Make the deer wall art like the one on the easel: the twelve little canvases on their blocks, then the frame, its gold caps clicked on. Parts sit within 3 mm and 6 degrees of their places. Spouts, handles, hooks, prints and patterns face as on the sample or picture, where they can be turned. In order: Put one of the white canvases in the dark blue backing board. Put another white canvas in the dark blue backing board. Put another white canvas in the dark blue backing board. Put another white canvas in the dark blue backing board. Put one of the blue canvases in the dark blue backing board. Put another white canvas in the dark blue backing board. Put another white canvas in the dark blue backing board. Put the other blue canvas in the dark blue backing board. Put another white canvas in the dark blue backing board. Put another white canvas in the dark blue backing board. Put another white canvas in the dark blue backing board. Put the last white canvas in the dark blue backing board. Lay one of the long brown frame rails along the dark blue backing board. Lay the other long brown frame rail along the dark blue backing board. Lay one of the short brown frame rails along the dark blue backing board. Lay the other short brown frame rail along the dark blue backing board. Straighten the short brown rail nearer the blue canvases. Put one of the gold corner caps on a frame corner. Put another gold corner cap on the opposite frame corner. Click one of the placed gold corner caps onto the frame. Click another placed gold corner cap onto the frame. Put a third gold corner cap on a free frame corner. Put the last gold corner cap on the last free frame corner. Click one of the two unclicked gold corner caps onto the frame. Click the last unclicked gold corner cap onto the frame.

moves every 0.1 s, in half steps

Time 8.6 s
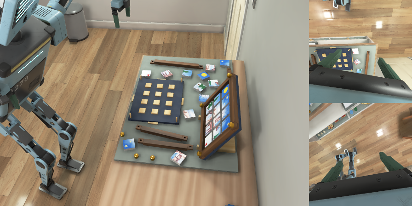C545 R357700433499600500460500408110e282648415 L452702601500600500540500592110e393655650

hold
R500508500e505518487 L500508500
R500522500e513552470 L502524500e506528501
R502538500500500502500e516576464 L502538500500500502500e510548503
R502546500e515578468 L500544500e508554503
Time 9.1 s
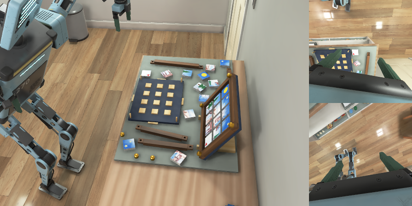C545 R357707433498600500460499408110e284657410 L453709601499600500540500592110e394661650

R500542500e510570477 L500542500e505550506
R498532500e504558483 L498532500e502544504
R498518500500500498500e503538490 L498516500500500498500e500526504
R498504500e499516494
hold
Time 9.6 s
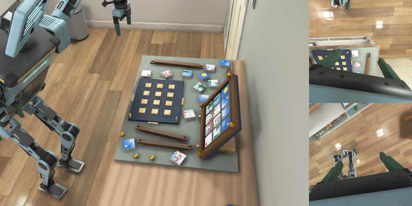C545 R356712433500600500460499408110e286670406 L452714601500600500540500592110e395670651

hold
hold
B501501500
B503504500
B507509501
L502502502 B511513502
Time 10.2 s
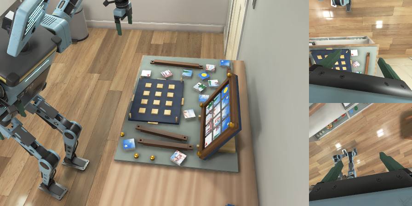C545 R359713434500600500460500408110e288670407 L455714602500600500540500592110e397670652

B514517502
B517521502
B520525502
B523528503
B525531504
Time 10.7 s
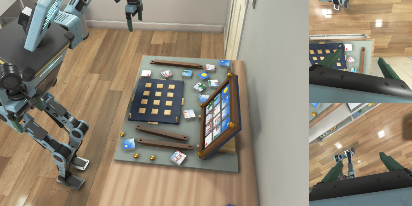C545 R376712443499600500461499408110e303670414 L469714612500600500539500592110e410670660

B526533504
B528535503
B529536503
B530537504
R502500500 B530537504
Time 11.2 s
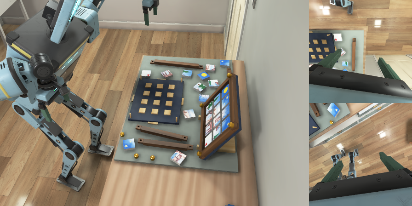C545 R399713456499600500463499407110e327670425 L491714626500600500537500593110e430670673

B530537504
B529536504
B528535504
B527534504
B526532503
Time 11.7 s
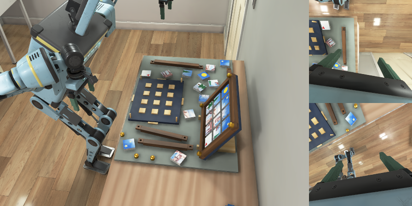C545 R423712469499600500464499407110e351670437 L512714640500600500536500593110e450670687

B524529503
B521526503
B518523503
B516520502
B513515501
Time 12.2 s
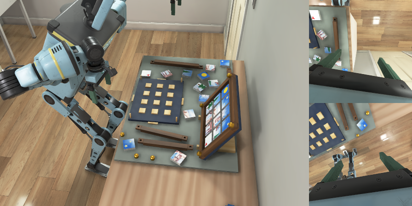C545 R439712478499600499465499406110e368670446 L526714650500600500535500594110e465670697

B509511501
B505507501
hold
hold
hold
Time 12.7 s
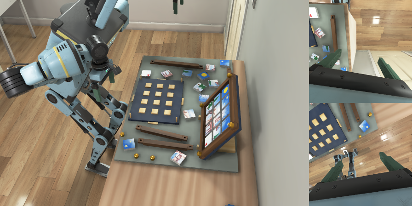C545 R441712479499600500465499406110e372670448 L528714652500600500535500594110e468670699

hold
hold
hold
hold
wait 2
L500502504
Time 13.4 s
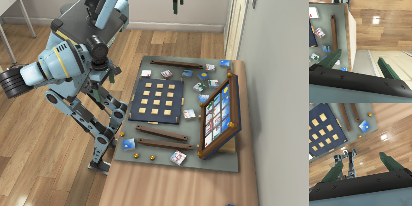C545 R441712479499600500465499406110e372670448 L528714652500600500535500594110e468670699

L498504508500496500500
L497506514498494500500
L495508520496492500500e489512515
L495512524496490500500e487516517
L494516526496490500500e487522519
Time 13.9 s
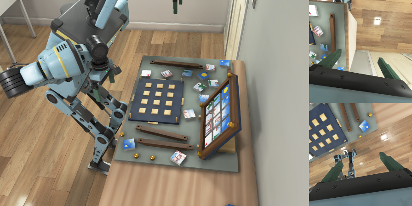C545 R441712479499600500465499406110e372670448 L527716656500600498529502596110e466673702

L492522529496488502500e485526521
L492526529496486502500e485530523
L492530527494486502500e487538525
L491534525492488504500e487542525
L491540521492488504500e489546523
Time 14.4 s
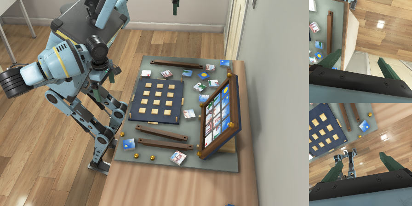C545 R441712479499600500465499406110e372670448 L525724663498600492518508598110e462682709

L491544513492488504500
L490546505492490504500
L492548498490492507500e503556514
L493550488490494507500e511560509
L495550476492496506500e516560505
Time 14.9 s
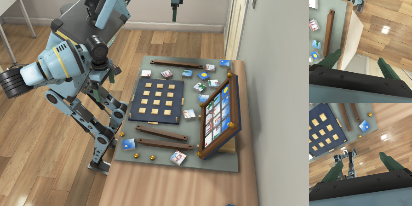C545 R441712479499600500465499406110e372670448 L522737664494598483508517598110e462697713

L496548466494498506500e522560501
L498544458494502506500e528554494
L499540452494504504500
Re498500500 L501536446496506504500e537548484
L501532440498508502500e543542480
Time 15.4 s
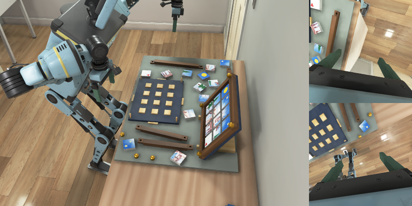C545 R441712479499600500465499406110e372670448 L522748652489597478509523597110e469712712

L502526430500510500500e549538473
L500522430502512500500e550528469
L498514434504512498500e548518467
L498508438506512496500e548508465
L499506442508512496500e544502467
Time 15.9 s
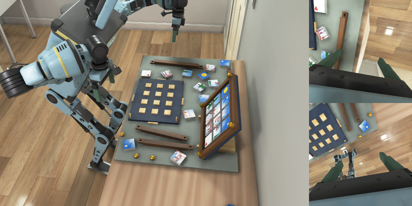C545 R441713479499600500465499406110e372670448 L522753634488598483520519596110e483718703

L499502446508512496500e544498463
L497500450508512494500e540494464
L497498456508510492500e532488470
L498496462510508491500e532486468
L498496466510508493500e530484468
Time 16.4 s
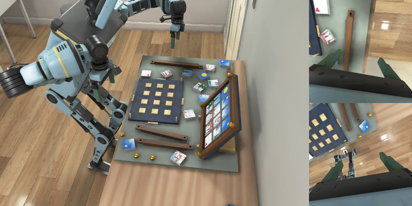C545 R441713479499600500465499406110e372670448 L521753621493599492530510595110e493716693

L498496470508508494500e523486477
L499494476506508492500e519484477
L497496482506506494500e515484481
L499496486506504496500e511486487
L501498490504502496500e508492492
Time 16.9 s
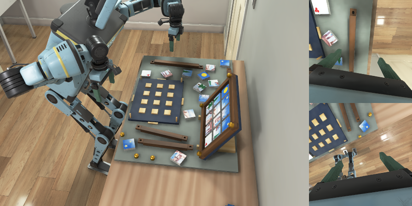C545 R441712479499600500465499406110e372670448 L520752615499600499537502593110e498712688

L500498494e504496496
Le502498496
hold
hold
hold
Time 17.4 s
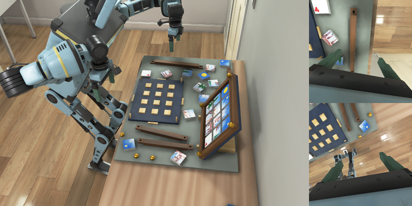C545 R441712479499600500465499406110e372670448 L520752614500600500537500593110e499711687

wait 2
R500500498500502500500
R498502494500506498500
R497502488502508498500
R495504484502512498500e486514497
R495506480504516498500e482514497
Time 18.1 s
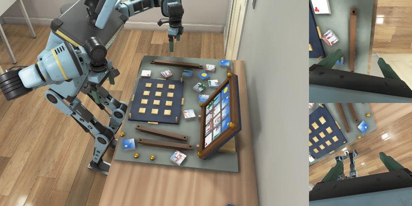C545 R441713477501600500459501409110e370672448 L520752614500600499537501593110e499712687

R493508478504520498500e480518495
R493510474504522496500e478524493
R492514470506524496500e476530493
R492516470508526496500e477536491
R492520470508528498500e479536491
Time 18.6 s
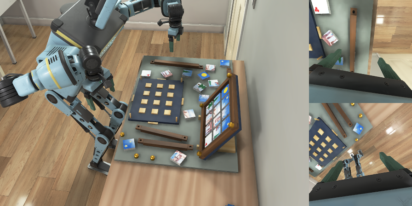C545 R439716470505600505441507420110e364680446 L520752614500600499537501593110e499712687

R494524472508530498500e479540489
R495528474510530497500e483546489
R497530476510528497500e485548489
R501534480512528499500e491550488
R505538484512528499500e497552488
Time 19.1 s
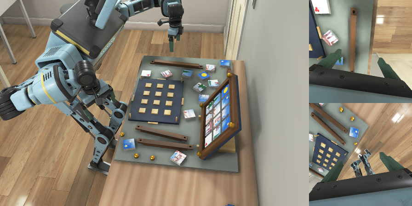C545 R438724463510599513421516441110e360692443 L520752614500600499537501593110e499712687

R511540487512528501500e505556486
R516540493512526501500e513552487
R520542499512522503500e519550487
R524540505510520503500e525550485
R529540510508520506500e531550486
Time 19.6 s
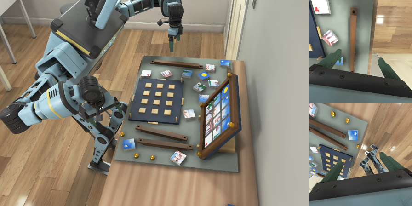C545 R442735461512597522409520463110e364707439 L520752614500600499537501593110e499712687

R531538514506518506500e539544488 Le502496500
R535536518506514506500e543536487
R537532522504512508500e549528489
R538528526500512508500e552522491
R538526526498510508500e552516493
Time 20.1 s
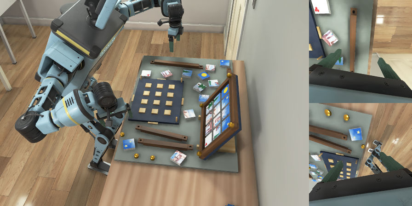C545 R452745467509597525404515477110e376716436 L520752614500600500537501593110e499712687

R536524526496510508500e552510495
R535518524494508506500e552502497
R533516524492506506500e554498499
R531514522490506507500e550494499
R527510520488508505500e546490501
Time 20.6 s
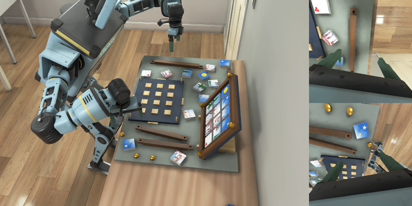C545 R461750473504598518402507483110e391717435 L520752614500600500537501593110e499711687

R525506517488506505500e542486502
R523506515488506505500e542484504
R519506511488506503500e534484504
R517504509488504501500e528482504
R514502507490504503500e528486504
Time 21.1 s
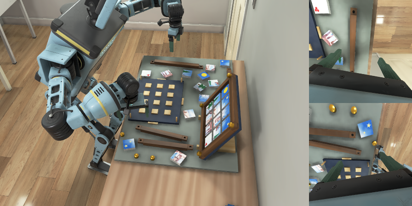C545 R467751477501600507401502489110e401713436 L520752614500600500537501593110e499711687

R512500505492504502500e524486505
R510502503492504500500e516488503
R506500502494502498500e508490502
R504500502496500500500e508496502
Re506496502
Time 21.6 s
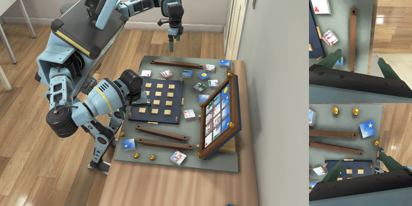C545 R470752478500600500400500491110e406710437 L520752614500600500537501593110e499712687

hold
hold
hold
E497505
E487523
E475546
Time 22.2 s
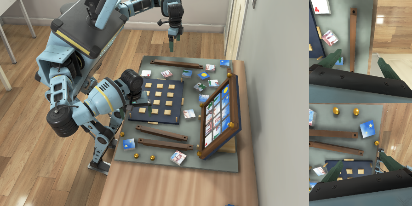C545 R470752478500600500400500491110e406710437 L520752614500600500537501593110e499712687

E469557
E474547
hold
hold
hold
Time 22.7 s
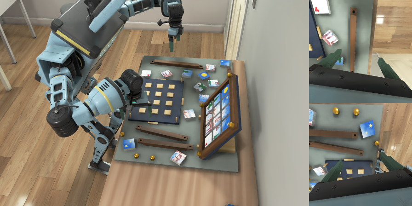C545 R470752478500600500400500491110e406710437 L520752614500600500537501593110e499712687

hold
hold
hold
L499502494502504500500
L495506485502510500460
L485518464500524500460
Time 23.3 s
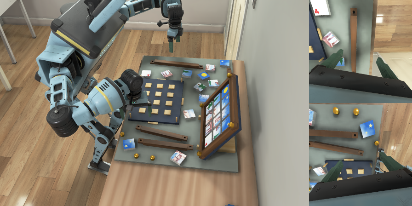C545 R470752478500600500400500491110e406710437 L520753611500600500542500591093e500712685

L476530441500538500461
L467540417500554500500
L462546401500564500500e543518420
L463552403500564498500e538518415
L467552415502556498500
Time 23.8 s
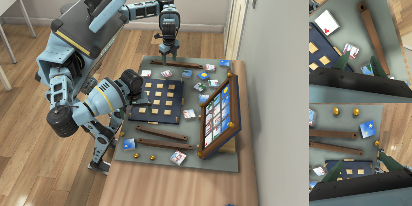C545 R470752478500600500400500491110e406710437 L510765588500600500583499556062e510716667

L474548440500540500500
L485538464500524500500
L495524485500510500500
L499514494
L500506500498500500500
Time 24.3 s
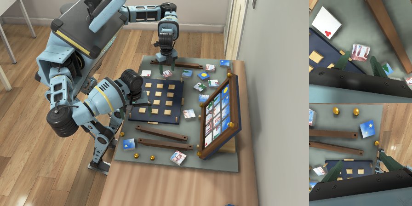C545 R470752478500600500400500491110e406710437 L507773581500600501590499543062e513721657

L500504500
hold
L500500500
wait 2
L498508500
L498516500500498500500
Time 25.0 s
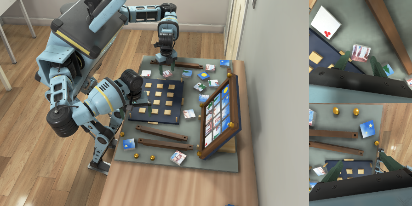C545 R470752478500600500400500491110e406710437 L507774581500600500590500543062e512722658

L498518502
L500518500
L500516500498500500500
L500512500
L500506502
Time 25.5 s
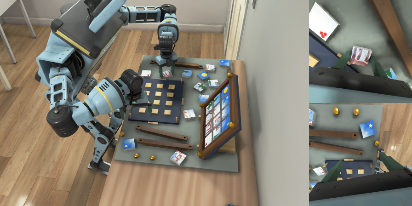C545 R470752478500600500400500491110e406710437 L507778581500600499590500543062e512724659

L500504500500500500460
L500502500500500500460
L500500500500500500460
L500500500500500500490
L500498500500500500490
R502502498500502500500 L500494500500500500490
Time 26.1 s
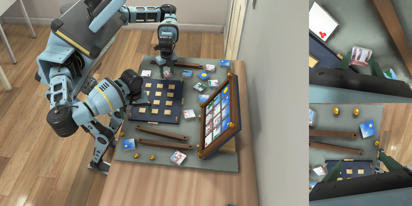C545 R470752478500600500400500491110e406710437 L507778581500600499590500543051e512725659

R507504493500504500460 L500484498
R517508484500508500460 L497466494500498500500
R530512474500514500460 L493450487500494500500
R547516458500522500500 L482448469500484500500e511470463
R563520445500530500500 L469458447502474502500
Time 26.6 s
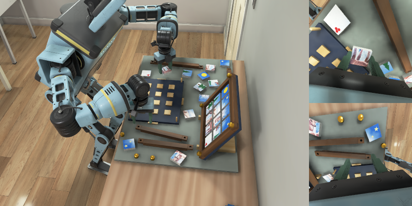C545 R478755470500600500400500505062e409711438 L504767576500600499586500551051e513720655

R573522435500536500500 L458476421500462500500
R580522429500538500500 L448492400500452500500
R583520427498540498500 L442500391500446500500
R583522427498540498500 L440502390498444500500e493496379
R580524429498538498500e565502530 L440506390498444500500e480500378
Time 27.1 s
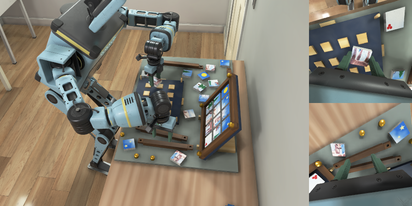C545 R500761451499600500409499541062e423713443 L489766548500600500553500585051e515719624

R574528432498536498500e566500534 L440508391498446500500e471504383
R564532443500530498500 L446510401498452498500
R551536457500524498500 L455514417498458498500
R533532473498516498500 L468514441498470500500
R519528484498508498500 L481514467498482500500
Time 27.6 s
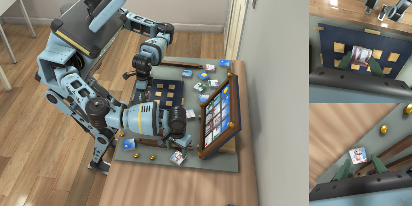C545 R514769439500600500420500561062e438715451 L476769526500600500518500598051e506720599

R509520492 L493512485
R504512499 L499510496500498500500
R502506500500500500500 L500506500
R500504500
hold
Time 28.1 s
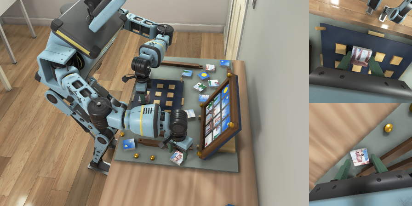C545 R515772438500600500421500561062e439717453 L476771525500600500516500599051e505722597

hold
hold
R502508502 L500506502
R505516503 L500514502
R502520502 L500518500
R500520500 L500516500
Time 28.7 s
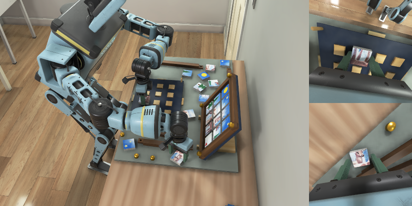C545 R515775439500600500421500561062e440718453 L476773525500600500516500599051e505723597

R500516500 L500514500
R502512502 L500510500
L500506500
R500504500500500500460 L500504500500500500510
R500502500500500500460 L500502500500500500503
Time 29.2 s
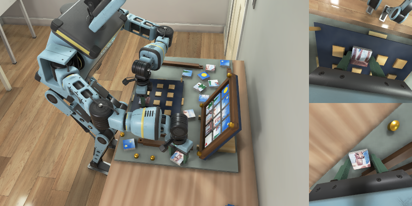C545 R515778439500600500421500561062e440719453 L476775525500600500516500599060e505724597

R500500500500500500460
hold
hold
hold
R500500500500500500460
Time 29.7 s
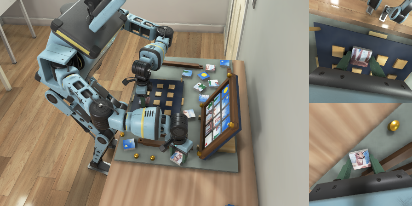C545 R515778439500600500421500561051e440719453 L476776525500600500516500599054e505724597

R500500500500500500490
R500500500500500500490 L500498500
R498494500500500500490 L500492500
R498484500500498500500 L500484500
R499464504500496500500 L500470502
R497448515500490500500 L503458504500502500508e504472501
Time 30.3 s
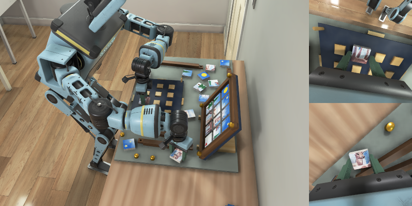C545 R515772440500600500419500559051e439717453 L476771525500600500516500599054e505723597

R489448539500474500500 L512460510500508500500
R484458564500456500500 L523470522500518500500
R476478588500438500500 L545484542500536500500
R473492603500426500500 L564494559500552500500
R471500612500422502500 L577500573500562500500
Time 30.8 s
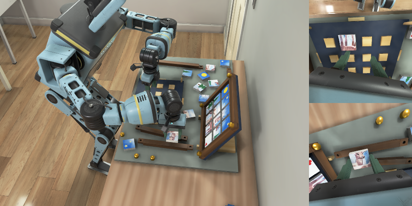C545 R509765461501600499401501510051e433714448 L488765536500600499546501589062e510718607

R471500614502422502500 L586500583500570500500
R471500614502422502500 L592500586500574500500e522494604
R471502614500422502500 L592500586502574500500e515488599
R471504614500422502500 L592500586502576500500e508492594
R471504612500422502500 L592502586502576500500e503496587
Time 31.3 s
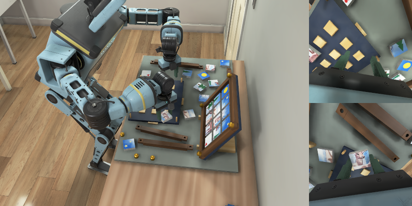C545 R501765492500600499420500440051e436715450 L513765560500600499593501538062e515717635

R471502612500422502500e533496524 L592504586500574500500e496496586
R471506612500422500500 L588508583500572500500
R474508605502426500500 L577512573500564500500
R475514592500436502500 L563518559502552498500
R482514567500454502500 L542520539502536498500
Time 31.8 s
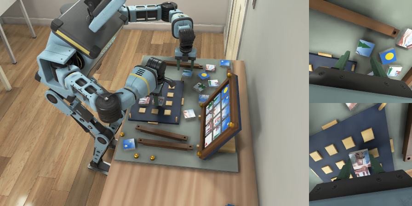C545 R494767520500600499475499403051e446716458 L534769579500600499598500481062e514718653

R488514541500470500500 L525520522500520500500
R494512520502486500500 L512516508500510500500
R499508506 L504512501
R502504500 L500508500
R500504500500500500500
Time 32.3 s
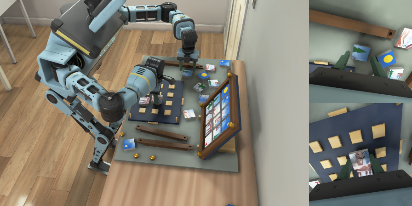C545 R493770524500600500485500401051e448718461 L536772581500600499597500475062e513720655

R500502500
hold
hold
R498506498 L500510500
R497514496 L500518498
R497518496 L500524498
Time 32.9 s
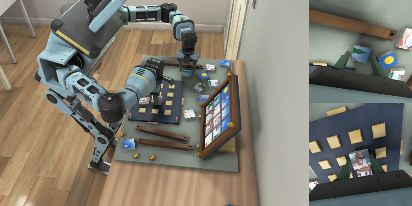C545 R492771523500600500485500401051e448719461 L536774581499600500597500475062e513721655

R498518498 L500522500
R500514500 L500518500
R500510500 L500514500
R500506500 L500508500
R500504500498500500510 L500504500500500498460
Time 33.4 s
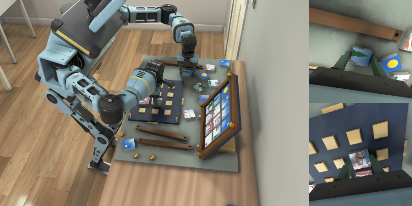C545 R492775523500600500485500401051e447720460 L536779581499600499597500475062e513723655

R500502500498500500503 L500500500500500498460
L500500500500500500460
L500500500500500500490
L500498500500500500490
R500494500 L500494500500500500490
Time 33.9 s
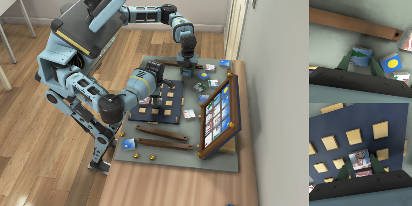C545 R492775523500600499485499401054e448720461 L536779581500600499597500475051e513723655

R500484500 L500484500e502486500
R500468500 L498464498e504476497
R504456497500502500505 L493448495
R513460493500512500500 L481448487500498500500
R528472486500524500500 L467458478
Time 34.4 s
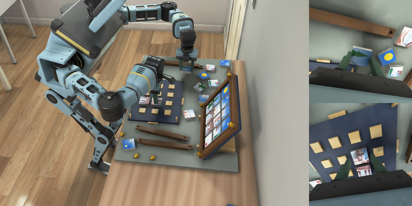C545 R493767523500600499481499402059e448716461 L534769580500600499597499475051e513718655

R548486474502542500500 L450476463502496500500
R564496465502560500500e510490510 L432492452502494502500
R577500458500570500500 L420500444500494502500
R585502455500576498500 L413504440500494500500
R587506454500578498500 L413506440500494500500e505500440
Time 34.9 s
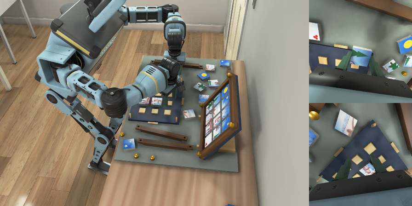C545 R512765513500600500431500427059e452714465 L515766566500600500598500480051e515718644

R585510455500576498500 L416508443500494500500
R577514458500570498500 L430510453
R566518465500560498500 L446514464498496500500
R546520475498542498500 L465514476
R528522486498524500500 L481514487
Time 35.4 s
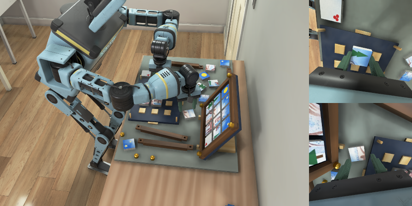C545 R530769503500600500402500478059e459716475 L498769555501600500599499484051e515719630

R513518493500510500500 L493510493
R504512499 L498508498
R500508498500500498500 L500506500
R500504500
hold
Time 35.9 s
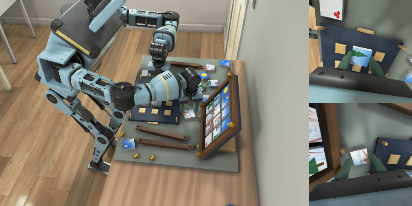C545 R532772502500600500401500483059e460717476 L496771554500600499599499484051e515721629

hold
R500508502 L500506502500500502500
R500516502 L500514502
R500522502 L500518502
R500520500 L500516500
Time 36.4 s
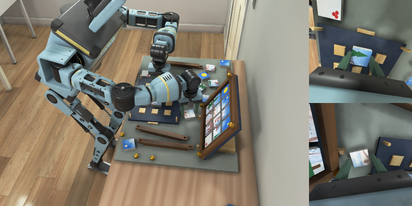C545 R532775502500600500402500483059e460719476 L496774554499600500599501484051e515722630

R498516500 L500512500
R500512500 L500510500
R500508500 L500506500
R500504500500500500460 L500504500500500500510
R500502500500500500460 L500502500500500500503
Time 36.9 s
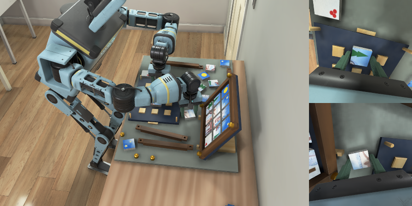C545 R532778502500600500402500483051e460720476 L496776554500600499599500484061e515723630

R500500500500500500460
R500500500500500500490
R500500500500500500490 L500498500
R500498500500500500490 L500494500
R500496500 L500484500
R500488500 L500468500
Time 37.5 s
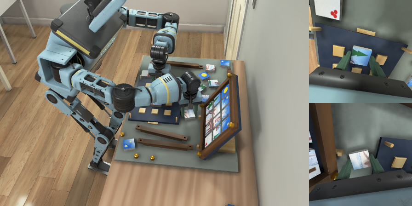C545 R532777503500600500402500483051e460720476 L497774554500600499599500484054e515723630

R500478500 L506456501500502500508
R500472500 L526460509500510500500
R500470500 L550472517500520500500e503476526
R500470500 L580484525500534500500e503480534
R500468500 L602494533500546500500e502490540
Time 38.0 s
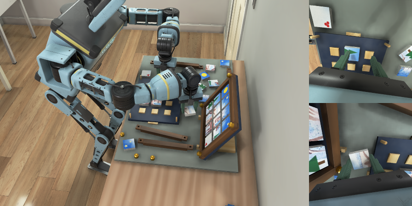C545 R532770502500600500402500483051e460716476 L507765558500600499595500469062e515717635

R498472502500502500500 L616500539500550500500e501496536
R495476507 L620500540500552500500e499494529
R478486523500506500500 L622504539500552500500e500494518
R457492541500510500500 L619510538500552498500e500496508
R437500561500516500500 L613514537500550498500
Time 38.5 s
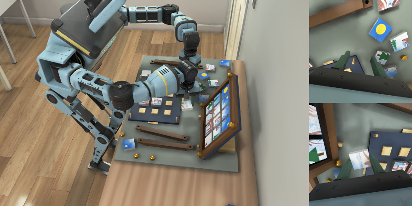C545 R527765507501600499401501487051e458714473 L540767568499600500570501429062e515716642

R422500579500520502500 L605518535500546498500
R411506589500522502500 L578522523500534498500
R409506589500522502500 L549520513500522498500
R413510586502520502500 L524516506500512498500
R422512578502518502500 L506512501
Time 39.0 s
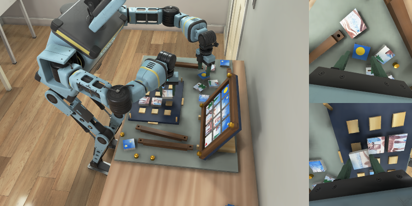C545 R504766530501600499400501507051e456717470 L558771574499600500548500412062e515717639

R441514561500514500500 L500508500
R463514538500510500500e506504509 L500506500
R483514518
R495510505
hold
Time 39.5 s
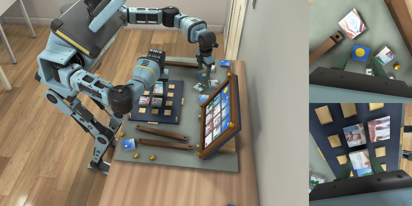C545 R495770539500600500401501515051e457719472 L559773574500600500547500412062e515718639

R500502500
hold
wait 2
R500506500 L500508498502500500500
R500514500500502500500 L500516498
R500518498 L500522500
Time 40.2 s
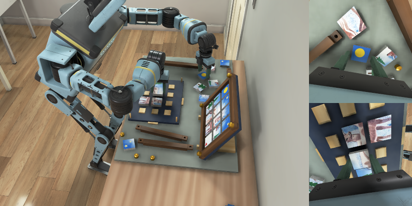C545 R495772539500600500401500515051e457720472 L558775574500600500547500412062e515719638

R500518498 L500522502
R500514500 L500518502
R500510500 L500514500
R500506500 L500508500
R500504500500500500510 L500504500500500500460
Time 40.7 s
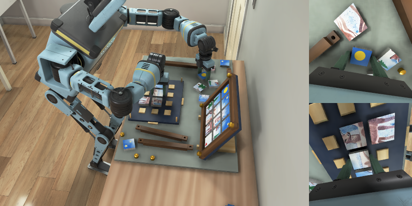C545 R494775539500600500401500515051e457721472 L558779574500600500547500412062e515721638

R500502500500500502503 L500502500500500500460
L500502500500500500460
L500500500500500500490
L500500500500500500490
R500494500 L500498500500500500490
R500484500 L500494500
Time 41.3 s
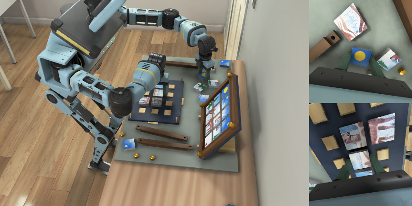C545 R494775539500600500401500515054e457721472 L558779574500600500547500412051e515721638

R500468502 L500484500
R499456504500496500504 L500476500
R494460513500486500500 L500470500
R489472527500474500500 L498466498e502480500
R482486544500456500500 L495464497500502500500e502478500
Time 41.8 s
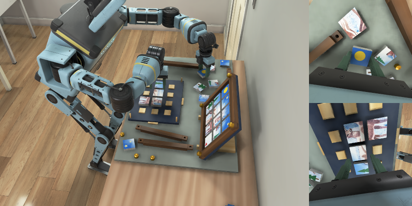C545 R493765542500600500400500505058e458717474 L558772574500600500547500412051e515718638

R477496560500438500500 L489466494500504500500e502480500
R473500572500428500500 L466472484500514500500
R472500577500424500500 L442482473500524500500
R472502577500422500500 L417492459500534500500
R472502577500422500500 L398498449500542502500
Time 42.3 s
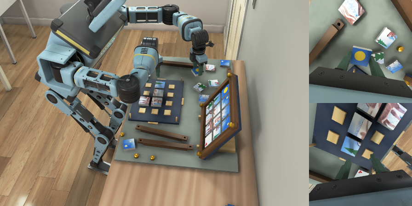C545 R486765561500600500419500442058e465716488 L546766568500600500531500405051e516715639

R470506577500422500500 L389504444500546502500
R470510577500422500500 L389508444500546502500e500502469
R475514570500430500500 L399512451500542502500e500500467
R479518559502440500500 L412512456500536500500
R484520544502456500500 L437514468500526500500
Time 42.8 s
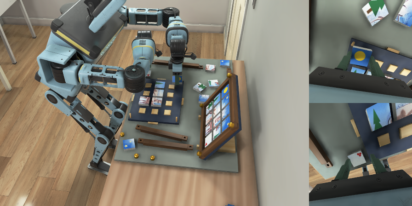C545 R479768581500600500474500403058e470718504 L518768554500600501491501400051e515716631

R491520526500474500500 L462514481500516500500
R496516511500488500500 L482512491
R499512504 L495508497
R500508500 L500506500
hold
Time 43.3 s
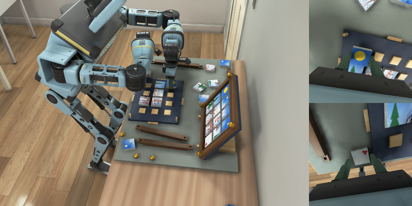C545 R478772584500600500487500401058e471720508 L512771551500600500484500401051e515718629

hold
hold
R500508498500498502500 L500506502
R500516498 L500514502498500502500
R500520498 L500518502
R500520498 L500518502
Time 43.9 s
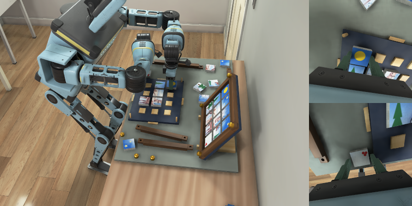C545 R478775584500600500487500401058e470721507 L512773552499600500484500401051e515720630

R500518498 L500514500
R500512500 L500510500
R500506500 L500506500
R500504500500500500460 L500504500500500500510
R500502500500500500460 L500502500500500500503
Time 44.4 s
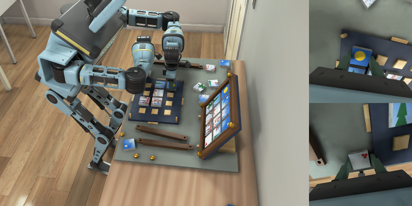C545 R478778584500600500487500401055e470723507 L512776552499600500484500401059e515721630

R500500500500500500460
R500500500500500500490
R500500500500500500490
R500494500500500500490 L500494500
R500484500 L500484500
R499464496500502500500 L500468500
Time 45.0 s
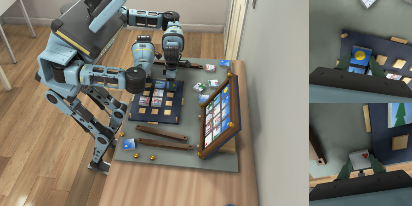C545 R478776584500600500487500401051e470722507 L512774552499600500484500401054e515720630

R498448490500508500500 L500456500500502500508
R498448468500520500500 L508460498500504500500
R497458445500534500500 L516472499500508500500
R496476417500550500500 L532486498500514500500
R496492395500564502500e468492400 L547494499500520500500
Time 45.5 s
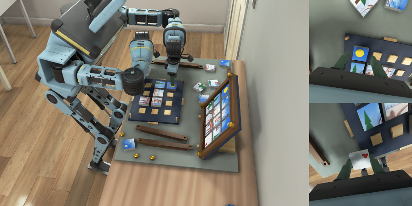C545 R477765572500600500462501407051e468717495 L516766552499600500478499402062e515716629

R495500379498574502500 L561500498500528500500
R493500373498576502500 L569500497500534500500
R493502373500578500500 L575502498500534500500
R493502373498578500500 L577500497500536498500
R494504375498578500500 L575504498500536498500e498492478
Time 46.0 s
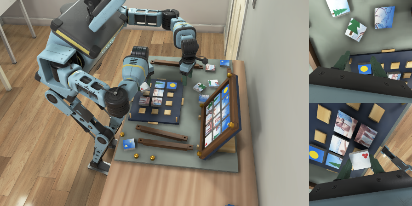C545 R475765538500600501410500456051e451717465 L535766551499600500450499414062e515715626

R493506379498574500500 L571508496500532498500e497492472
R493510393500566500500 L558514497500526498500
R497512411500554500500 L546516497498522498500
R496514440498536500500 L531522500500514500500
R499512465498522500500e472498481 L516520501500508500500
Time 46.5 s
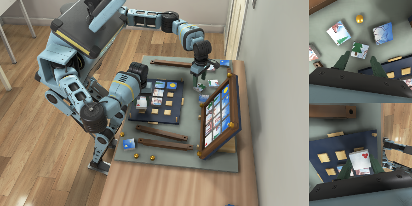C545 R474768512500600500401500510051e431718447 L550770550499600500431499427062e514716619

R499512486 L506516501
R501508496500502500500 L502512500
L500508500
R500502500 L500504500
hold
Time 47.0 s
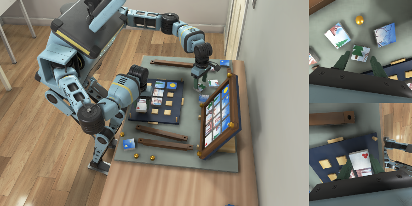C545 R474770510500600500401500515051e430719446 L550773551499600500430499428062e514717619

hold
hold
R500508502 L500508500
R500514502 L500516500500500498500
R500518500 L500522500
R500518500500500498500 L500522500
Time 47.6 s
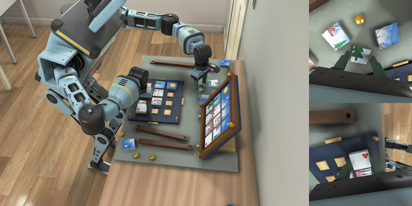C545 R474773510500600500401500515051e430720447 L550776551500600499430500428062e514719619

R500516500 L500518500
R500512500 L500512500
L500508502
R500504500500500500510 L500504500500500500460
R500502500500500500503 L500502500500500500460
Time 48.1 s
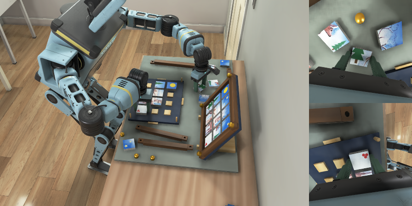C545 R474775510500600500401500515060e429721447 L550779551500600500430500428052e513720619

L500500500500500500460
L500500500500500500490
L500500500500500500490
R500494500 L500494500500500500490
R500484500 L498484500
R500468500 L494464501500498500500
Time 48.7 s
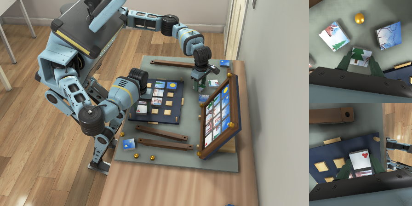C545 R474774510500600500401500515054e429721447 L550777551500600500430500428051e513720619

R499456496500500500503 L482448501500496500500
R495458485500498500500 L454448503500488500500e507470527
R490470469500494500500 L422458507502480500500
R483486444500490500500 L396476510502474502500
R478496419500486500500e422490464 L380492509500470502500
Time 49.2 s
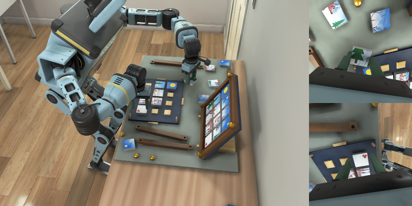C545 R472765503501600500401501510057e423717443 L535766552501600500441501419051e515714627

R472500398500482502500e403490464 L373502508500468502500
R467502384500480500500e394492470 L372504511500468502500
R466506380500480500500 L372506511500468502500
R467510384500480500500 L372510511500468502500e499512494
R472514399498482500500 L378510510500470502500e499504484
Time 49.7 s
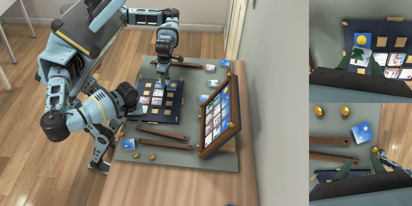C545 R463766472500600501400501492057e395715435 L500766555501600500468500405051e515717631

R476520419498486500500 L388516510500472502500
R485520446498490500500 L418516508500478502500
R492518469498494500500 L450514504500486500500
R497518486 L476514501
R499512496 L492510500
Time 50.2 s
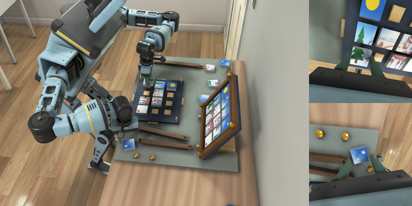C545 R459771459500600500401500484057e386716435 L481770557501600500484500401051e515719626

R500508500500500500500 L498506500500500502500
hold
hold
hold
R502508500 L500506500
R502516500500498500500 L500514500
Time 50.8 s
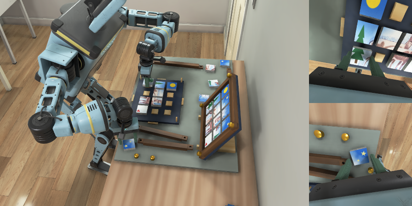C545 R459773459500600500401500484057e386716435 L481771557500600500484500401051e515720626

R502520500 L500518500
R502520500 L500516500
R500516500 L500512500
R500512500 L500510500
R500508500
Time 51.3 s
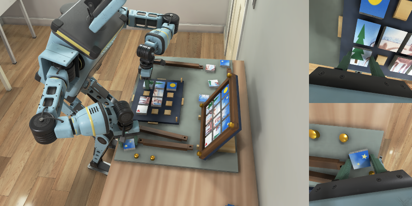C545 R460777459500600500401500483057e386717435 L481775557500600500484500401051e515722627

R500504500500500500460 L500504500500500500510
R500500500500500500460 L500502500500500500503
R500500500500500500460
R500500500500500500490
R500498500500500500490
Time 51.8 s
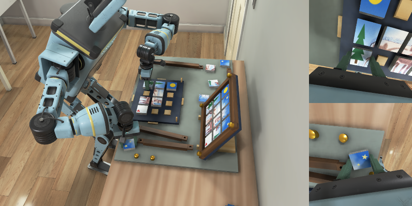C545 R460778459500600500401500483051e387718435 L481776557500600500484500401054e515723627

R500494502500500500490 L500494500
R500484502 L500484500
R502464502500504500500 L500468500
R503448506500510500500 L502456502500500500508
R510450518500522500500e514486499 L507460503
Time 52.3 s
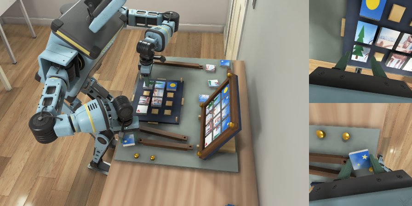C545 R460769460500600500401500489051e387716435 L481768557500600500484500401062e515719627

R520458531500536500500e528486499 L516472507
R529476543500554500500 L533486512
R537492554500568500500 L546496517
R540498559502574500500 L560498523
R541500561502578500500 L569500527500502500500
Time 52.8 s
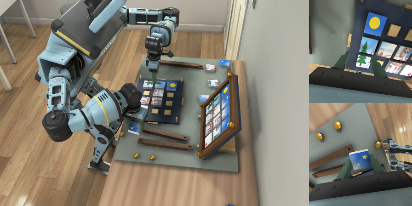C545 R469765473500600500411500545051e400715436 L493765562500600500484500401062e516717634

R539500562500580500500 L573500531
R539500562500580500500e569498517 L577500530e497492549
R541500561500578500500e567496520 L577500530
R541500561502578500500 L577498530500502500500
R541502561502580500500 L576500532
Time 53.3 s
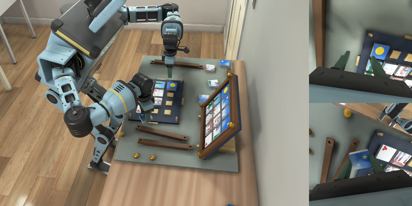C545 R480765490500600500466500594051e419716441 L514765570499600500483500402062e515716646

R541500561500580498500 L577498530
R541500561500580500500 L577500530
R539500562500578500500 L577500530500502500500
R539500562500578500500e561496539 L578500532e497492515
R541500561500580500500e557494542 L578500532e498490513
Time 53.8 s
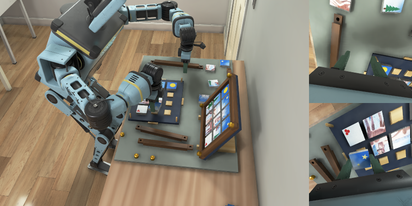C545 R491765507500600500539500592051e437717451 L536765578499600500482500402062e514716652

R541498561500580500500 L575498530
R539500562500580500500 L575500530500502498500
R541500561500578498500 L577500530
R540502559502578498500 L577502530
R538504560502580498500 L575504528
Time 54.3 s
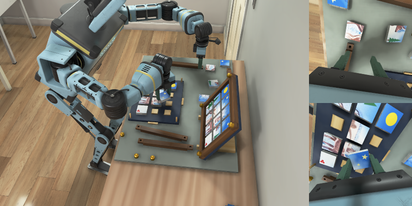C545 R502765524500600500591500541051e451717464 L557766587499600500481500402062e514715652

R538506560500578500500 L568508525
R535510554500568500500 L557514521500502500500
R529512545500558500500 L544518518
R520514531502542500500 L529520511500500498500
R512514518502524500500 L518520507
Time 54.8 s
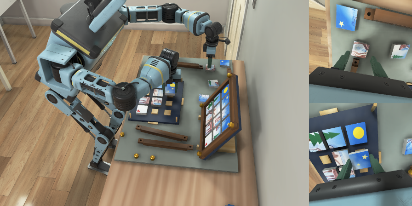C545 R510768536500600500599500488051e460719477 L569770591499600500480500402062e515716647

R506512509500512500500 L507516503
R501508504 L502512500
R500504500
R500502498 L500504500
hold
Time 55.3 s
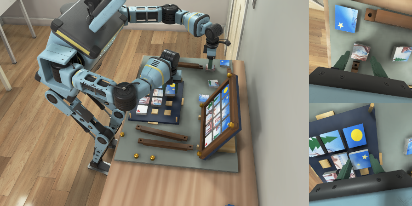C545 R510770537500600500599500485051e461720478 L570773592500600500480500402062e515718646

hold
hold
R500508500e500496498
R500514498
R500518498
R500518498
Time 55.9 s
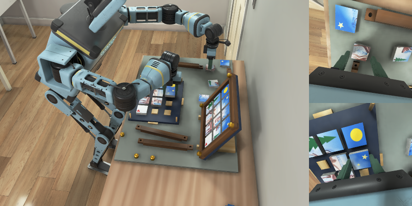C545 R510772537500600500599500485051e461720478 L570773592500600500480500402062e515718646

R500514500
R500510500
R500510500
R500504500500500500510
R500502500500500500503
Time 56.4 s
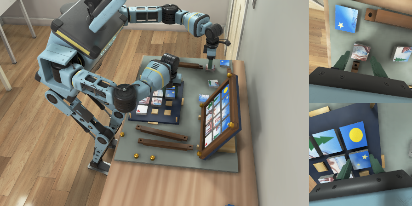C545 R510775537500600500599500485051e460722478 L570773592500600500480500402062e515718646

R500500500
R498494500
R500484500
R502468500
R504456499500498500508
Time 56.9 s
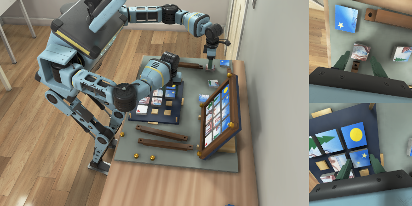C545 R510771537500600500599500485054e461720478 L570773592500600500480500402062e515718646

R512460498498488500500
R524472495496474501500
R541484492492456500500
R557494487489440498500
R568500485489430496500
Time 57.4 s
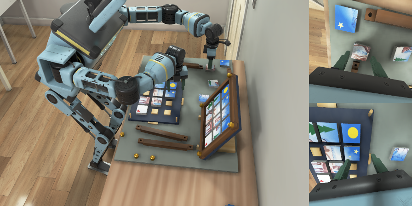C545 R519765535501600495598500517062e464715484 L570773592500600500480500402062e515718646

R572500484489426496500
R575500485489424494500
R577502487488422490500
R577506487490422490500
R575508487492424489500
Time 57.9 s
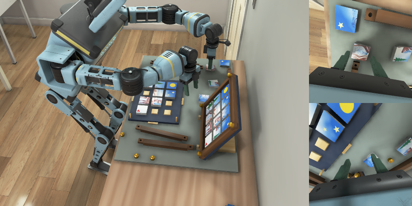C545 R540765531513599490563500578062e468712495 L570773592500600500480500402062e515718646

R569514489494430489500
R560518492496440489500
R544520495498456490500
R526520497499474494500
R512516498500488498500
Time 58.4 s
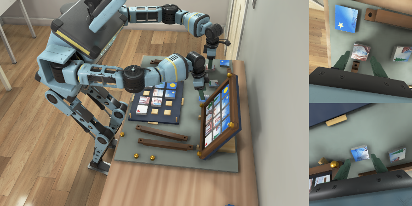C545 R553770529524597495519500598062e470715501 L570773592500600500480500402062e515718646

R504512499
hold
R500504500
hold
hold
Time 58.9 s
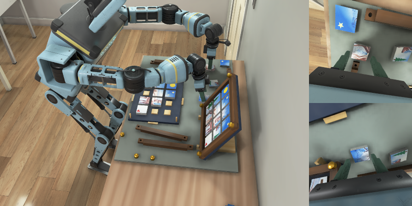C545 R554772529524597496518500598062e470716501 L570773592500600500480500402062e515718646

hold
R502508502
R503516504
R501520504
R500520502500500498500
R500516500
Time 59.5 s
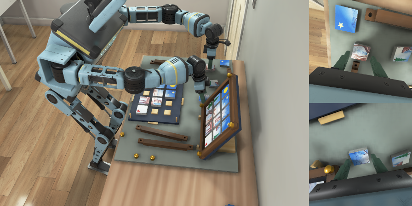C545 R554776529525597496518500598062e470718502 L570773592500600500480500402062e515718646

R500512500
R500506500
R500504500500500500460
R500502500500500500460
R500500500500500500460
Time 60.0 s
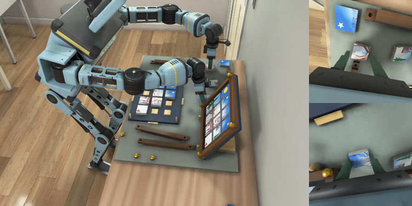C545 R554777529525597496518500598051e470719502 L570773592500600500480500402062e515718646

R500500500500500500490
R500498500500500500490
R500494500500500500490
R500484500
R498464500500496500500
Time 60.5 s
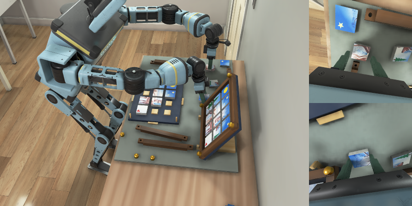C545 R554775529525597496517500598051e470718502 L570773592500600500480500402062e515718646

R494450499500492500500
R481450498500480502500
R466460494500466502500
R451478491500450500500
R437494488500436500500
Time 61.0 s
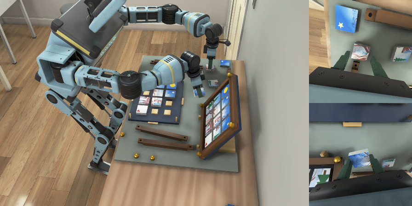C545 R545765528525597503485500599051e466713489 L570773592500600500480500402062e515718646

R426500488500426502500
R422500489500422502500
R422502489500422502500
R420504487500422502500
R420506487500420500500
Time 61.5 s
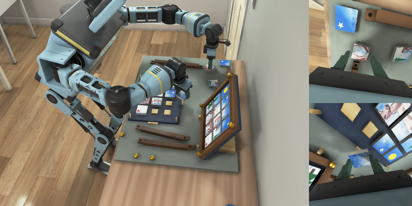C545 R524765524517597519423501564051e455716469 L570773592500600500480500402062e515718646

R422508487500422500500e463506454
R431510489500432502500e469504465
R443512491500444502500
R462516493500462502500
R478514494500478502500
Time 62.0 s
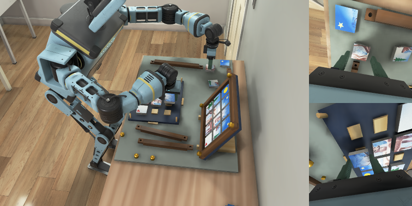C545 R509768522505597525402501517051e447718460 L570773592500600500480500402062e515718646

R489512498
R498508500500498500500
R500504500
R500502500
hold
hold
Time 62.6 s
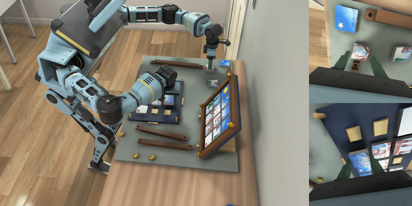C545 R508769522504597525401500515051e446720459 L570773592500600500480500402062e515718646

hold
R500508498 L502508500500504500500
R500514498 L504518499500508500500
R500518498 L504524499
R500518498 L502522500500502500500
R498516498 L500518500
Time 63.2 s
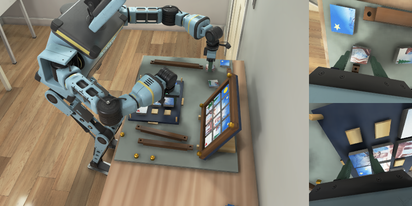C545 R508773521504597525401500515051e446721459 L570777591500600500476500403062e515720645

R500510500 L500514500
R500508500
R500504500498500500510 L500504500500500500460e502494500
R500504500498500500503 L500502500500500500460
R500502500 L500500500500500500460
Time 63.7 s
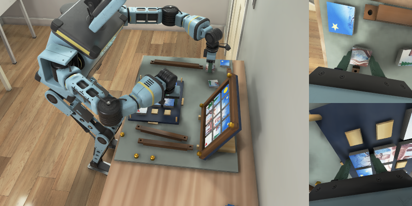C545 R508775521504597524401500515054e446722459 L570779592500600500476500403052e515720645

L500498500500500500490
R500498500 L500498500500500500490
R500492500 L500494500500500500490
R500482500 L500484498
R500458500 L495464497500498500500
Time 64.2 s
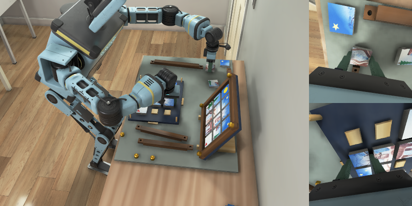C545 R508773521504597524401500515054e446721459 L570778591500600500476500403051e515719645

R498436498500502500516 L489448494500494500500
R490428492498504500500 L469448486500484500500
R480430483498508500500 L446458472500474500500
R468450474496514501500e475466476 L422476456500460500500
R456474464494518501500 L404492445500450502500
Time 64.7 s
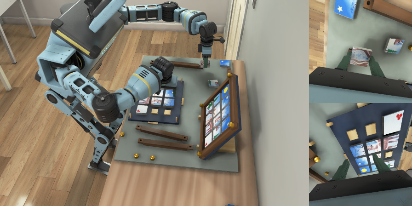C545 R504756518506597522402501521070e443713456 L559766585501600500496500400051e515715649

R446492455493522503500 L392502440500446502500e501500496
R441498448491526504500 L390502438500444502500
R437500447491526504500 L388502438500442502500
R435500448491526504500 L388502438500440502500
R434502446491528506500 L388502438500440502500
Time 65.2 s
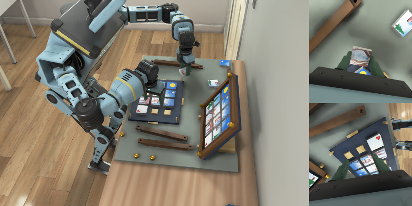C545 R487755504507599512410501544070e428710445 L529766569500600500548500412051e515717645

R436502445493528505500 L390502436500442500500
R434500446493526505500e433490472 L390502436500442500500e501504441
R435500448491526508500 L390502438500442502500e498498429
R437500449491526508500 L390504440500442502500
R442500452493524507500 L392508440500442500500
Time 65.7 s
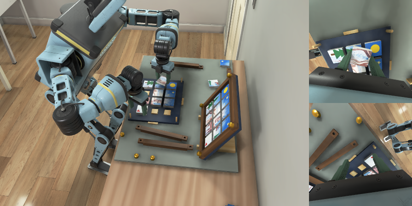C545 R469755490503600503424500565070e409709438 L498766552500600500587500450051e515718627

R451500459495520505500 L404510445500448500500
R461500469497516505500 L418512455500456500500
R474500481496510503500 L443514468498470500500
R486500491498506502500 L468514482498482500500
R495500497 L486512492
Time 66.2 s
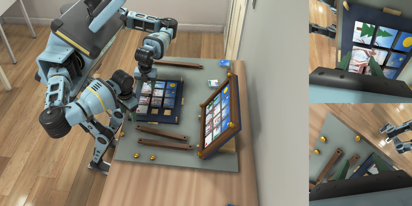C545 R460755482500600500434500575070e399709436 L479770541500600500598500483051e511721611

R500500498 L498510498
L500506500
L500502500500498500500
hold
hold
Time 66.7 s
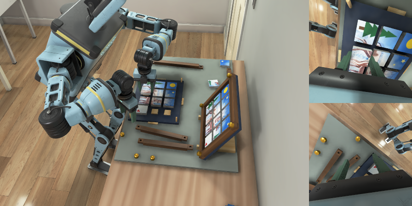C545 R460755482500600500434500575070e399709436 L478771541500600500599500484051e511722611

L500506500
L498512500
L498516502
L500516502
L500512500
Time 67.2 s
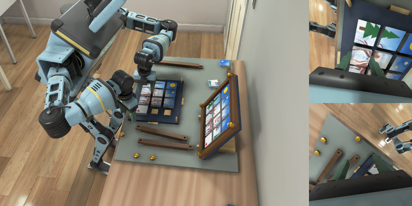C545 R460755482500600500434500575070e399709436 L478774541500600500599500484051e511724611

L500508500
L500506500
L500504500500500500510
L500502500500500500503
L500498500
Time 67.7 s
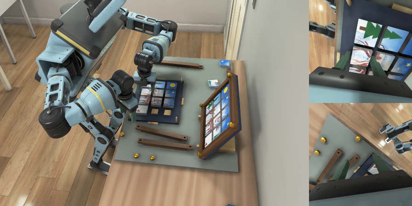C545 R460755482500600500434500575070e399709436 L478775541500600500599500484055e511725611

L502494500
L502482500
L501458504500502500500
L502438512500504500516e508460511
L515428536500510500500
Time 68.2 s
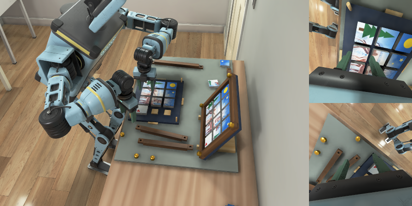C545 R460755482500600500434500575070e399709436 L478767542500600500599500483059e512720612

L527430564500518500500
L536450591500524502500
L543474608500530502500
L549490615500532500500
L549498617500532500500
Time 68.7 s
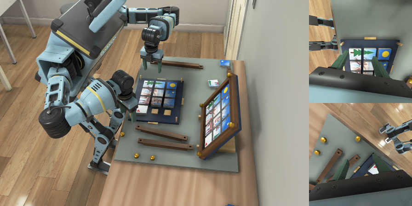C545 R460755482500600500434500575070e399709436 L489755567500600499592500460070e516715639

L547500617502532500500e483500634
L549500617502532500500e471498632
L549500617502532500500e459500632
L549500617500532500500e447502623
L546500611500532500500e439500616
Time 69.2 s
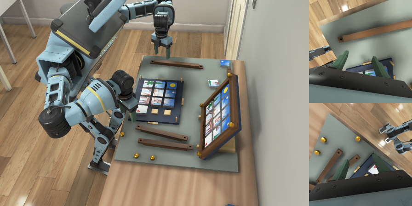C545 R460755482500600500434500575070e399709436 L503755599500600499576500434070e506716675

L542500602502528500500e440498597
L531500575502520500500e453494564
L519500547500514500500
L510500522500508500500
hold
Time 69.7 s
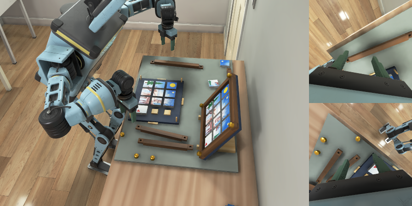C545 R460755482500600500434500575070e399709436 L510755617500600499563500422070e495715692

hold
hold
L500500500
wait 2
B500499496
B501496485
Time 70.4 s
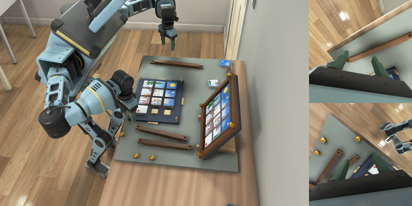C545 R460755482500600500434500575070e398709436 L510756617500600499563500422070e495715691

B503493469
B504489454
B505486442
B505484435
B505484432
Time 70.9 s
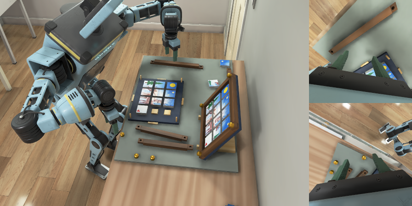C545 R439755464500600500449500586070e371709430 L514756588499600500548500412070e512715664

B505484433
B505486438
B504488448
B503491461
B502495477
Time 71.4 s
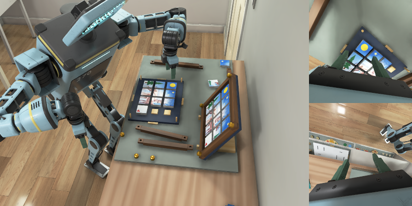C545 R412755449500600500468500595070e338709431 L511756554499600500528500404070e526715629

hold
hold
hold
hold
hold
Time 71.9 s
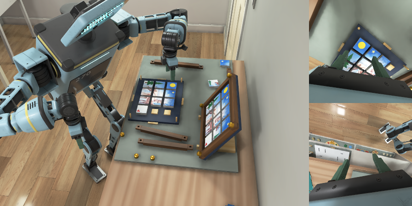C545 R410755449500600500469500595070e336709431 L511755552499600500526500404070e527715627

L504502499500498500500
L514504503500492500492
L534506503500478500500
L557510504500464500500
L583514508500448500500
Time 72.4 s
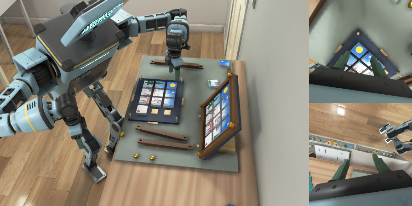C545 R410755449500600500469500595070e336709431 L518757553499600500541500409062e526715629

L605516510500434500500
L617518511500426500500
L623520512500422500500
L623522512502422499500
L619526510500426497500e509502474
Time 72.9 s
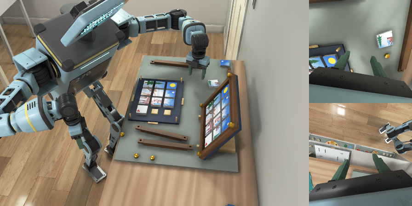C545 R410755449500600500469500595070e336709431 L549762556499600500590501456062e526717629

L605530507499434498500e509502472
L588532507499444498500
L559532505500462497500
L536526502500478497500
L514518500500490500500
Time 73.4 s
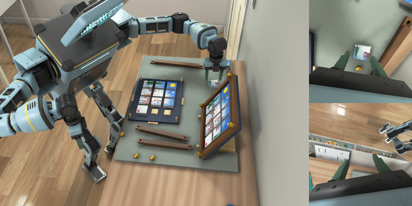C545 R410755449500600500469500595070e336709431 L570771558500600500600500499062e528719622

L504512499
L500508497
hold
L500502500
hold
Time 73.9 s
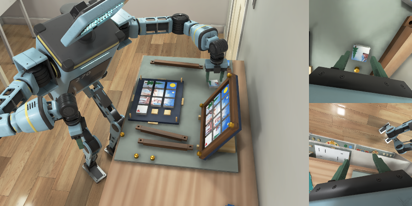C545 R410755449500600500469500595070e336709431 L570773558499600500600501500062e528720622

hold
hold
L499508498499498498500
L499516498
L500520500
L500520500502500499500
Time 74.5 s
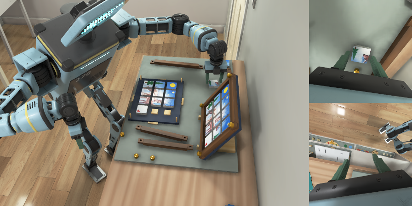C545 R410755449500600500469500595070e336709431 L570776558500600500600500501062e528721622

L499518498
L499514498
L500508500
L500504500500500500460
L500500500500500500460
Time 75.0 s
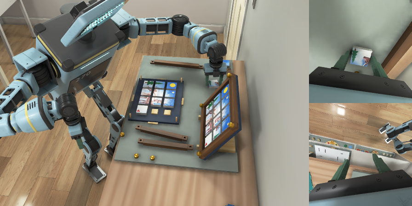C545 R410755449500600500469500595070e336709431 L570779557501600501600499501056e528722622

L500500500500500500460
L500500500500500500490
L500498500500500500490
L500494500500500500490
L500484500
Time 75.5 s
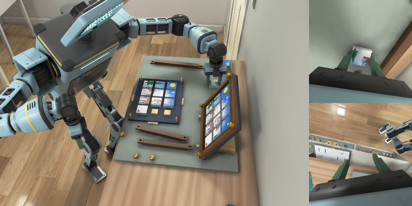C545 R410755449500600500469500595070e336709431 L570778557501600501600499501051e528722622

L496464498500496500500
L485448493500492500500
L464448479500484500500
L440458463500472500500e502484496
L419476447500460500500
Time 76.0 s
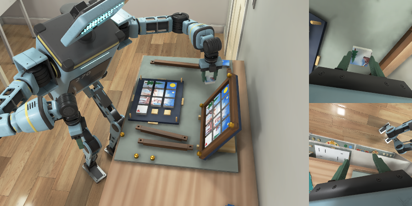C545 R410755449500600500469500595070e336709431 L560766551501600500598499518051e528718622

L403492438500450503500
L394500435500446503500
L393502433500446500500
L393500433500446500500e508502448
L392500432498446501500
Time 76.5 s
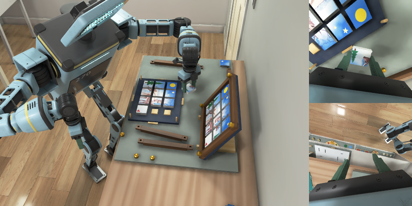C545 R410755449500600500469500595070e336709431 L531765533501600500577499563051e530720612

L393500431498446501500
L394504432501444502500
L393506433500444500500
L396506434500446500500e490512412
L402510439498450501500e485510415
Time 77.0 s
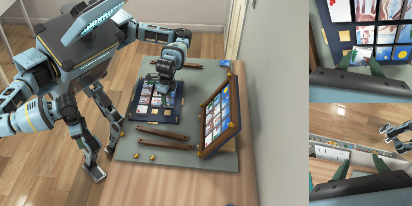C545 R410755449500600500469500595070e336709431 L502767515501600501537499593051e529724589

L413512446498456501500e480508419
L438514460498468501500e483512444
L463512475500480500500
L483512490500490500500
L496510498
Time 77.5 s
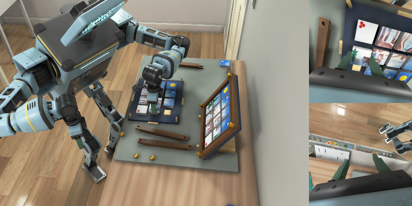C545 R410755449500600500469500595070e336709431 L489770507500600501516499599051e525726575

hold
L501502502
L500502500
hold
hold
hold
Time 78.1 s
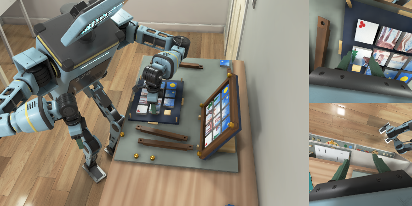C545 R410755449500600500469500595070e336709431 L490771507500600501516499599051e525727575

L500506500498500501500
L500512500
L501516502
L500516500
L500514500
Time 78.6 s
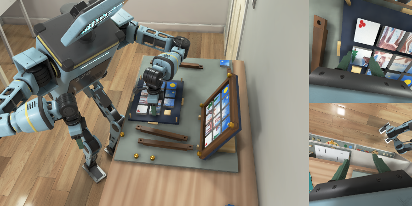C545 R410755449500600500469500595070e336709431 L490774507500600500516500599051e525728576

L500510500
L500508500
L501506502500500500510
L501502502500500500503
hold
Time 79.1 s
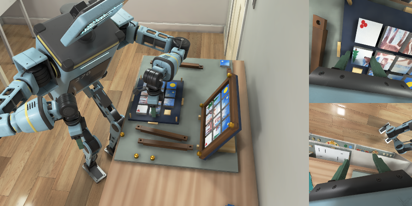C545 R410755449500600500469500595070e336709431 L490776507500600499516501599055e525729576

L500494503
L498484501
L500468500
L502456503500500500507
L514460512
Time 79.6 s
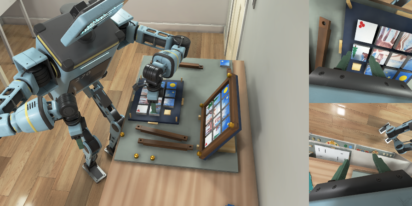C545 R410755449500600500469500595070e336709431 L490768508500600499516501599054e525727576

L527472525
L548486545
L567494561e520488581
L581500575e519488604
L590500584
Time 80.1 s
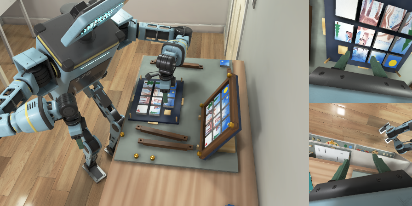C545 R410755449500600500469500595070e336709431 L507765524500600499516501599061e530723594

L594500586
L594500586
L593500584
L593500584500500500500
L593500584e481484581
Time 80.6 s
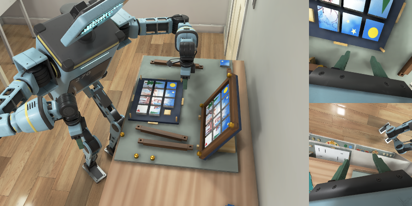C545 R410755449500600500469500595070e336709431 L533765547499600499516501599061e528721622

L592500587e480480570
L594500586e479484564
L593500584e479488554
L594500586
L594500586
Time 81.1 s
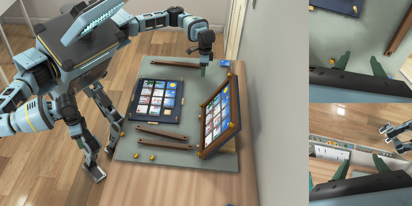C545 R410755449500600500469500595070e336709431 L559765571499600500516500599061e522717638

L593500584
L593502584
L593506584499502498500
L590510581
L580514573
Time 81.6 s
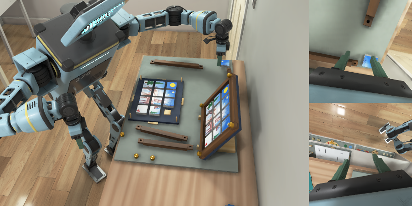C545 R410755449500600500469500595070e336709431 L584767594499600499517501599061e521717640

L568518560
L546520538e513502476
L528520522e507500485
L513516508e503502493
L503512500e502500499
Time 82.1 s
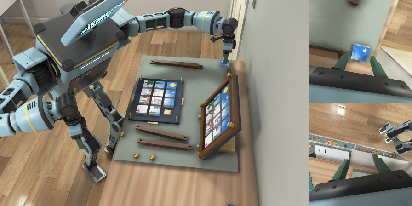C545 R410755449500600500469500595070e336709431 L593772602500600499517501599061e523718635

L500506497e502500499
hold
L500502500
hold
hold
hold
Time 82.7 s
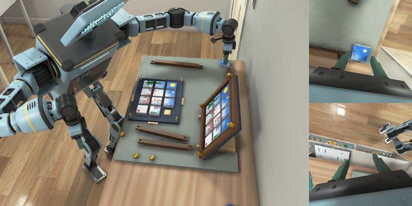C545 R410755449500600500469500595070e336709431 L593773602500600499517501599061e523718635

L500508497501500502500
L500518497503500500500
L502524499
L500522500
L500516500
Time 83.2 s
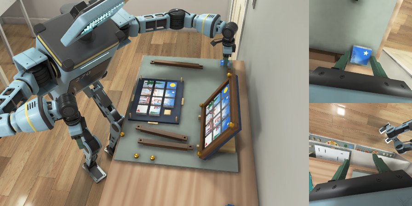C545 R410755449500600500469500595070e336709431 L593777602500600501517499599061e524719634

L500512500
L500508500
L500504500500500500460
L500502500500500500460
L500500500500500500460
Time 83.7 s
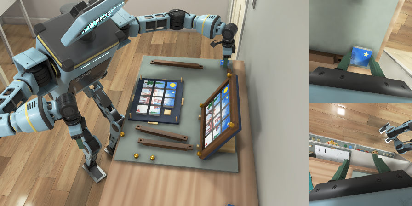C545 R410755449500600500469500595070e336709431 L593779602500600501517499599051e524720634

L500500500500500500490
L500500500500500500490
L500494500500500500490
L500484500
L498464497500504500500
L492450491500508500500
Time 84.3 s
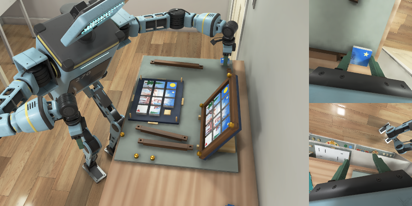C545 R410755449500600500469500595070e336709431 L593773601500600501519499598051e524719634

L480448478500520500500
L464458462501536502500
L448476443500554500500
L435492428498566501500
L427500419500574503500
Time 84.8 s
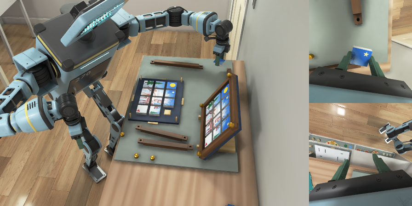C545 R410755449500600500469500595070e336709431 L580766587500600501561500580051e522717638

L425500416501578502500e504498492
L423500414500578500500e505500489
L423500414498578501500e510502479
L425502416500578503500e513506469
L425500416500578503500e516506460
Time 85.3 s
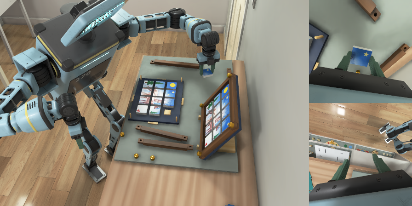C545 R410755449500600500469500595070e336709431 L559766564499600501599500516051e524718633

L425500416500578500500e517504454
L425500416500578500500
L425500416498576501500
L425500413498576501500
L426500415500578500500
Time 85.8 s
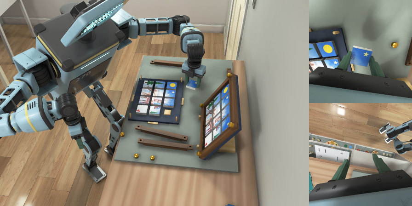C545 R410755449500600500469500595070e336709431 L538766540500600501584501445051e529720618

L425500416501578502500
L425500416500578503500e507502415
L425502416498578501500e502500416
L425504416497576500500e497504412
L426506418500574500500e491506406
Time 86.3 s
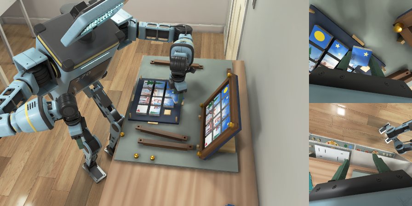C545 R410755449500600500469500595070e336710431 L517767517500600501524501403051e530722595

L434508426500568500500e488504420
L448512439498556501500
L464514459498538501500
L478514476500522500500
L490512490500510500500
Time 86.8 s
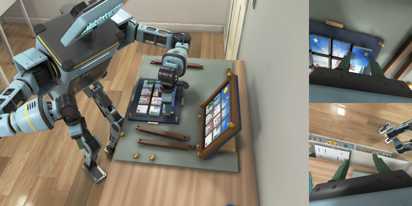C545 R410755449500600500469500595070e336709431 L506770505500600501485501401051e527723579

L498508497
L500504500
L500502500500500500500
hold
hold
L498508501
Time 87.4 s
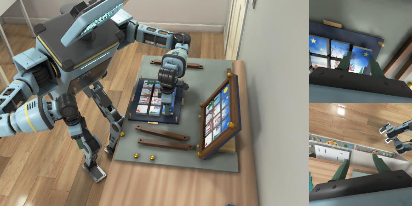C545 R410755449500600500469500595070e336709431 L506771505500600501485501401051e527724578

L497514502498502501500
L497518502
L498518501
L500514500
L500510500
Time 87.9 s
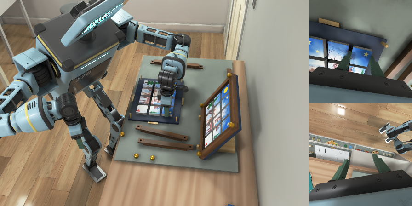C545 R410755449500600500469500595070e336709431 L505775505499600500484500401051e526726579

L500508500
L500504500499500498510
L500502500500500500503
hold
L501494502
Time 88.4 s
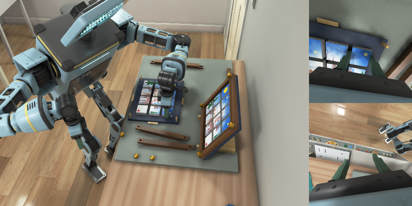C545 R410755449500600500469500595070e336709431 L505776505499600500484500401054e526727579

L501484502
L500468503
L501456504500500500480
L505460518
L513472540
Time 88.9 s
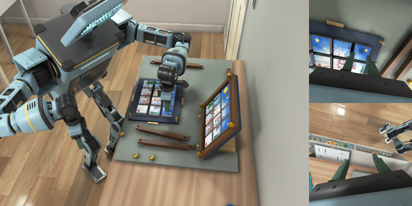C545 R410755449500600500469500595070e336709431 L505768507499600500484500401034e527723581

L522486567
L530496592500502500500e516490596
L535500610500504500500
L538500617
L538502622500502500500
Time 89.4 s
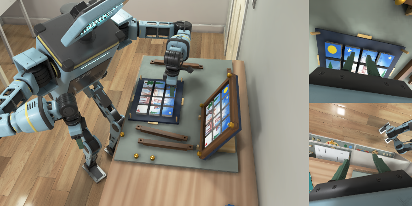C545 R410755449500600500469500595070e336710431 L514766532500600499482499402034e530721608

L538500622
L537500620503504500500
L537500620
L537502620500502500500
L539502619500502500500
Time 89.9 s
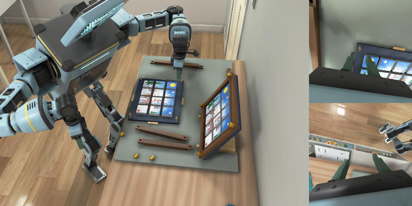C545 R410755449500600500469500595070e336710431 L525766565500600500480499402034e520716643

L540504621500504500500
L538506617
L534510608
L530514592500502500500e443482552
L523516564
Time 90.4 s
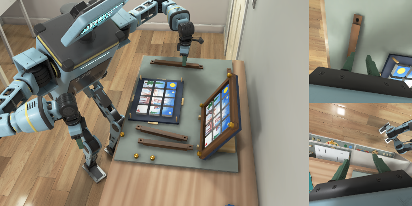C545 R410755449500600500469500595070e336709431 L534768596500600499477499403034e501708666

L513514537
L505512518
L502508506
L500506500
hold
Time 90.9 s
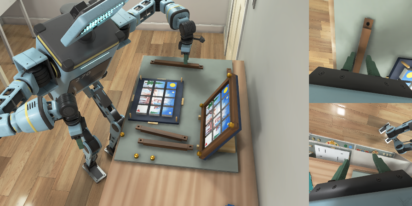C545 R410755449500600500469500595070e336709431 L536771601500600499477499403034e497707668

hold
hold
L500510497503502500500
L500522497
L501526497
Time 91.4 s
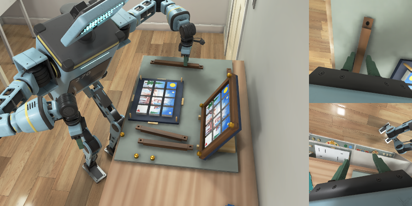C545 R410755449500600500469500595070e336709431 L536774601499600501476501403034e499708667

L500524500
L500520500
L500516500
L500510500
L500504500502500499466
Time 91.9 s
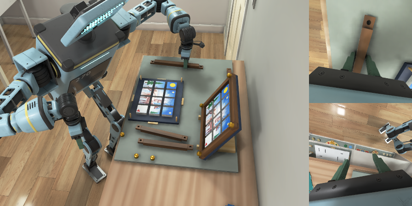C545 R410755449500600500469500595070e336709431 L536778601499600501476501403033e499708667

hold
hold
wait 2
L500494500
L499484498
L498464494500502500500
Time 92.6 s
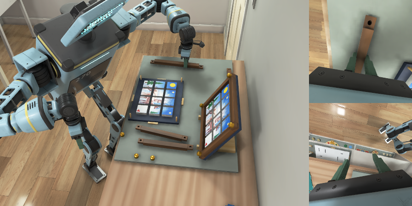C545 R410755449500600500469500595070e336709431 L536777600500600501476501403023e499708667

L491446484498506501500
L479444459498518501500
L466454434501530502500
L453472411503538501500
L441490397500544500500
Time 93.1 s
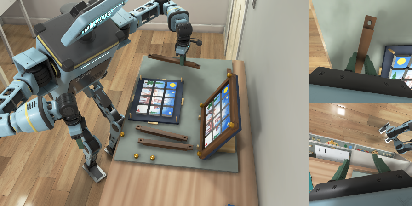C545 R410755449500600500469500595070e336709431 L529765586500600501456501410023e507710660

L434498395500548500500
L431500397501550502500e568524409
L428500399500550503500e562522396
L423498403498548501500
L416502407500548500500
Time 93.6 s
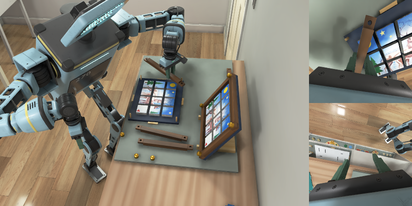C545 R410755449500600500469500595070e336710431 L509765558500600501420501439023e524718633

L416500410500550500500
L412500412501550502500e527518367
L407500416500548503500e512510360
L404502421498548501500e499510359
L401502425500548500500e488510360
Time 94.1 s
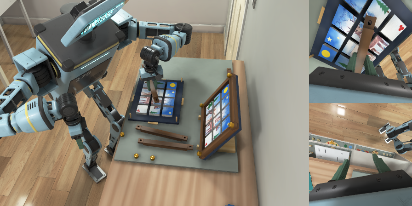C545 R410755449500600500469500595070e336710431 L484765535500600501402500482023e530722596

L403504431501546502500e476494368
L410504441500542503500e474476389
L433506459498530501500
L458506475500518500500
L482504488500508500500
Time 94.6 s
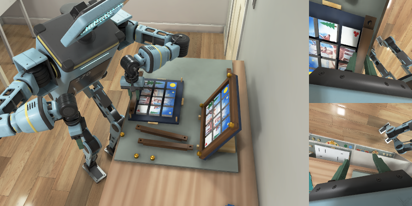C545 R410755449500600500469500595070e336710431 L463766521500600501401500515023e524720569

hold
L500502500
hold
hold
hold
L500502503
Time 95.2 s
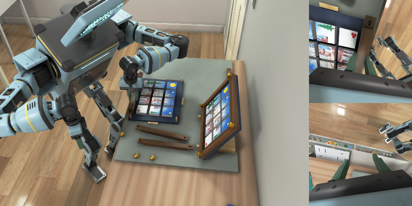C545 R410755449500600500469500595070e336710431 L463767521500600501401500516023e523721568

L499506506498500501500
L498510504
L498514501
L498520501
L498524501
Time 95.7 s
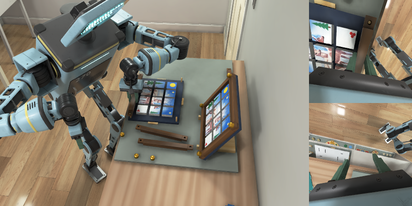C545 R410755449500600500469500595070e336710431 L462771522500600500401500516023e523723569

L498524501
L498522501
L498516501
L498510501
hold
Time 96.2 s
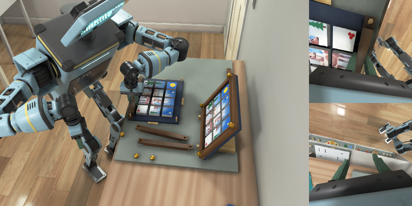C545 R410755449500600500469500595070e336710431 L462775522500600500401500516023e523726569

L498502501
hold
hold
L498500501501500502510
L498500501501500502506
hold
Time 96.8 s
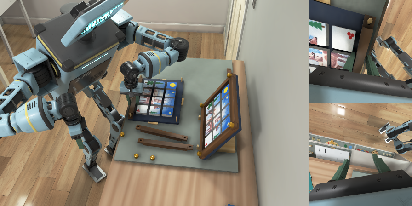C545 R410755449500600500469500595070e336710431 L462775522499600500401499516029e523726570

hold
L502496499
L500490500
L500478500
L500462500
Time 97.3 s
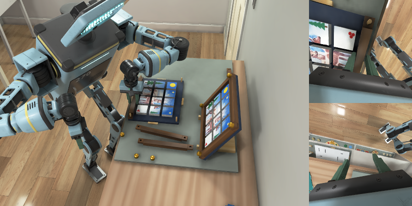C545 R410755449500600500469500595070e336710431 L462772522499600500401499516029e523725569

L512456504500492500505
L531464510500478500500
L558480520500460500500
L584492529500442500500
L602498534500430500500e526492604
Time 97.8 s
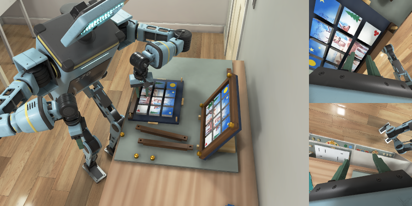C545 R410755449500600500469500595070e336710431 L477765527499600500402499480034e528721581

L610500536500426500500e519492611
L612500539500424500500e509492604
L612500539500422500500e502492598
L612500539502422499500e498492589
L614500538502422499500
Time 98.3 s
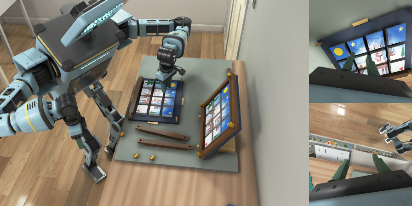C545 R410755449500600500469500595070e336709431 L508765537499600500441499419034e530718609

L613500536500422500500
L613500536500422500500
L612500539502422499500
L612500539502422499500
L614500538502422499500
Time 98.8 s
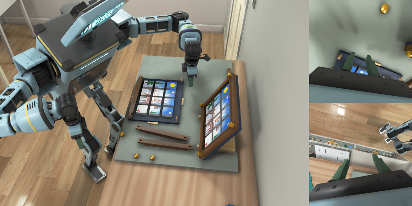C545 R410755449500600500469500595070e336710431 L540766547498600500513500401034e528718623

L614500538500422500500e496490515
L613500536500424500500
L613500536500424497500
L613504536502422499500
L613504536502422499500
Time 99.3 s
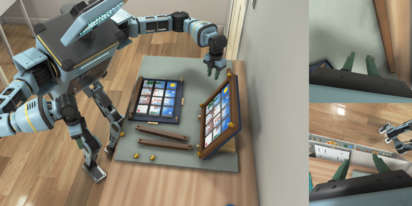C545 R410755449500600500469500595070e336709431 L571766558498600500577501436034e528717622

L609508534502426499500
L602512531500430497500
L582514523500444497500
L555514516499464498500
L531514505500480500500
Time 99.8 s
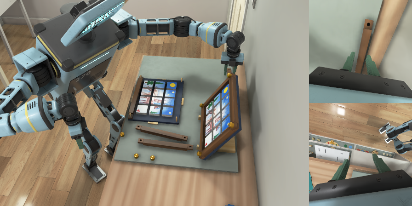C545 R410755449500600500469500595070e336709431 L593770565498600499599501483034e530718611

L513510501502492499500
L503506498
L499504498
hold
hold
hold
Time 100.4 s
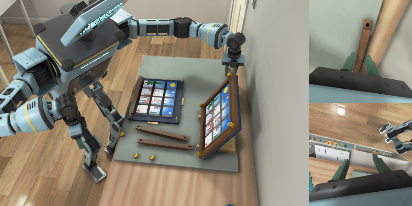C545 R410755449500600500469500595070e336709431 L594771565499600500599501485034e530718609

L498508487
L495514472e502500482
L494520456e501502470
L493522449e499506464
L492522450500500497500
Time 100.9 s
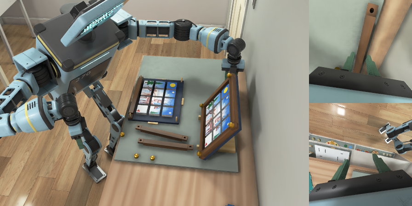C545 R410755449500600500469500595070e336710431 L592775557499600500599501485034e530719603

L493520459
L496516473
L498512487
L499506496
L499504498500502500466
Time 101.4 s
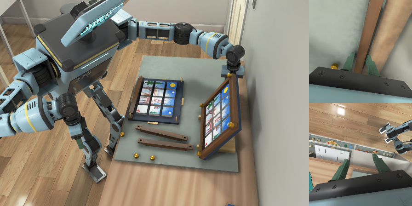C545 R410755449500600500469500595070e336710431 L591779550500600500599500485034e530721598

hold
hold
hold
L500498500
L500492500
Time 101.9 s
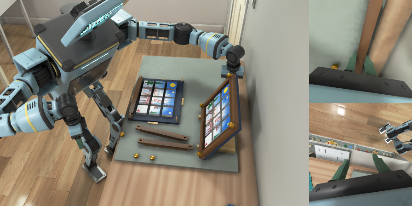C545 R410755449500600500469500595070e336710431 L591779550500600500599500484023e530721598

L500482500
L493464505
L480448509
L455448516
L434456524
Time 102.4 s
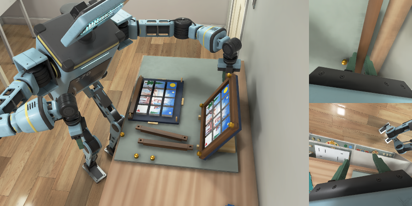C545 R410755449500600500469500595070e336710431 L584768553501600500599499484023e530718606

L416470527
L401486522e487496580
L390498513e485496569
L386500501e487496551
L388502486
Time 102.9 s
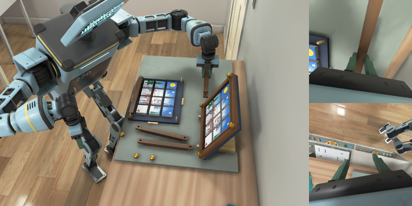C545 R410755449500600500469500595070e336709431 L557765556501600500599499484023e527716627

L392502468
L398502452502500503500
L404504435
L411504421e516506433
L420504409e517502415
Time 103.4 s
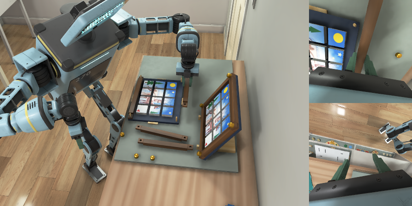C545 R410755449500600500469500595070e336709431 L530765540500600501599500484023e529718619

L434506412
L455506432
L476506458
L490504482
L497502495
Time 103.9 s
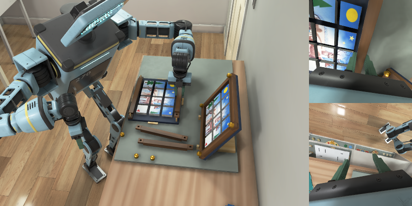C545 R410755449500600500469500595070e336710431 L521767527500600501599500484023e530720603

hold
L500502500
hold
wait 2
L500502500
L502506499497500500500
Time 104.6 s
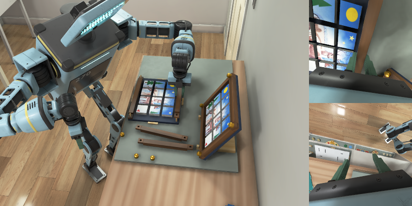C545 R410755449500600500469500595070e336710431 L521768527500600500599500484023e530720603

L502512499
L500514500
L502520499
L503528500
L504526499
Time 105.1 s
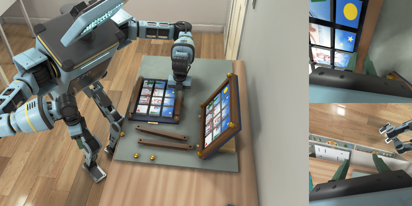C545 R410755449500600500469500595070e336710431 L521773526499600499599500484023e530722604

L504522499
L504516499
L504510499
L504504499
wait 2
L504502499500500500510
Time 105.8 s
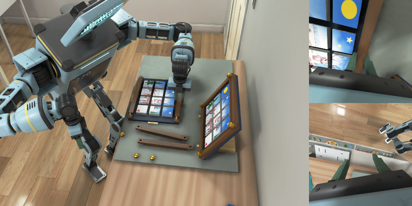C545 R410755449500600500469500595070e336710431 L521776526499600500599501484023e530724604

L504502499500500500506
hold
hold
L500496500
L500490500
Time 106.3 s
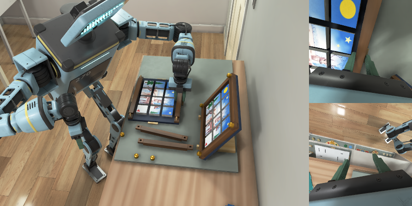C545 R410755449500600500469500595070e336710431 L522776526499600500599501484029e530724604

L500476500
L499460498
L494456487500492497505
L484464470502480499500e502480464
L471478445500464500500
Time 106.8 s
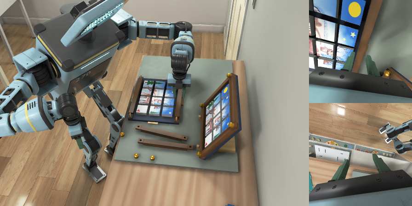C545 R410755449500600500469500595070e336710431 L520767523500600500600500491034e530720600

L457490418500448500500
L448498400500436500500
L443500391500428500500
L443500386498426501500e463498384
L441500387497426500500e454494386
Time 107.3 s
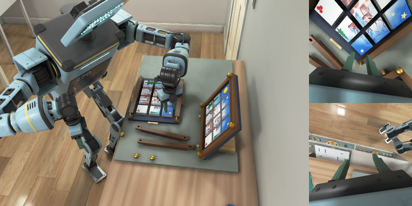C545 R410755449500600500469500595070e336709431 L506766496500600500587500549034e524720571

L441502387499426498500e444494388
L441508387500426500500
L446508391497430500500
L450512401497436500500
L460514421497448500500
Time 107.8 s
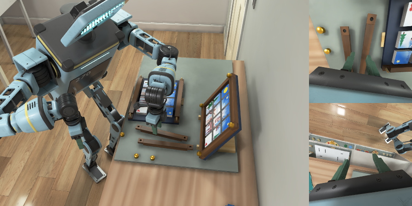C545 R410755449500600500469500595070e336709431 L491767467500600500538500592034e506720542

L472516446499464498500
L487516470500480500500
L498512490
L503508498497498500500
hold
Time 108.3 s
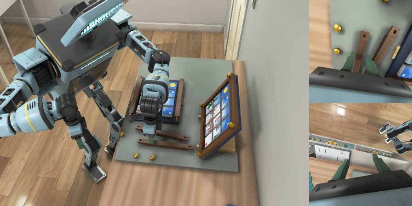C545 R410755449500600500469500595070e336709431 L487771459500600500521500598034e498721536

L500502500
hold
hold
hold
L500512500501500502500
L499522498
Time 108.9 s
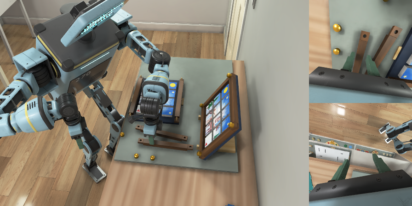C545 R410755449500600500469500595070e336709431 L487773459499600500520500598034e498721536

L497528500
L498526501
L500522500
L502516499
L500510500
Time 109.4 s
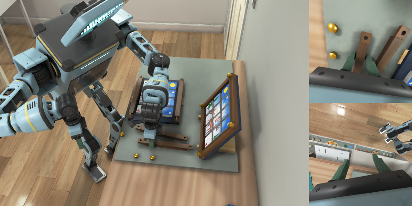C545 R410755449500600500469500595070e336709431 L486779459499600500521500598034e497725536

L500504500500500500466
hold
hold
L500500500
hold
L500494500
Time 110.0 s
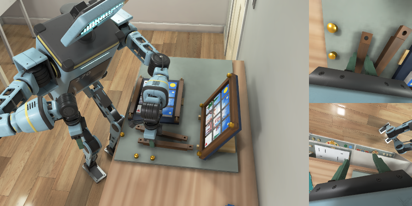C545 R410755449500600500469500595070e336709431 L486779459499600500520500598023e497725536

R500500500500500500464 L500484500e503486500
L500462503500502500500e507474500
L501446509500508500500e513470505
L505444525500520500500
L512452542500534500500
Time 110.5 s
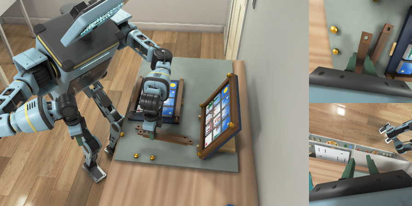C545 R410755449500600500469500595034e336710431 L487767463499600500531500595023e501719538

L516472562500552500500
L520490578502566499500
L520500588503572500500
R504500502 L522500592501576502500e559504581
R515502504500502500500 L523502593501578502500e554502584
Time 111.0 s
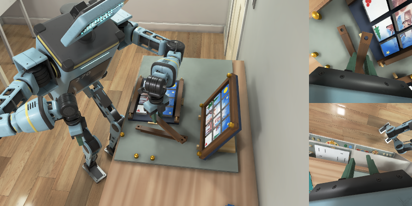C545 R411755449500600500470500595034e336709431 L493765485500600499582501557023e517720556

R532506507500506500500 L523502596503578500500e548500586
R558508513500512500500 L522502594503580500500e542504588
R583508521500518500500 L523500593500580500500e535498585
R603510526500522500500 L523502593500578500500
R615512529500522500500 L523500593501578502500
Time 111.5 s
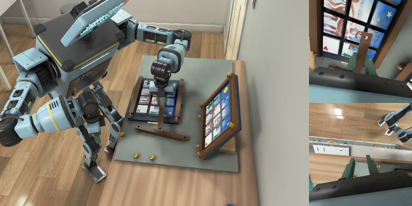C545 R432757454500600501484499599034e356710428 L499765511500600500599500485023e527720580

R621512530500524500500 L523500593501578502500
R624512531499526498500e625500518 L523500593500578500500
R624512531499524498500e623494529 L523500593500578500500
R623512529499524498500 L523500593500578500500
R623512529499524498500 L523502593501578502500
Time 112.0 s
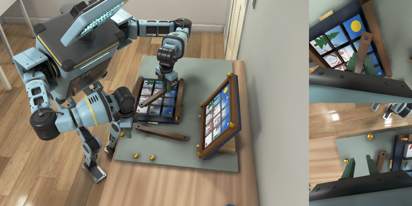C545 R466761462500600500508500600034e391710434 L506765537499600500562500422023e530720607

R623512529500524500500 L522502592503578500500
R623514529499524498500 L522504592500578500500
R617518528499524498500 L521506590500576500500
R603522526499522498500 L519506580500568500500
R585524521499518498500 L515510563500556500500
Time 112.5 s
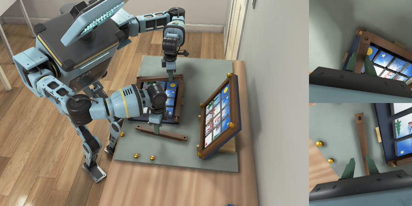C545 R496766470499600500529500596034e419712453 L512766560500600500499500400023e524718635

R558522511499512498500 L510512542500538500500
R534520503499506498500 L505512525500522500500
R516514499 L504508509
R504510499 L501506502501502502500
L500504500
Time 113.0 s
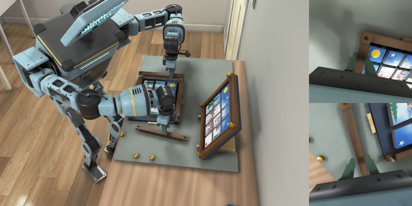C545 R503770472500600500533500594034e427714462 L513769565499600501484500401023e520717642

R499504498 L500502500500500500500
L500502500
R500500500
hold
hold
R496510501
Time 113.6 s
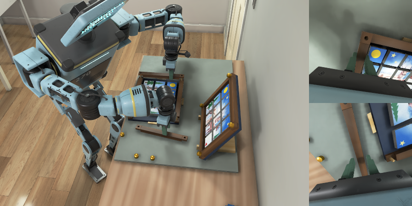C545 R503770472500600500533500594034e427714462 L513769565500600500484500401023e520717642

R488520504
R482528505
R480526506
R482522505502500499500
R483516504
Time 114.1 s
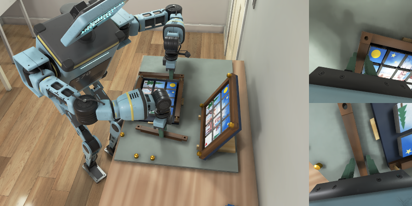C545 R499776473500600500533500594034e423718458 L513769565500600500484500401023e520717642

R488510504
R494504502
R498502501
hold
R500500500500500500466
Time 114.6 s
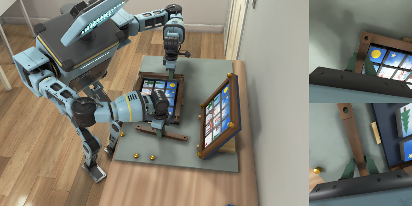C545 R497778473500600500533499594034e422719456 L513769565500600500484500401023e520717642

hold
hold
hold
hold
R500492500
R500482500
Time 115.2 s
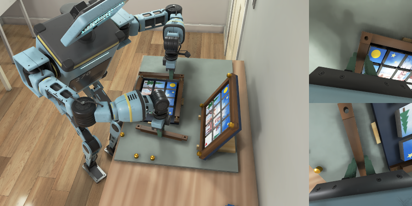C545 R497777473501600500533499594023e422719456 L513769565500600500484500401023e520717642

R499464506
R493448515500498500500
R485448537500490500500
R476458560500486500500
R468480576501482502500
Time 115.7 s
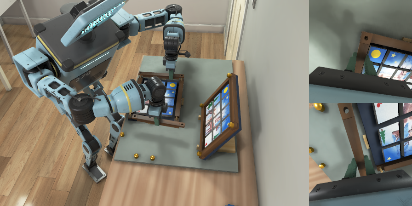C545 R493765483501600500526500597023e421713455 L513769565500600500484500401023e520717642

R467500579501482502500
R476510563500486500500
R484512540500490500500
R491510518
R497508507
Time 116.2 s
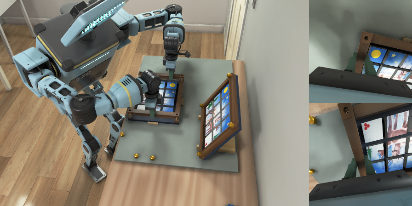C545 R488768496500600500516500599023e422714456 L513769565500600500484500401023e520717642

hold
R500502500
hold
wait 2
R500504497500498500500 L500502500
R500510497498498501500 L498506501
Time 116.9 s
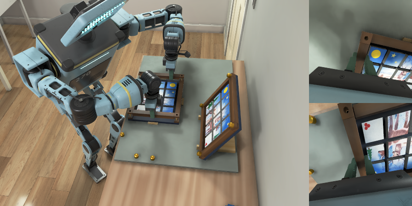C545 R488769495500600500515500599023e422714456 L513770565500600500484500401023e520717642

R499514498 L498510501
R500514500 L500512500
R499510498 L501510502
R500510497 L501508502
R500512497 L501512502
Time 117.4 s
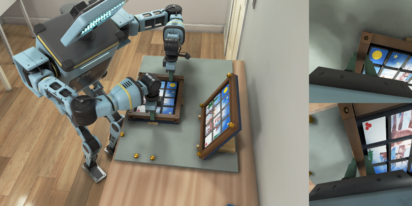C545 R488772495500600500515500599023e422716456 L513772565499600500484500401023e520717643

R500516497 L502518503
R500516497 L502518503
R500514497 L501514502
L501510502
hold
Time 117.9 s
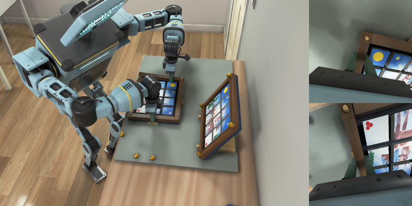C545 R488775495500600500515500599023e422718456 L513774565499600500484500401023e520718643

hold
L501506502500498500500
L501502502500498500510
L501502502500498500506
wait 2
L500498500
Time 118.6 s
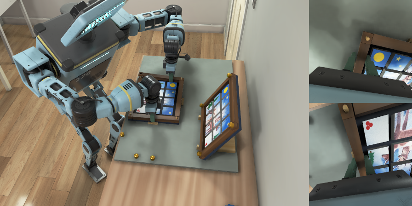C545 R488775495500600500515500599023e422718456 L513774566499600500484500401029e519718643

L500488500
L500476500
L502468499
L494468499
L460478499e504490492
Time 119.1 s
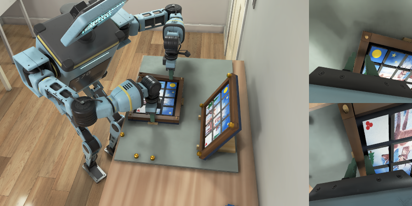C545 R488775495500600500515500599023e422718456 L513768566499600500485500401029e520717643

L423492502e506492488
L430498500
L466500500
hold
hold
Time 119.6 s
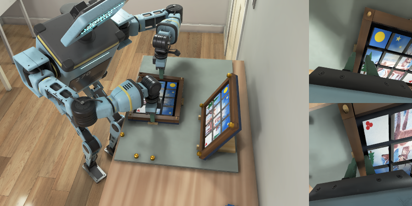C545 R488775495500600500515500599023e422718456 L500767566499600500485500401029e521716640

hold
R500502497500500500510 L506502501501500502504
R500500497500500500506 L510502500502500503500
R499494498 L514502502502502506500
R500484500 L517500503500502507500
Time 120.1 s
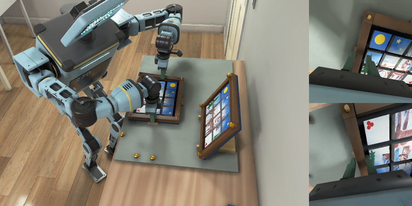C545 R488774495500600500515500599029e421718456 L503767566496600501484500401033e521716641

R499468498 L517500503500500507500
R497454492501496502500 L514502502502502506500
R488454469500490500500 L511502502501502504500
R480466443500484500500 L506500501
R468482412500476500500e450484452 L503500500
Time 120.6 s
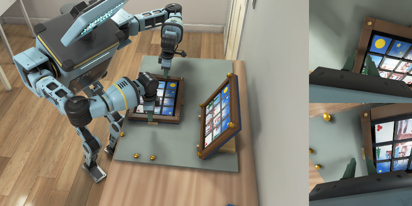C545 R485764486500600500506500600029e418713452 L505767567492600501483500401033e520716643

R458496388500468500500
R453506377501464502500
R454512374501464502500
R455516380500464500500
R460522389500468500500
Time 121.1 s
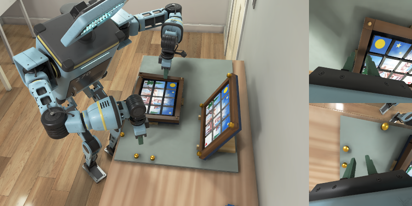C545 R472767453500600501473499596029e399713438 L506768567492600501483500401033e520716643

R469524417500476500500
R481524448498484501500
R493520476498492501500
R498514494
R500508500
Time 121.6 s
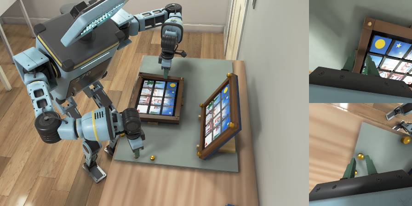C545 R469772443499600501463499593029e393716435 L506768567492600501483500401033e520716643

R500504500
hold
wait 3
L496506498
L493512497501500502500
L494516499
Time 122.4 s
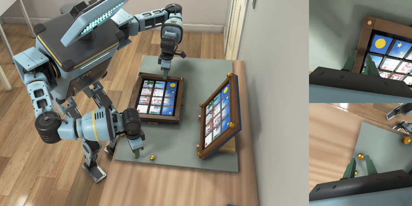C545 R469772443499600500463499593029e393716435 L505769567491600502483500401033e520716642

L500516500
L500514500
L500510500
L500506500
L500504500
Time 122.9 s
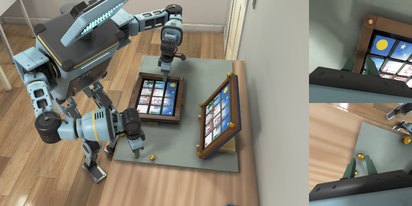C545 R469772443499600500463499593029e393716435 L505772566491600502483500401033e520717642

hold
hold
L500500500500500500467
hold
hold
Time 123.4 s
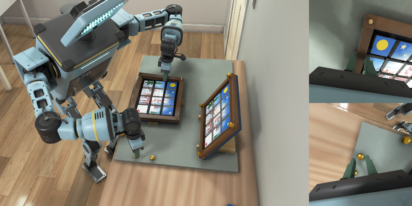C545 R469772443499600500463499593029e393716435 L505772567491600502483500401023e520717642

hold
hold
hold
L500498500500498500500
L499498498
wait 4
L500500500
L501502502499498498500
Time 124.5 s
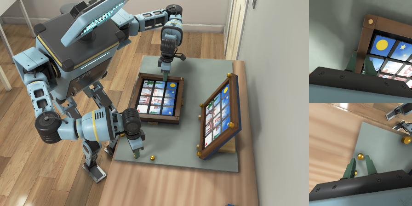C545 R469772443499600500463499593029e393716435 L504772566491600502484500401023e520717642

L501504502499498496500
L501504502499500496500
L501504502499500496500
L501504502499500496500
L501504502499500496500
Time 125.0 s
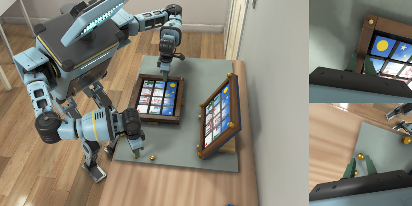C545 R469772443499600500463499593029e393716435 L505773566495600501484500401023e520717643

L501506502499500496500
L501506502501500494500
L500506503501500494500
hold
L500502503500500500500
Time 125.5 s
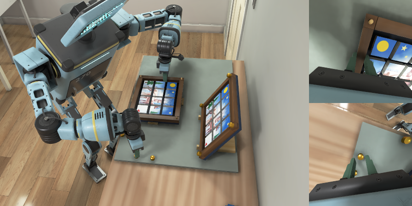C545 R469772443499600501463499593029e393716435 L505774566500600500484500401023e520718642

hold
hold
L500502503500500500510
L500502503500500500506
hold
hold
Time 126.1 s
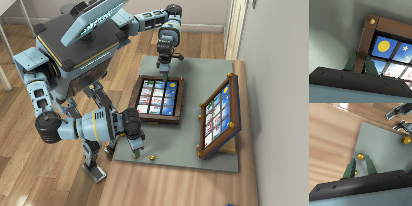C545 R469772443499600500463499593029e393716435 L505775567499600500484500401029e520718643

L501496497
L500490500
L500476500
L502460499
L511458495500498500500
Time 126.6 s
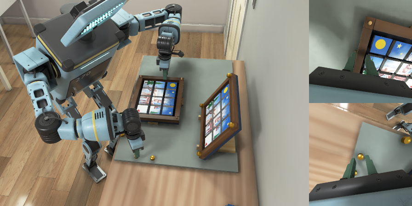C545 R469772443499600500463499593029e393716435 L505768566500600500484500401029e520716643

L526466489500494500500
L550478480500488500500
L578490468500482500500
L599498460500478500500
L611500457500476500500e520504455
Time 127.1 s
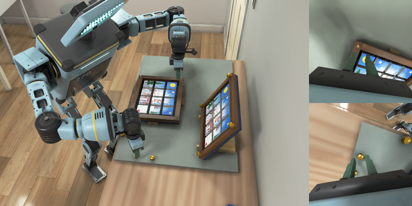C545 R469772443499600500463499593029e393716435 L525764559499600500500500400029e523717637

L617500455500474500500e522498448
L619502454499474498500
L619504454499472498500
L621506453500472497500
L613514456500476497500
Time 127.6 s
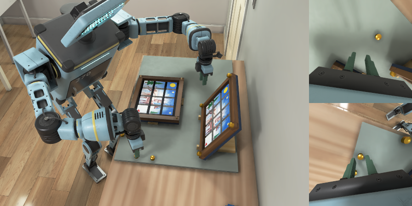C545 R469772443499600500463499593029e393716435 L557766546499600501525501403029e529718620

L599520460499478498500
L576524469499482498500
L550524480500488497500
L528522491
L512518496
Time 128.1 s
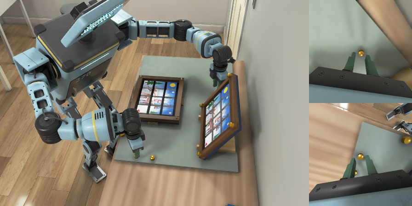C545 R469772443499600500463499593029e393716435 L572772540499600500536501407029e530720605

L503512498
L500508500
hold
hold
hold
R500508500499500498500 L498508497
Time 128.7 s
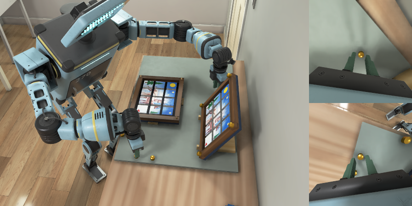C545 R469772443499600500463499593029e393716435 L572773540500600500535500407029e530721605

R501516502 L495516493e499500498
R501522502 L495520493
R500522500 L498520497
R500518500 L500520500
R500510500 L500512500
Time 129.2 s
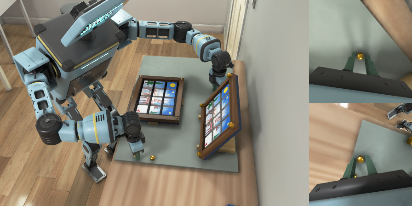C545 R469777443500600500463500593029e392719435 L571778539500600500535500406029e530722605

R500506500 L500506500
R500504500500500500471 L500504500500498500471
R500502500
hold
hold
hold
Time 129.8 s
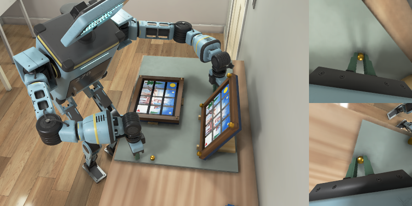C545 R469778443500600500463500593018e392719435 L571779539500600500536500407019e530723604

R500494500 L500494500
R500484503 L498484501
R498462511499494498500 L493462505
R496446522500484500500 L484446509500498500500
R492442552500466500500e503466500 L462444519500492500500
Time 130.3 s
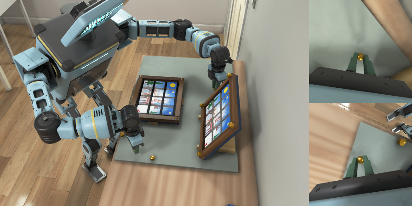C545 R468769447500600500455500589018e392716435 L568770540500600500538500407019e530720607

R487452582500448500500 L437452529500486500500
R483470605500432500500 L412472542500480500500
R481490616501424502500 L396492550501478502500
R481498620501422502500 L388500553501476502500
R480500619501424502500 L388504553499474503500e478488574
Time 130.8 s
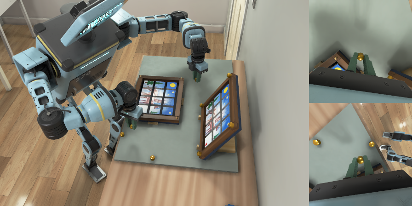C545 R463764477500600500409500542018e396712436 L543765553501600500555499417019e527718626

R481502613500428500500e543498524 L398504549500478503500
R484502604500434500500e540496523 L412504542501482502500
R489502576500450500500e534498520 L439504528501486502500
R492506547501468502500e521502512 L464504515500492503500
R496502522503484500500 L485502506500496503500
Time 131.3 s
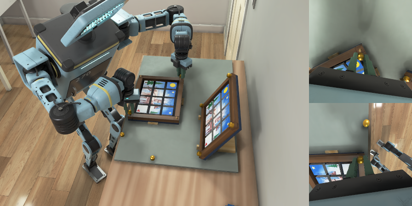C545 R460764498500600500400500495018e406712442 L525765561500600500566500424019e522716638

R500500507
L498502501
hold
hold
hold
R500504503 L505502504
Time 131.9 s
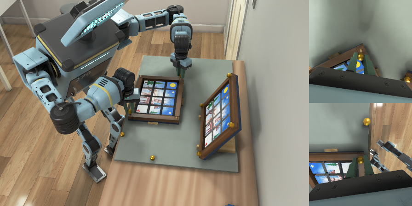C545 R460764498500600500400500495018e406712442 L525765561500600500566500425019e522716638

R499506508498502501500 L508504509502502499500
R499508508 L508508509
R501510504 L506510505
R500512503 L503510500
R500512500 L502512499
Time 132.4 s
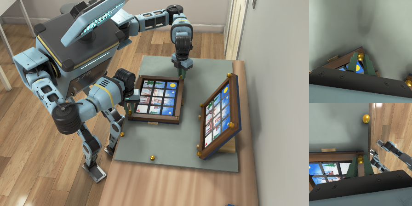C545 R459767500500600500400500495018e407713443 L527768563500600501565500424019e521716640

R500512500 L500514500
R500512500 L500512500
R500512500 L500510500
L500506500
R500504500
hold
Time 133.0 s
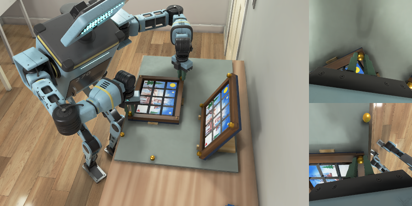C545 R460770500500600500400500495018e407715443 L527770563500600501565500424019e521717640

hold
R500502500500500500510 L500502500500500500510
R500502500500500500506 L500502500500500500506
hold
hold
R500494500 L500496500
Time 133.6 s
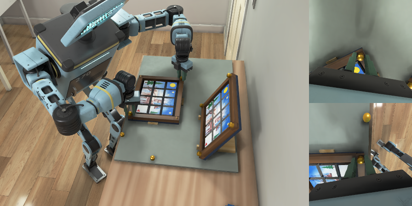C545 R460770500500600500400500495024e407715443 L527770563500600501565500424025e521717640

R500486500 L500488500
R500482500 L503480500
R500482500 L501480502
R500486500 L500486500
hold
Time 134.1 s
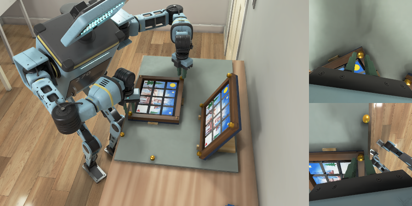C545 R460766500500600500400500495024e407713443 L527766563500600501565500424025e521716640

hold
R500500500500500500475 L500500500500500500475
hold
hold
hold
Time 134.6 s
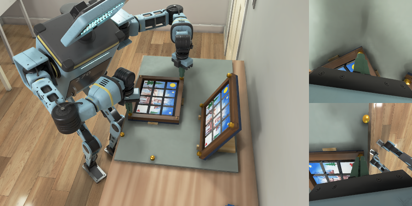C545 R460766500500600500400500495000e407713443 L527766563500600501565500424000e521716640

L500502500
R500506500 L500506500
R500512500 L500512500
R500518500 L500518500
R500524500 L500524500
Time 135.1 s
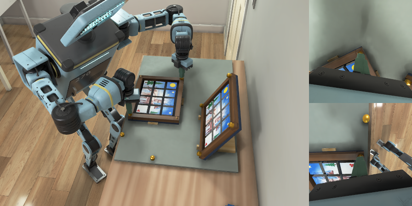C545 R460767500501600500400501496000e407713443 L527767563501600500565500424000e521716640

R500530500 L500532500
R500536500 L500536500
hold
hold
R500524500 L500526500
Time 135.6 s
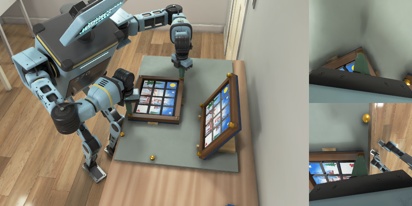C545 R460767500502600499400502496000e407714443 L527767563502600500565499424000e521716640

R500514500 L500514500
R500504500 L500504500
R500496500501500502525 L500496500501500502525
R500494500
L500496500
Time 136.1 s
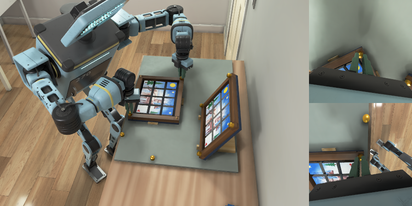C545 R460766500500600500400500495014e407713443 L527767563500600501565501424019e521716640

hold
R500502500 L500502500
R500510500 L500510500
R500518500 L500518500
R500518500 L500518500
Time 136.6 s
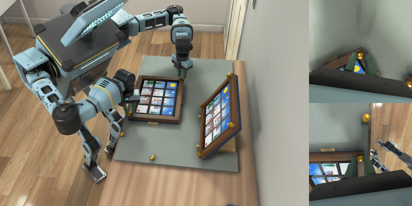C545 R459768500500600500400500496025e407714443 L527769563500600501565501424025e521717640

R500514500 L500514500
R500508500 L500508500
hold
hold
R500500500500500500494 L500500500500500500494
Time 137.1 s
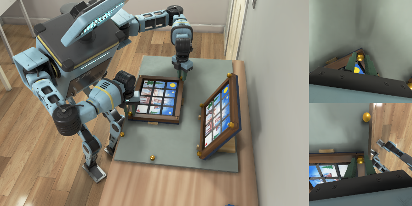C545 R460770500500600500400500496025e407715443 L527771563500600501565501424025e521717640

hold
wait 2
R500498500 L502498499
R500494500 L502494499
R500492500 L500492500
R500492500 L499492498
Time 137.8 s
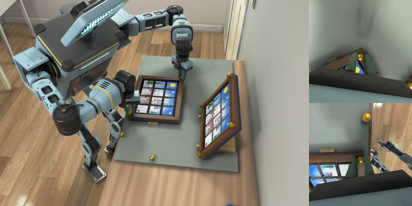C545 R460769500500600500400500495020e407715443 L527770563500600501565501424020e521717640

hold
hold
hold
R500498500500500500506 L500498500498500501506
hold
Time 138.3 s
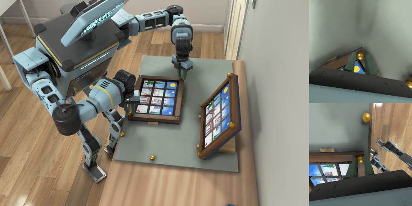C545 R460768500500600500400500495025e407715443 L527769563500600500565500424026e521717640

L500500500500500500500
hold
hold
R500494500 L500494500
R499484498 L500484500
R493464493 L500464500
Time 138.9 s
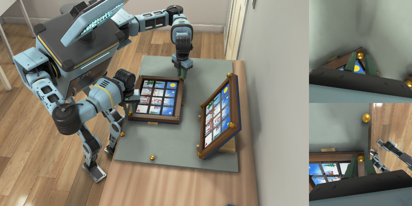C545 R460767500500600500400500495026e407714443 L527768563500600501565501424026e521717640

R483448483500502500540 L496448498500502500540
R461446461500506500540 L489446495500508500540
R441456439498510501538e428472460 L485456489500512500538
R426474422500514500500e402480454 L479474483500518500500
R415490413500516500500 L472490481500522500500
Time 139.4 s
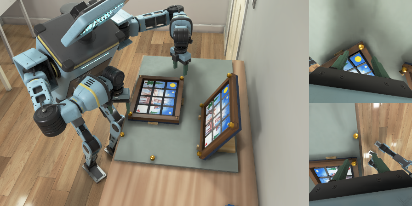C545 R447755487500600500400500503070e391707434 L524756560500600500558500419070e523715637

R412498408500516500500 L467498477500526500500
R412500408501516502500 L466502475500528500500
R412500408500514503500 L466502475500528500500
R413500410498514501500 L468500478500526500500
R416500415500514500500e374502507 L473500482500522500500e508498480
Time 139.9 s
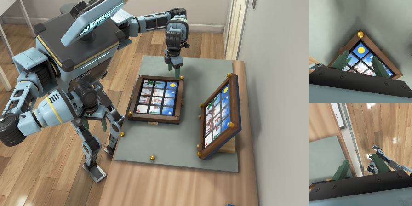C545 R423755462500600500401500517070e355710428 L515756554500600500536500407070e526715629

R424500422500514500500e389498516 L480500485500518500500e506494481
R444500444498510501500 L488500489498512501500
R466500465498506501500 L494500495
R486500483 L497502500500502500500
hold
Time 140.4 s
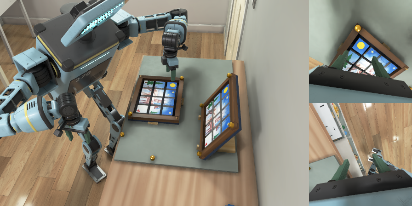C545 R410755448500600500403500525070e335710431 L511756552500600499527499404070e527715627

L500500500
hold
hold
B500499502
B501496506
B502492513
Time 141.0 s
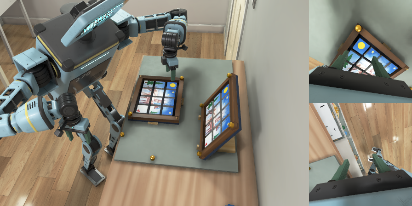C545 R411755448500600499403500524070e336710430 L511756552500600499527499404070e526715627

B503487519
B503483526
B504479532
B505475537
B506472542
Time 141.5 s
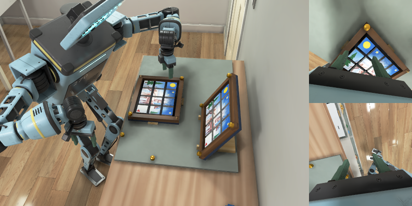C545 R418754442500600499401500514070e346710417 L507756557500600499537499407070e514715633

B507470546
B508468550
B509466552
B509464554
B509463556
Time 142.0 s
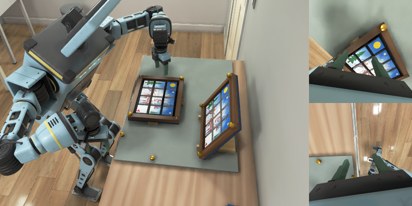C545 R433755434500600499400500495070e368710395 L499756563500600499554499416070e491715639

B509463557
B509463556
B508464555
B508466553
L500500500 B508468550
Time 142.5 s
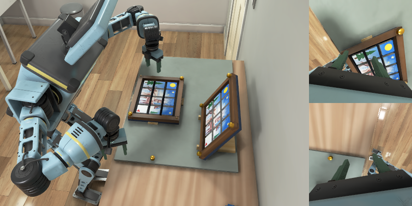C545 R452755428500600500404500474070e396710376 L488755568500600500571499429070e464715641

B507469546
B506472542
B506475538
B505479533
B504483527
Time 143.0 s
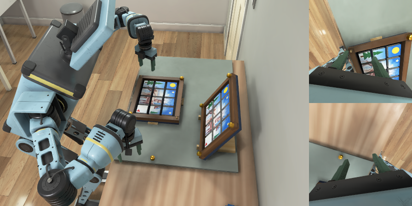C545 R466755426500600500409500459070e419710366 L480756570500600500581499441070e445715638

B503487520
B502491514
B501495507
hold
hold
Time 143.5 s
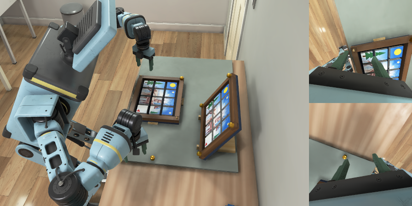C545 R470755426500600500411500455070e426710364 L478756570500600500584499445070e440715637

hold
hold
hold
L499500492
R502502502500502500460 L494502479500502500460
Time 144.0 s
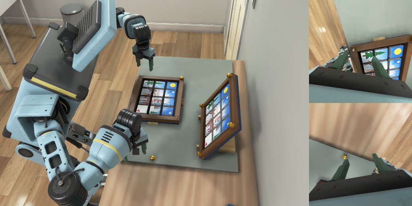C545 R470755426500600500411500455070e426710364 L478756569500600500583499445070e440715637

R507506505 L486504450500504500500
R511510509500504500500 L479508421500506500500
R519512514500508500500 L474510396500508500500
R524512519500512500500 L469512382500510500500e590506414
R526514523500514500500 L468512378500510500500e590504400
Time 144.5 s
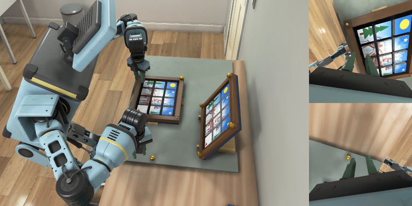C545 R475758430500600499408500462030e430711366 L471758544501600500579500439030e458717622

R528514523500514500500 L466510377500510500500e583504387
R529514525502514500500 L466510377500510500500e574506378
R531516526502514500500 L468512376500510500500e563506374
R530520524500514500500 L468512376500510502500e549506369
R528522521500514500500 L466514375500510502500e535506367
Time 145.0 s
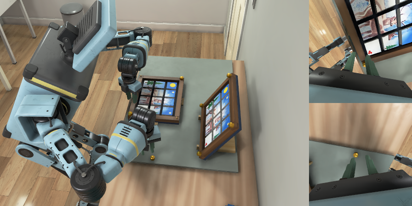C545 R483762436499600500403499475030e440713372 L461761510500600501573501432030e477718588

R522528519500512500500 L466518375498512500500
R516534516500508498500 L466522377498512500500
R511534509500504498500 L467528382500510500500
R507528505 L472530392498508500500
R502522502500502500500 L479532419498506500500
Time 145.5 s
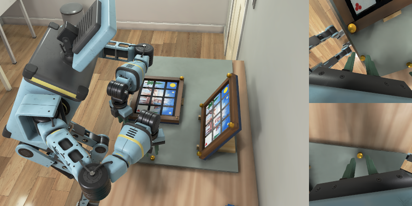C545 R486771439500600500402500480030e444716375 L452768478500600500567501426030e479721553

R500514502 L488530450498504500500
R500508502 L497522475
R500504500 L501514492
L500508500
L500504502
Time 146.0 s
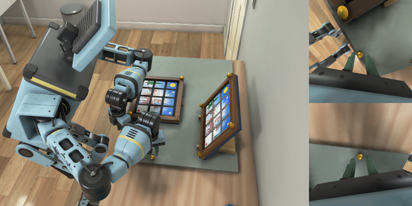C545 R486772439500600500402500481030e444717375 L451773473500600500566500425030e477724546

hold
hold
R500508500 L498508498
R502516498 L494516497
R502520498 L494518497
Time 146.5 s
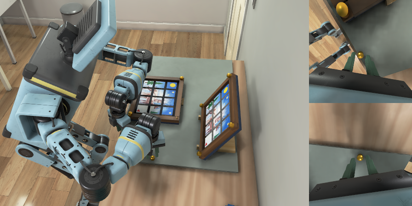C545 R486774439500600500402500480030e444718375 L450775473500600500566500425030e477725546

R500520500 L498518498
R500516500 L500516500
R500512500 L500512500
L500506500
R500504500500500500470 L500504500500502500470
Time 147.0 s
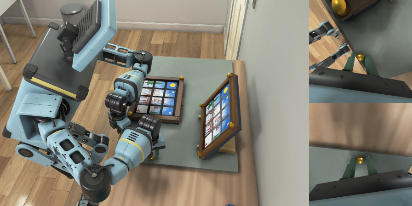C545 R486778439500600500402500480030e443720376 L450778473500600500566500425030e477727546

hold
hold
hold
L500498500
R500492500 L500494500
R502482500 L500484502
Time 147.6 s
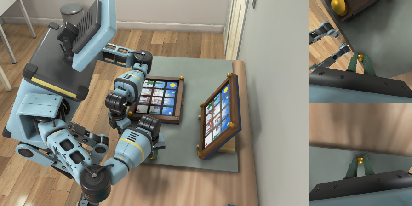C545 R486777439500600500402500480019e443719376 L450778473500600500565500424019e477727546

R502464502 L501462510e507474509
R503446508502504500500 L503446523
R510444519500510500500e519470514 L510444551
R518452532500516500500 L515452580
R527470547500524500500 L520472605
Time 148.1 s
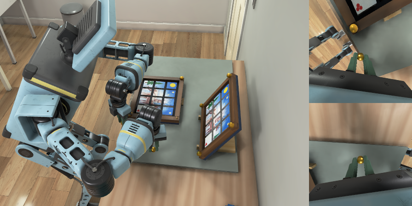C545 R489765443500600500401500488019e447714378 L452765484500600499565499424019e479720556

R533488560500530500500 L523488619
R538498569500534500500 L524498626
R540500575500538500500 L524500626
R541500577500540500500 L522500625
R541500577500540500500 L522500625e450494639
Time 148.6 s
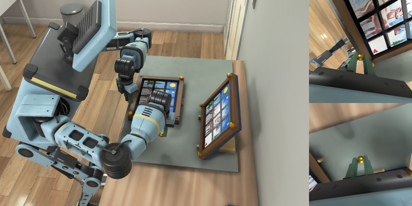C545 R499763462499600500402499521019e461714395 L459764518500600499565499424019e475721593

R541500577500538500500 L522500623e436492638
R542502575500538498500 L524500624e420494632
R540502573500538498500 L524502624500500502500e408494620
R538500569500534498500 L522502623e397490609
R532500556500528500500 L521502617e395488595
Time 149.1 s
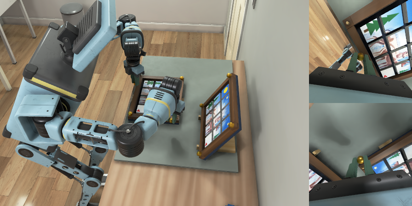C545 R510764482499600500416500554019e471713417 L465764552499600499565500424019e452719628

R525500543500522500500 L518500603
R515504528500516498500 L514502574
R508504515500508498500 L509502547
R506502505500504500500 L505502523
hold
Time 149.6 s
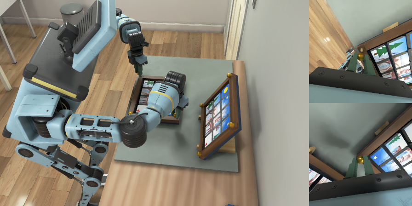C545 R514764489500600500424500565019e473713425 L469765570499600499565500424019e435717639

R500500500
hold
hold
R504504504 L506504503
R507508507502500500500 L511506507
R505510507 L511510507
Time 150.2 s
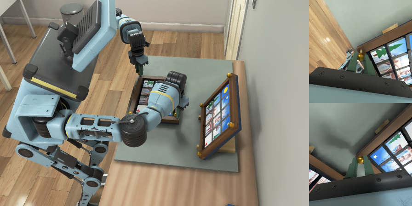C545 R515765490500600500424500565019e473714426 L470765571499600500565500424019e435717639

R504510504 L508512503500498498500
R502512502 L502512500
R500514500 L500512500
R500514500 L500514500
R500512500 L500514500
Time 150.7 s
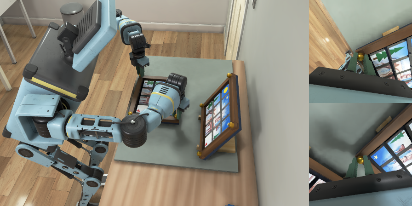C545 R516768491500600501424499565019e473715427 L471769571500600500566500425019e435718640

R500512500 L500510500
R500508500 L500506500
hold
hold
R498494500
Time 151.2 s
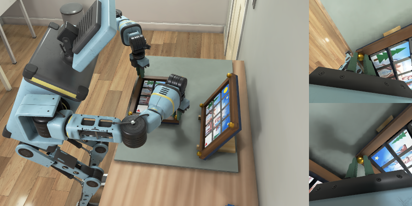C545 R516770491500600501424499565019e473716427 L471770571500600500566500425019e434719640

R498484500
R498478498
R496478496
R495484493
R493490493
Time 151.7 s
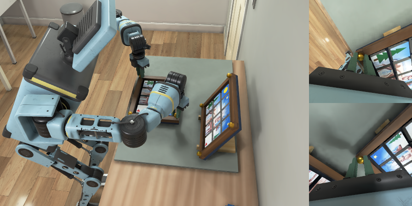C545 R515765490500600501424499565019e473714426 L471770571500600500566500425019e435719640

hold
R498498498
hold
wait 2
R504502504
R507506509
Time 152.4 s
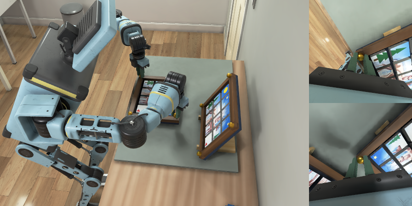C545 R515765490500600501424499565019e473714425 L471770571500600500566500425019e435719640

R507510509498500500500
R506510505
R504512502
R502514500
R500514500
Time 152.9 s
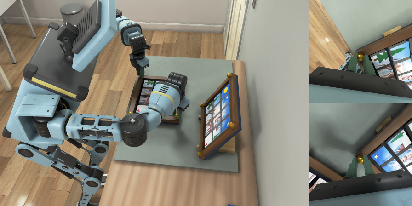C545 R516768491500600500424500565019e473715427 L471770571500600500566500425019e435719640

R500512500
R500510500
R500506500
hold
hold
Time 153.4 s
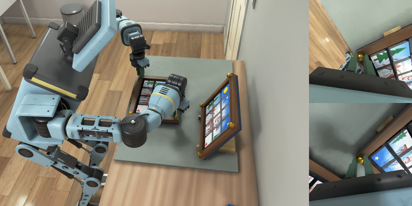C545 R516770491500600500424500565019e473716427 L471770571500600500566500425019e435719640

R500502500500500500510 L500502500500500500510
R500502500500500500506 L500502500500500500506
hold
hold
R500494500 L500494500
R500486500 L500486500
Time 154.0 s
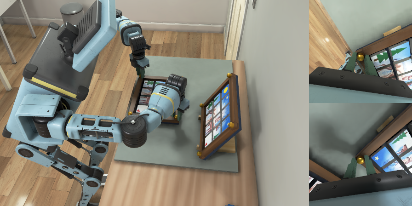C545 R516770491500600500424500565025e473716427 L471770571500600500566500425025e435719640

R500480500 L502482500
R500482500 L502482500
R500488500 L500486500
R500494500
L500498500
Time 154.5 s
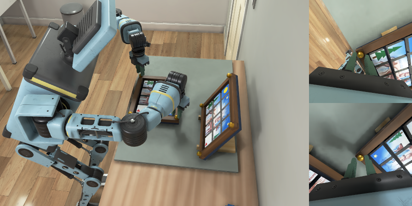C545 R516766491500600500424500565025e473714427 L471766571500600500566500425025e435718640

hold
R500500500500500500475 L500500500500500500475
hold
hold
hold
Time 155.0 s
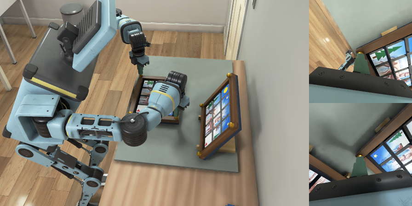C545 R516766491500600500424500565000e473714427 L471766571500600500566500425000e435718640

hold
hold
R500504500 L500504500
R500510500 L500508500
R500516500 L500514500
R500518500 L500520500
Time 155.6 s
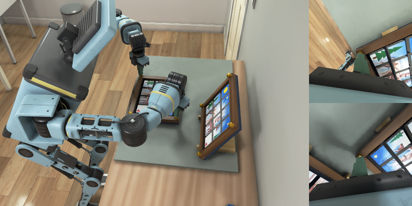C545 R516767491500600500424500565000e473715427 L471767571501600500566499425000e435718640

R502526500 L500528500
R502534500 L500534502
R500536500 L500536500
hold
R500530500 L500530500
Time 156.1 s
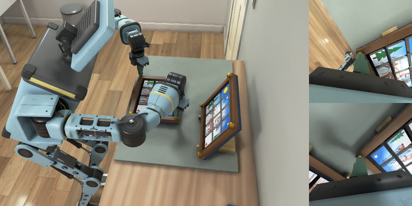C545 R516767491502600501424501565000e473715427 L471767571502600500566499425000e435718640

R500518500 L500518500
R500508500 L500508500
R500498500 L500500500
R500494500500500500525 L500494500500502502525
hold
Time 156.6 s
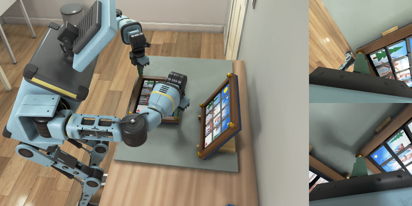C545 R516766491500600500424500565001e473715427 L471767571500600500565500424003e435718639

hold
hold
hold
hold
R500506500 L500506500
R500514500 L500514500
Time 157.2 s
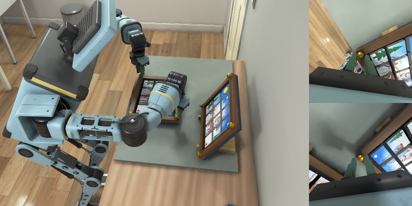C545 R516766491500600500424500565025e473715427 L471767571500600500565500424025e435718639

R500520500 L500520500
R500518500 L500518500
R500510500 L500510500
R500504500
hold
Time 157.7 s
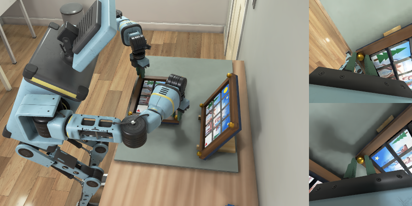C545 R516770491500600500424500565025e473716427 L471770571500600500565500424025e435720639

R500500500500500500494 L500502500500500500494
hold
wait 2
L500498500
R500494500 L500494500
R500492500 L500492500
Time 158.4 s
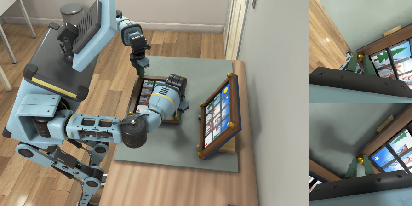C545 R516770491500600500424500565020e473716427 L471770571499600500565500424020e435719640

R500492500 L500492500
hold
hold
hold
R500498500500500500506 L500498500500500500506
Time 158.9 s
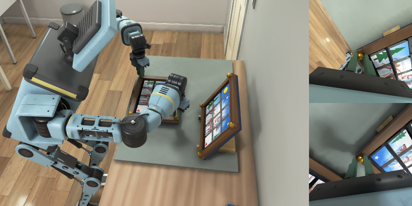C545 R516769491500600500424500565020e473716427 L471769571500600500565500424020e435719640

Le502490498
hold
hold
hold
R500494500 L500494500
R498484500e502484502 L500484500
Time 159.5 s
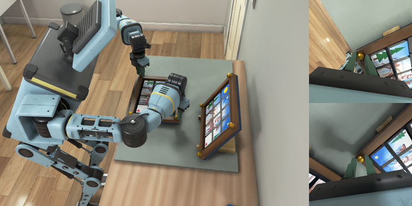C545 R516768491500600500424500565026e473715427 L471768571499600500565500424026e435718640

R494464495500498500500 L500466502500498500500
R490448485500498500540 L499448506500496498540
R476448465500498500540 L498446514500490500540
R460456441500496500540 L497456522500484500540
R445474421500494502500 L496474534500478500500
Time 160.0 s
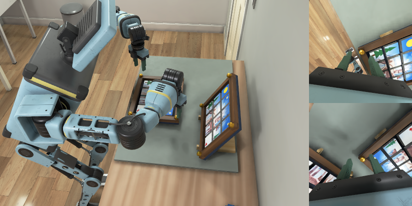C545 R511756484501600500422500563058e471709418 L471757574500600500570500429058e433714641

R432490406500494502500 L497490546500472500500
R427500399500492502500 L496498554500466500500
R425500395500492502500 L496500556500464500500
R425500395500492502500 L497500558500464500500
R425502395500492502500e419500398 L497500558502464500500
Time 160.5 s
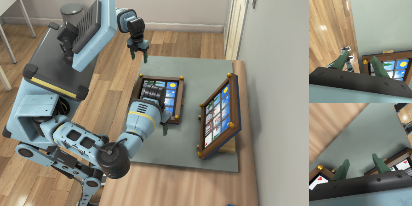C545 R491755456500600500418500557069e456710388 L470755589500600499589499454069e419712646

R425502397500492502500 L496500556502464500500
R427500397500492502500 L496500552500466500500
R434500408500494502500 L497500544500472500500
R443502421500494502500 L498500534500478500500
R460502445 L499500522500486500500
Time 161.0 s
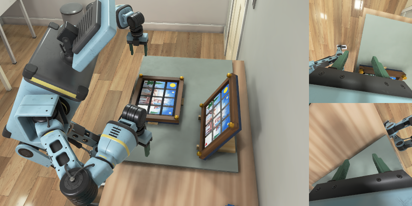C545 R473755431500600500414500552069e431711367 L469755602500600500598500482069e408711648

R478500467 L501500512500492500500
R492500485 L501502506
R498502496500498500500
hold
R500500500
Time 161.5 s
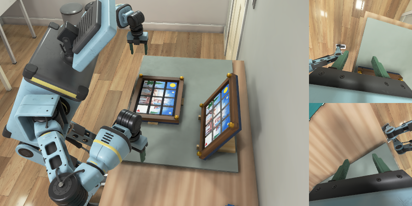C545 R470755426500600501414500550069e426711364 L469755603500600500599500485069e407711648

hold
hold
hold
hold
hold
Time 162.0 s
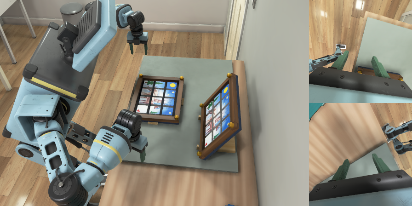C545 R470755426500600500414500550069e426711364 L469755603500600500599500485069e407711648

hold
hold
hold
hold
hold
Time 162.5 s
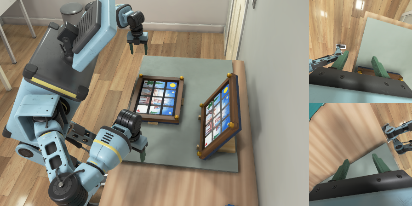C545 R470755426500600500414500550069e426711364 L469755603500600500599500485069e407711648

done
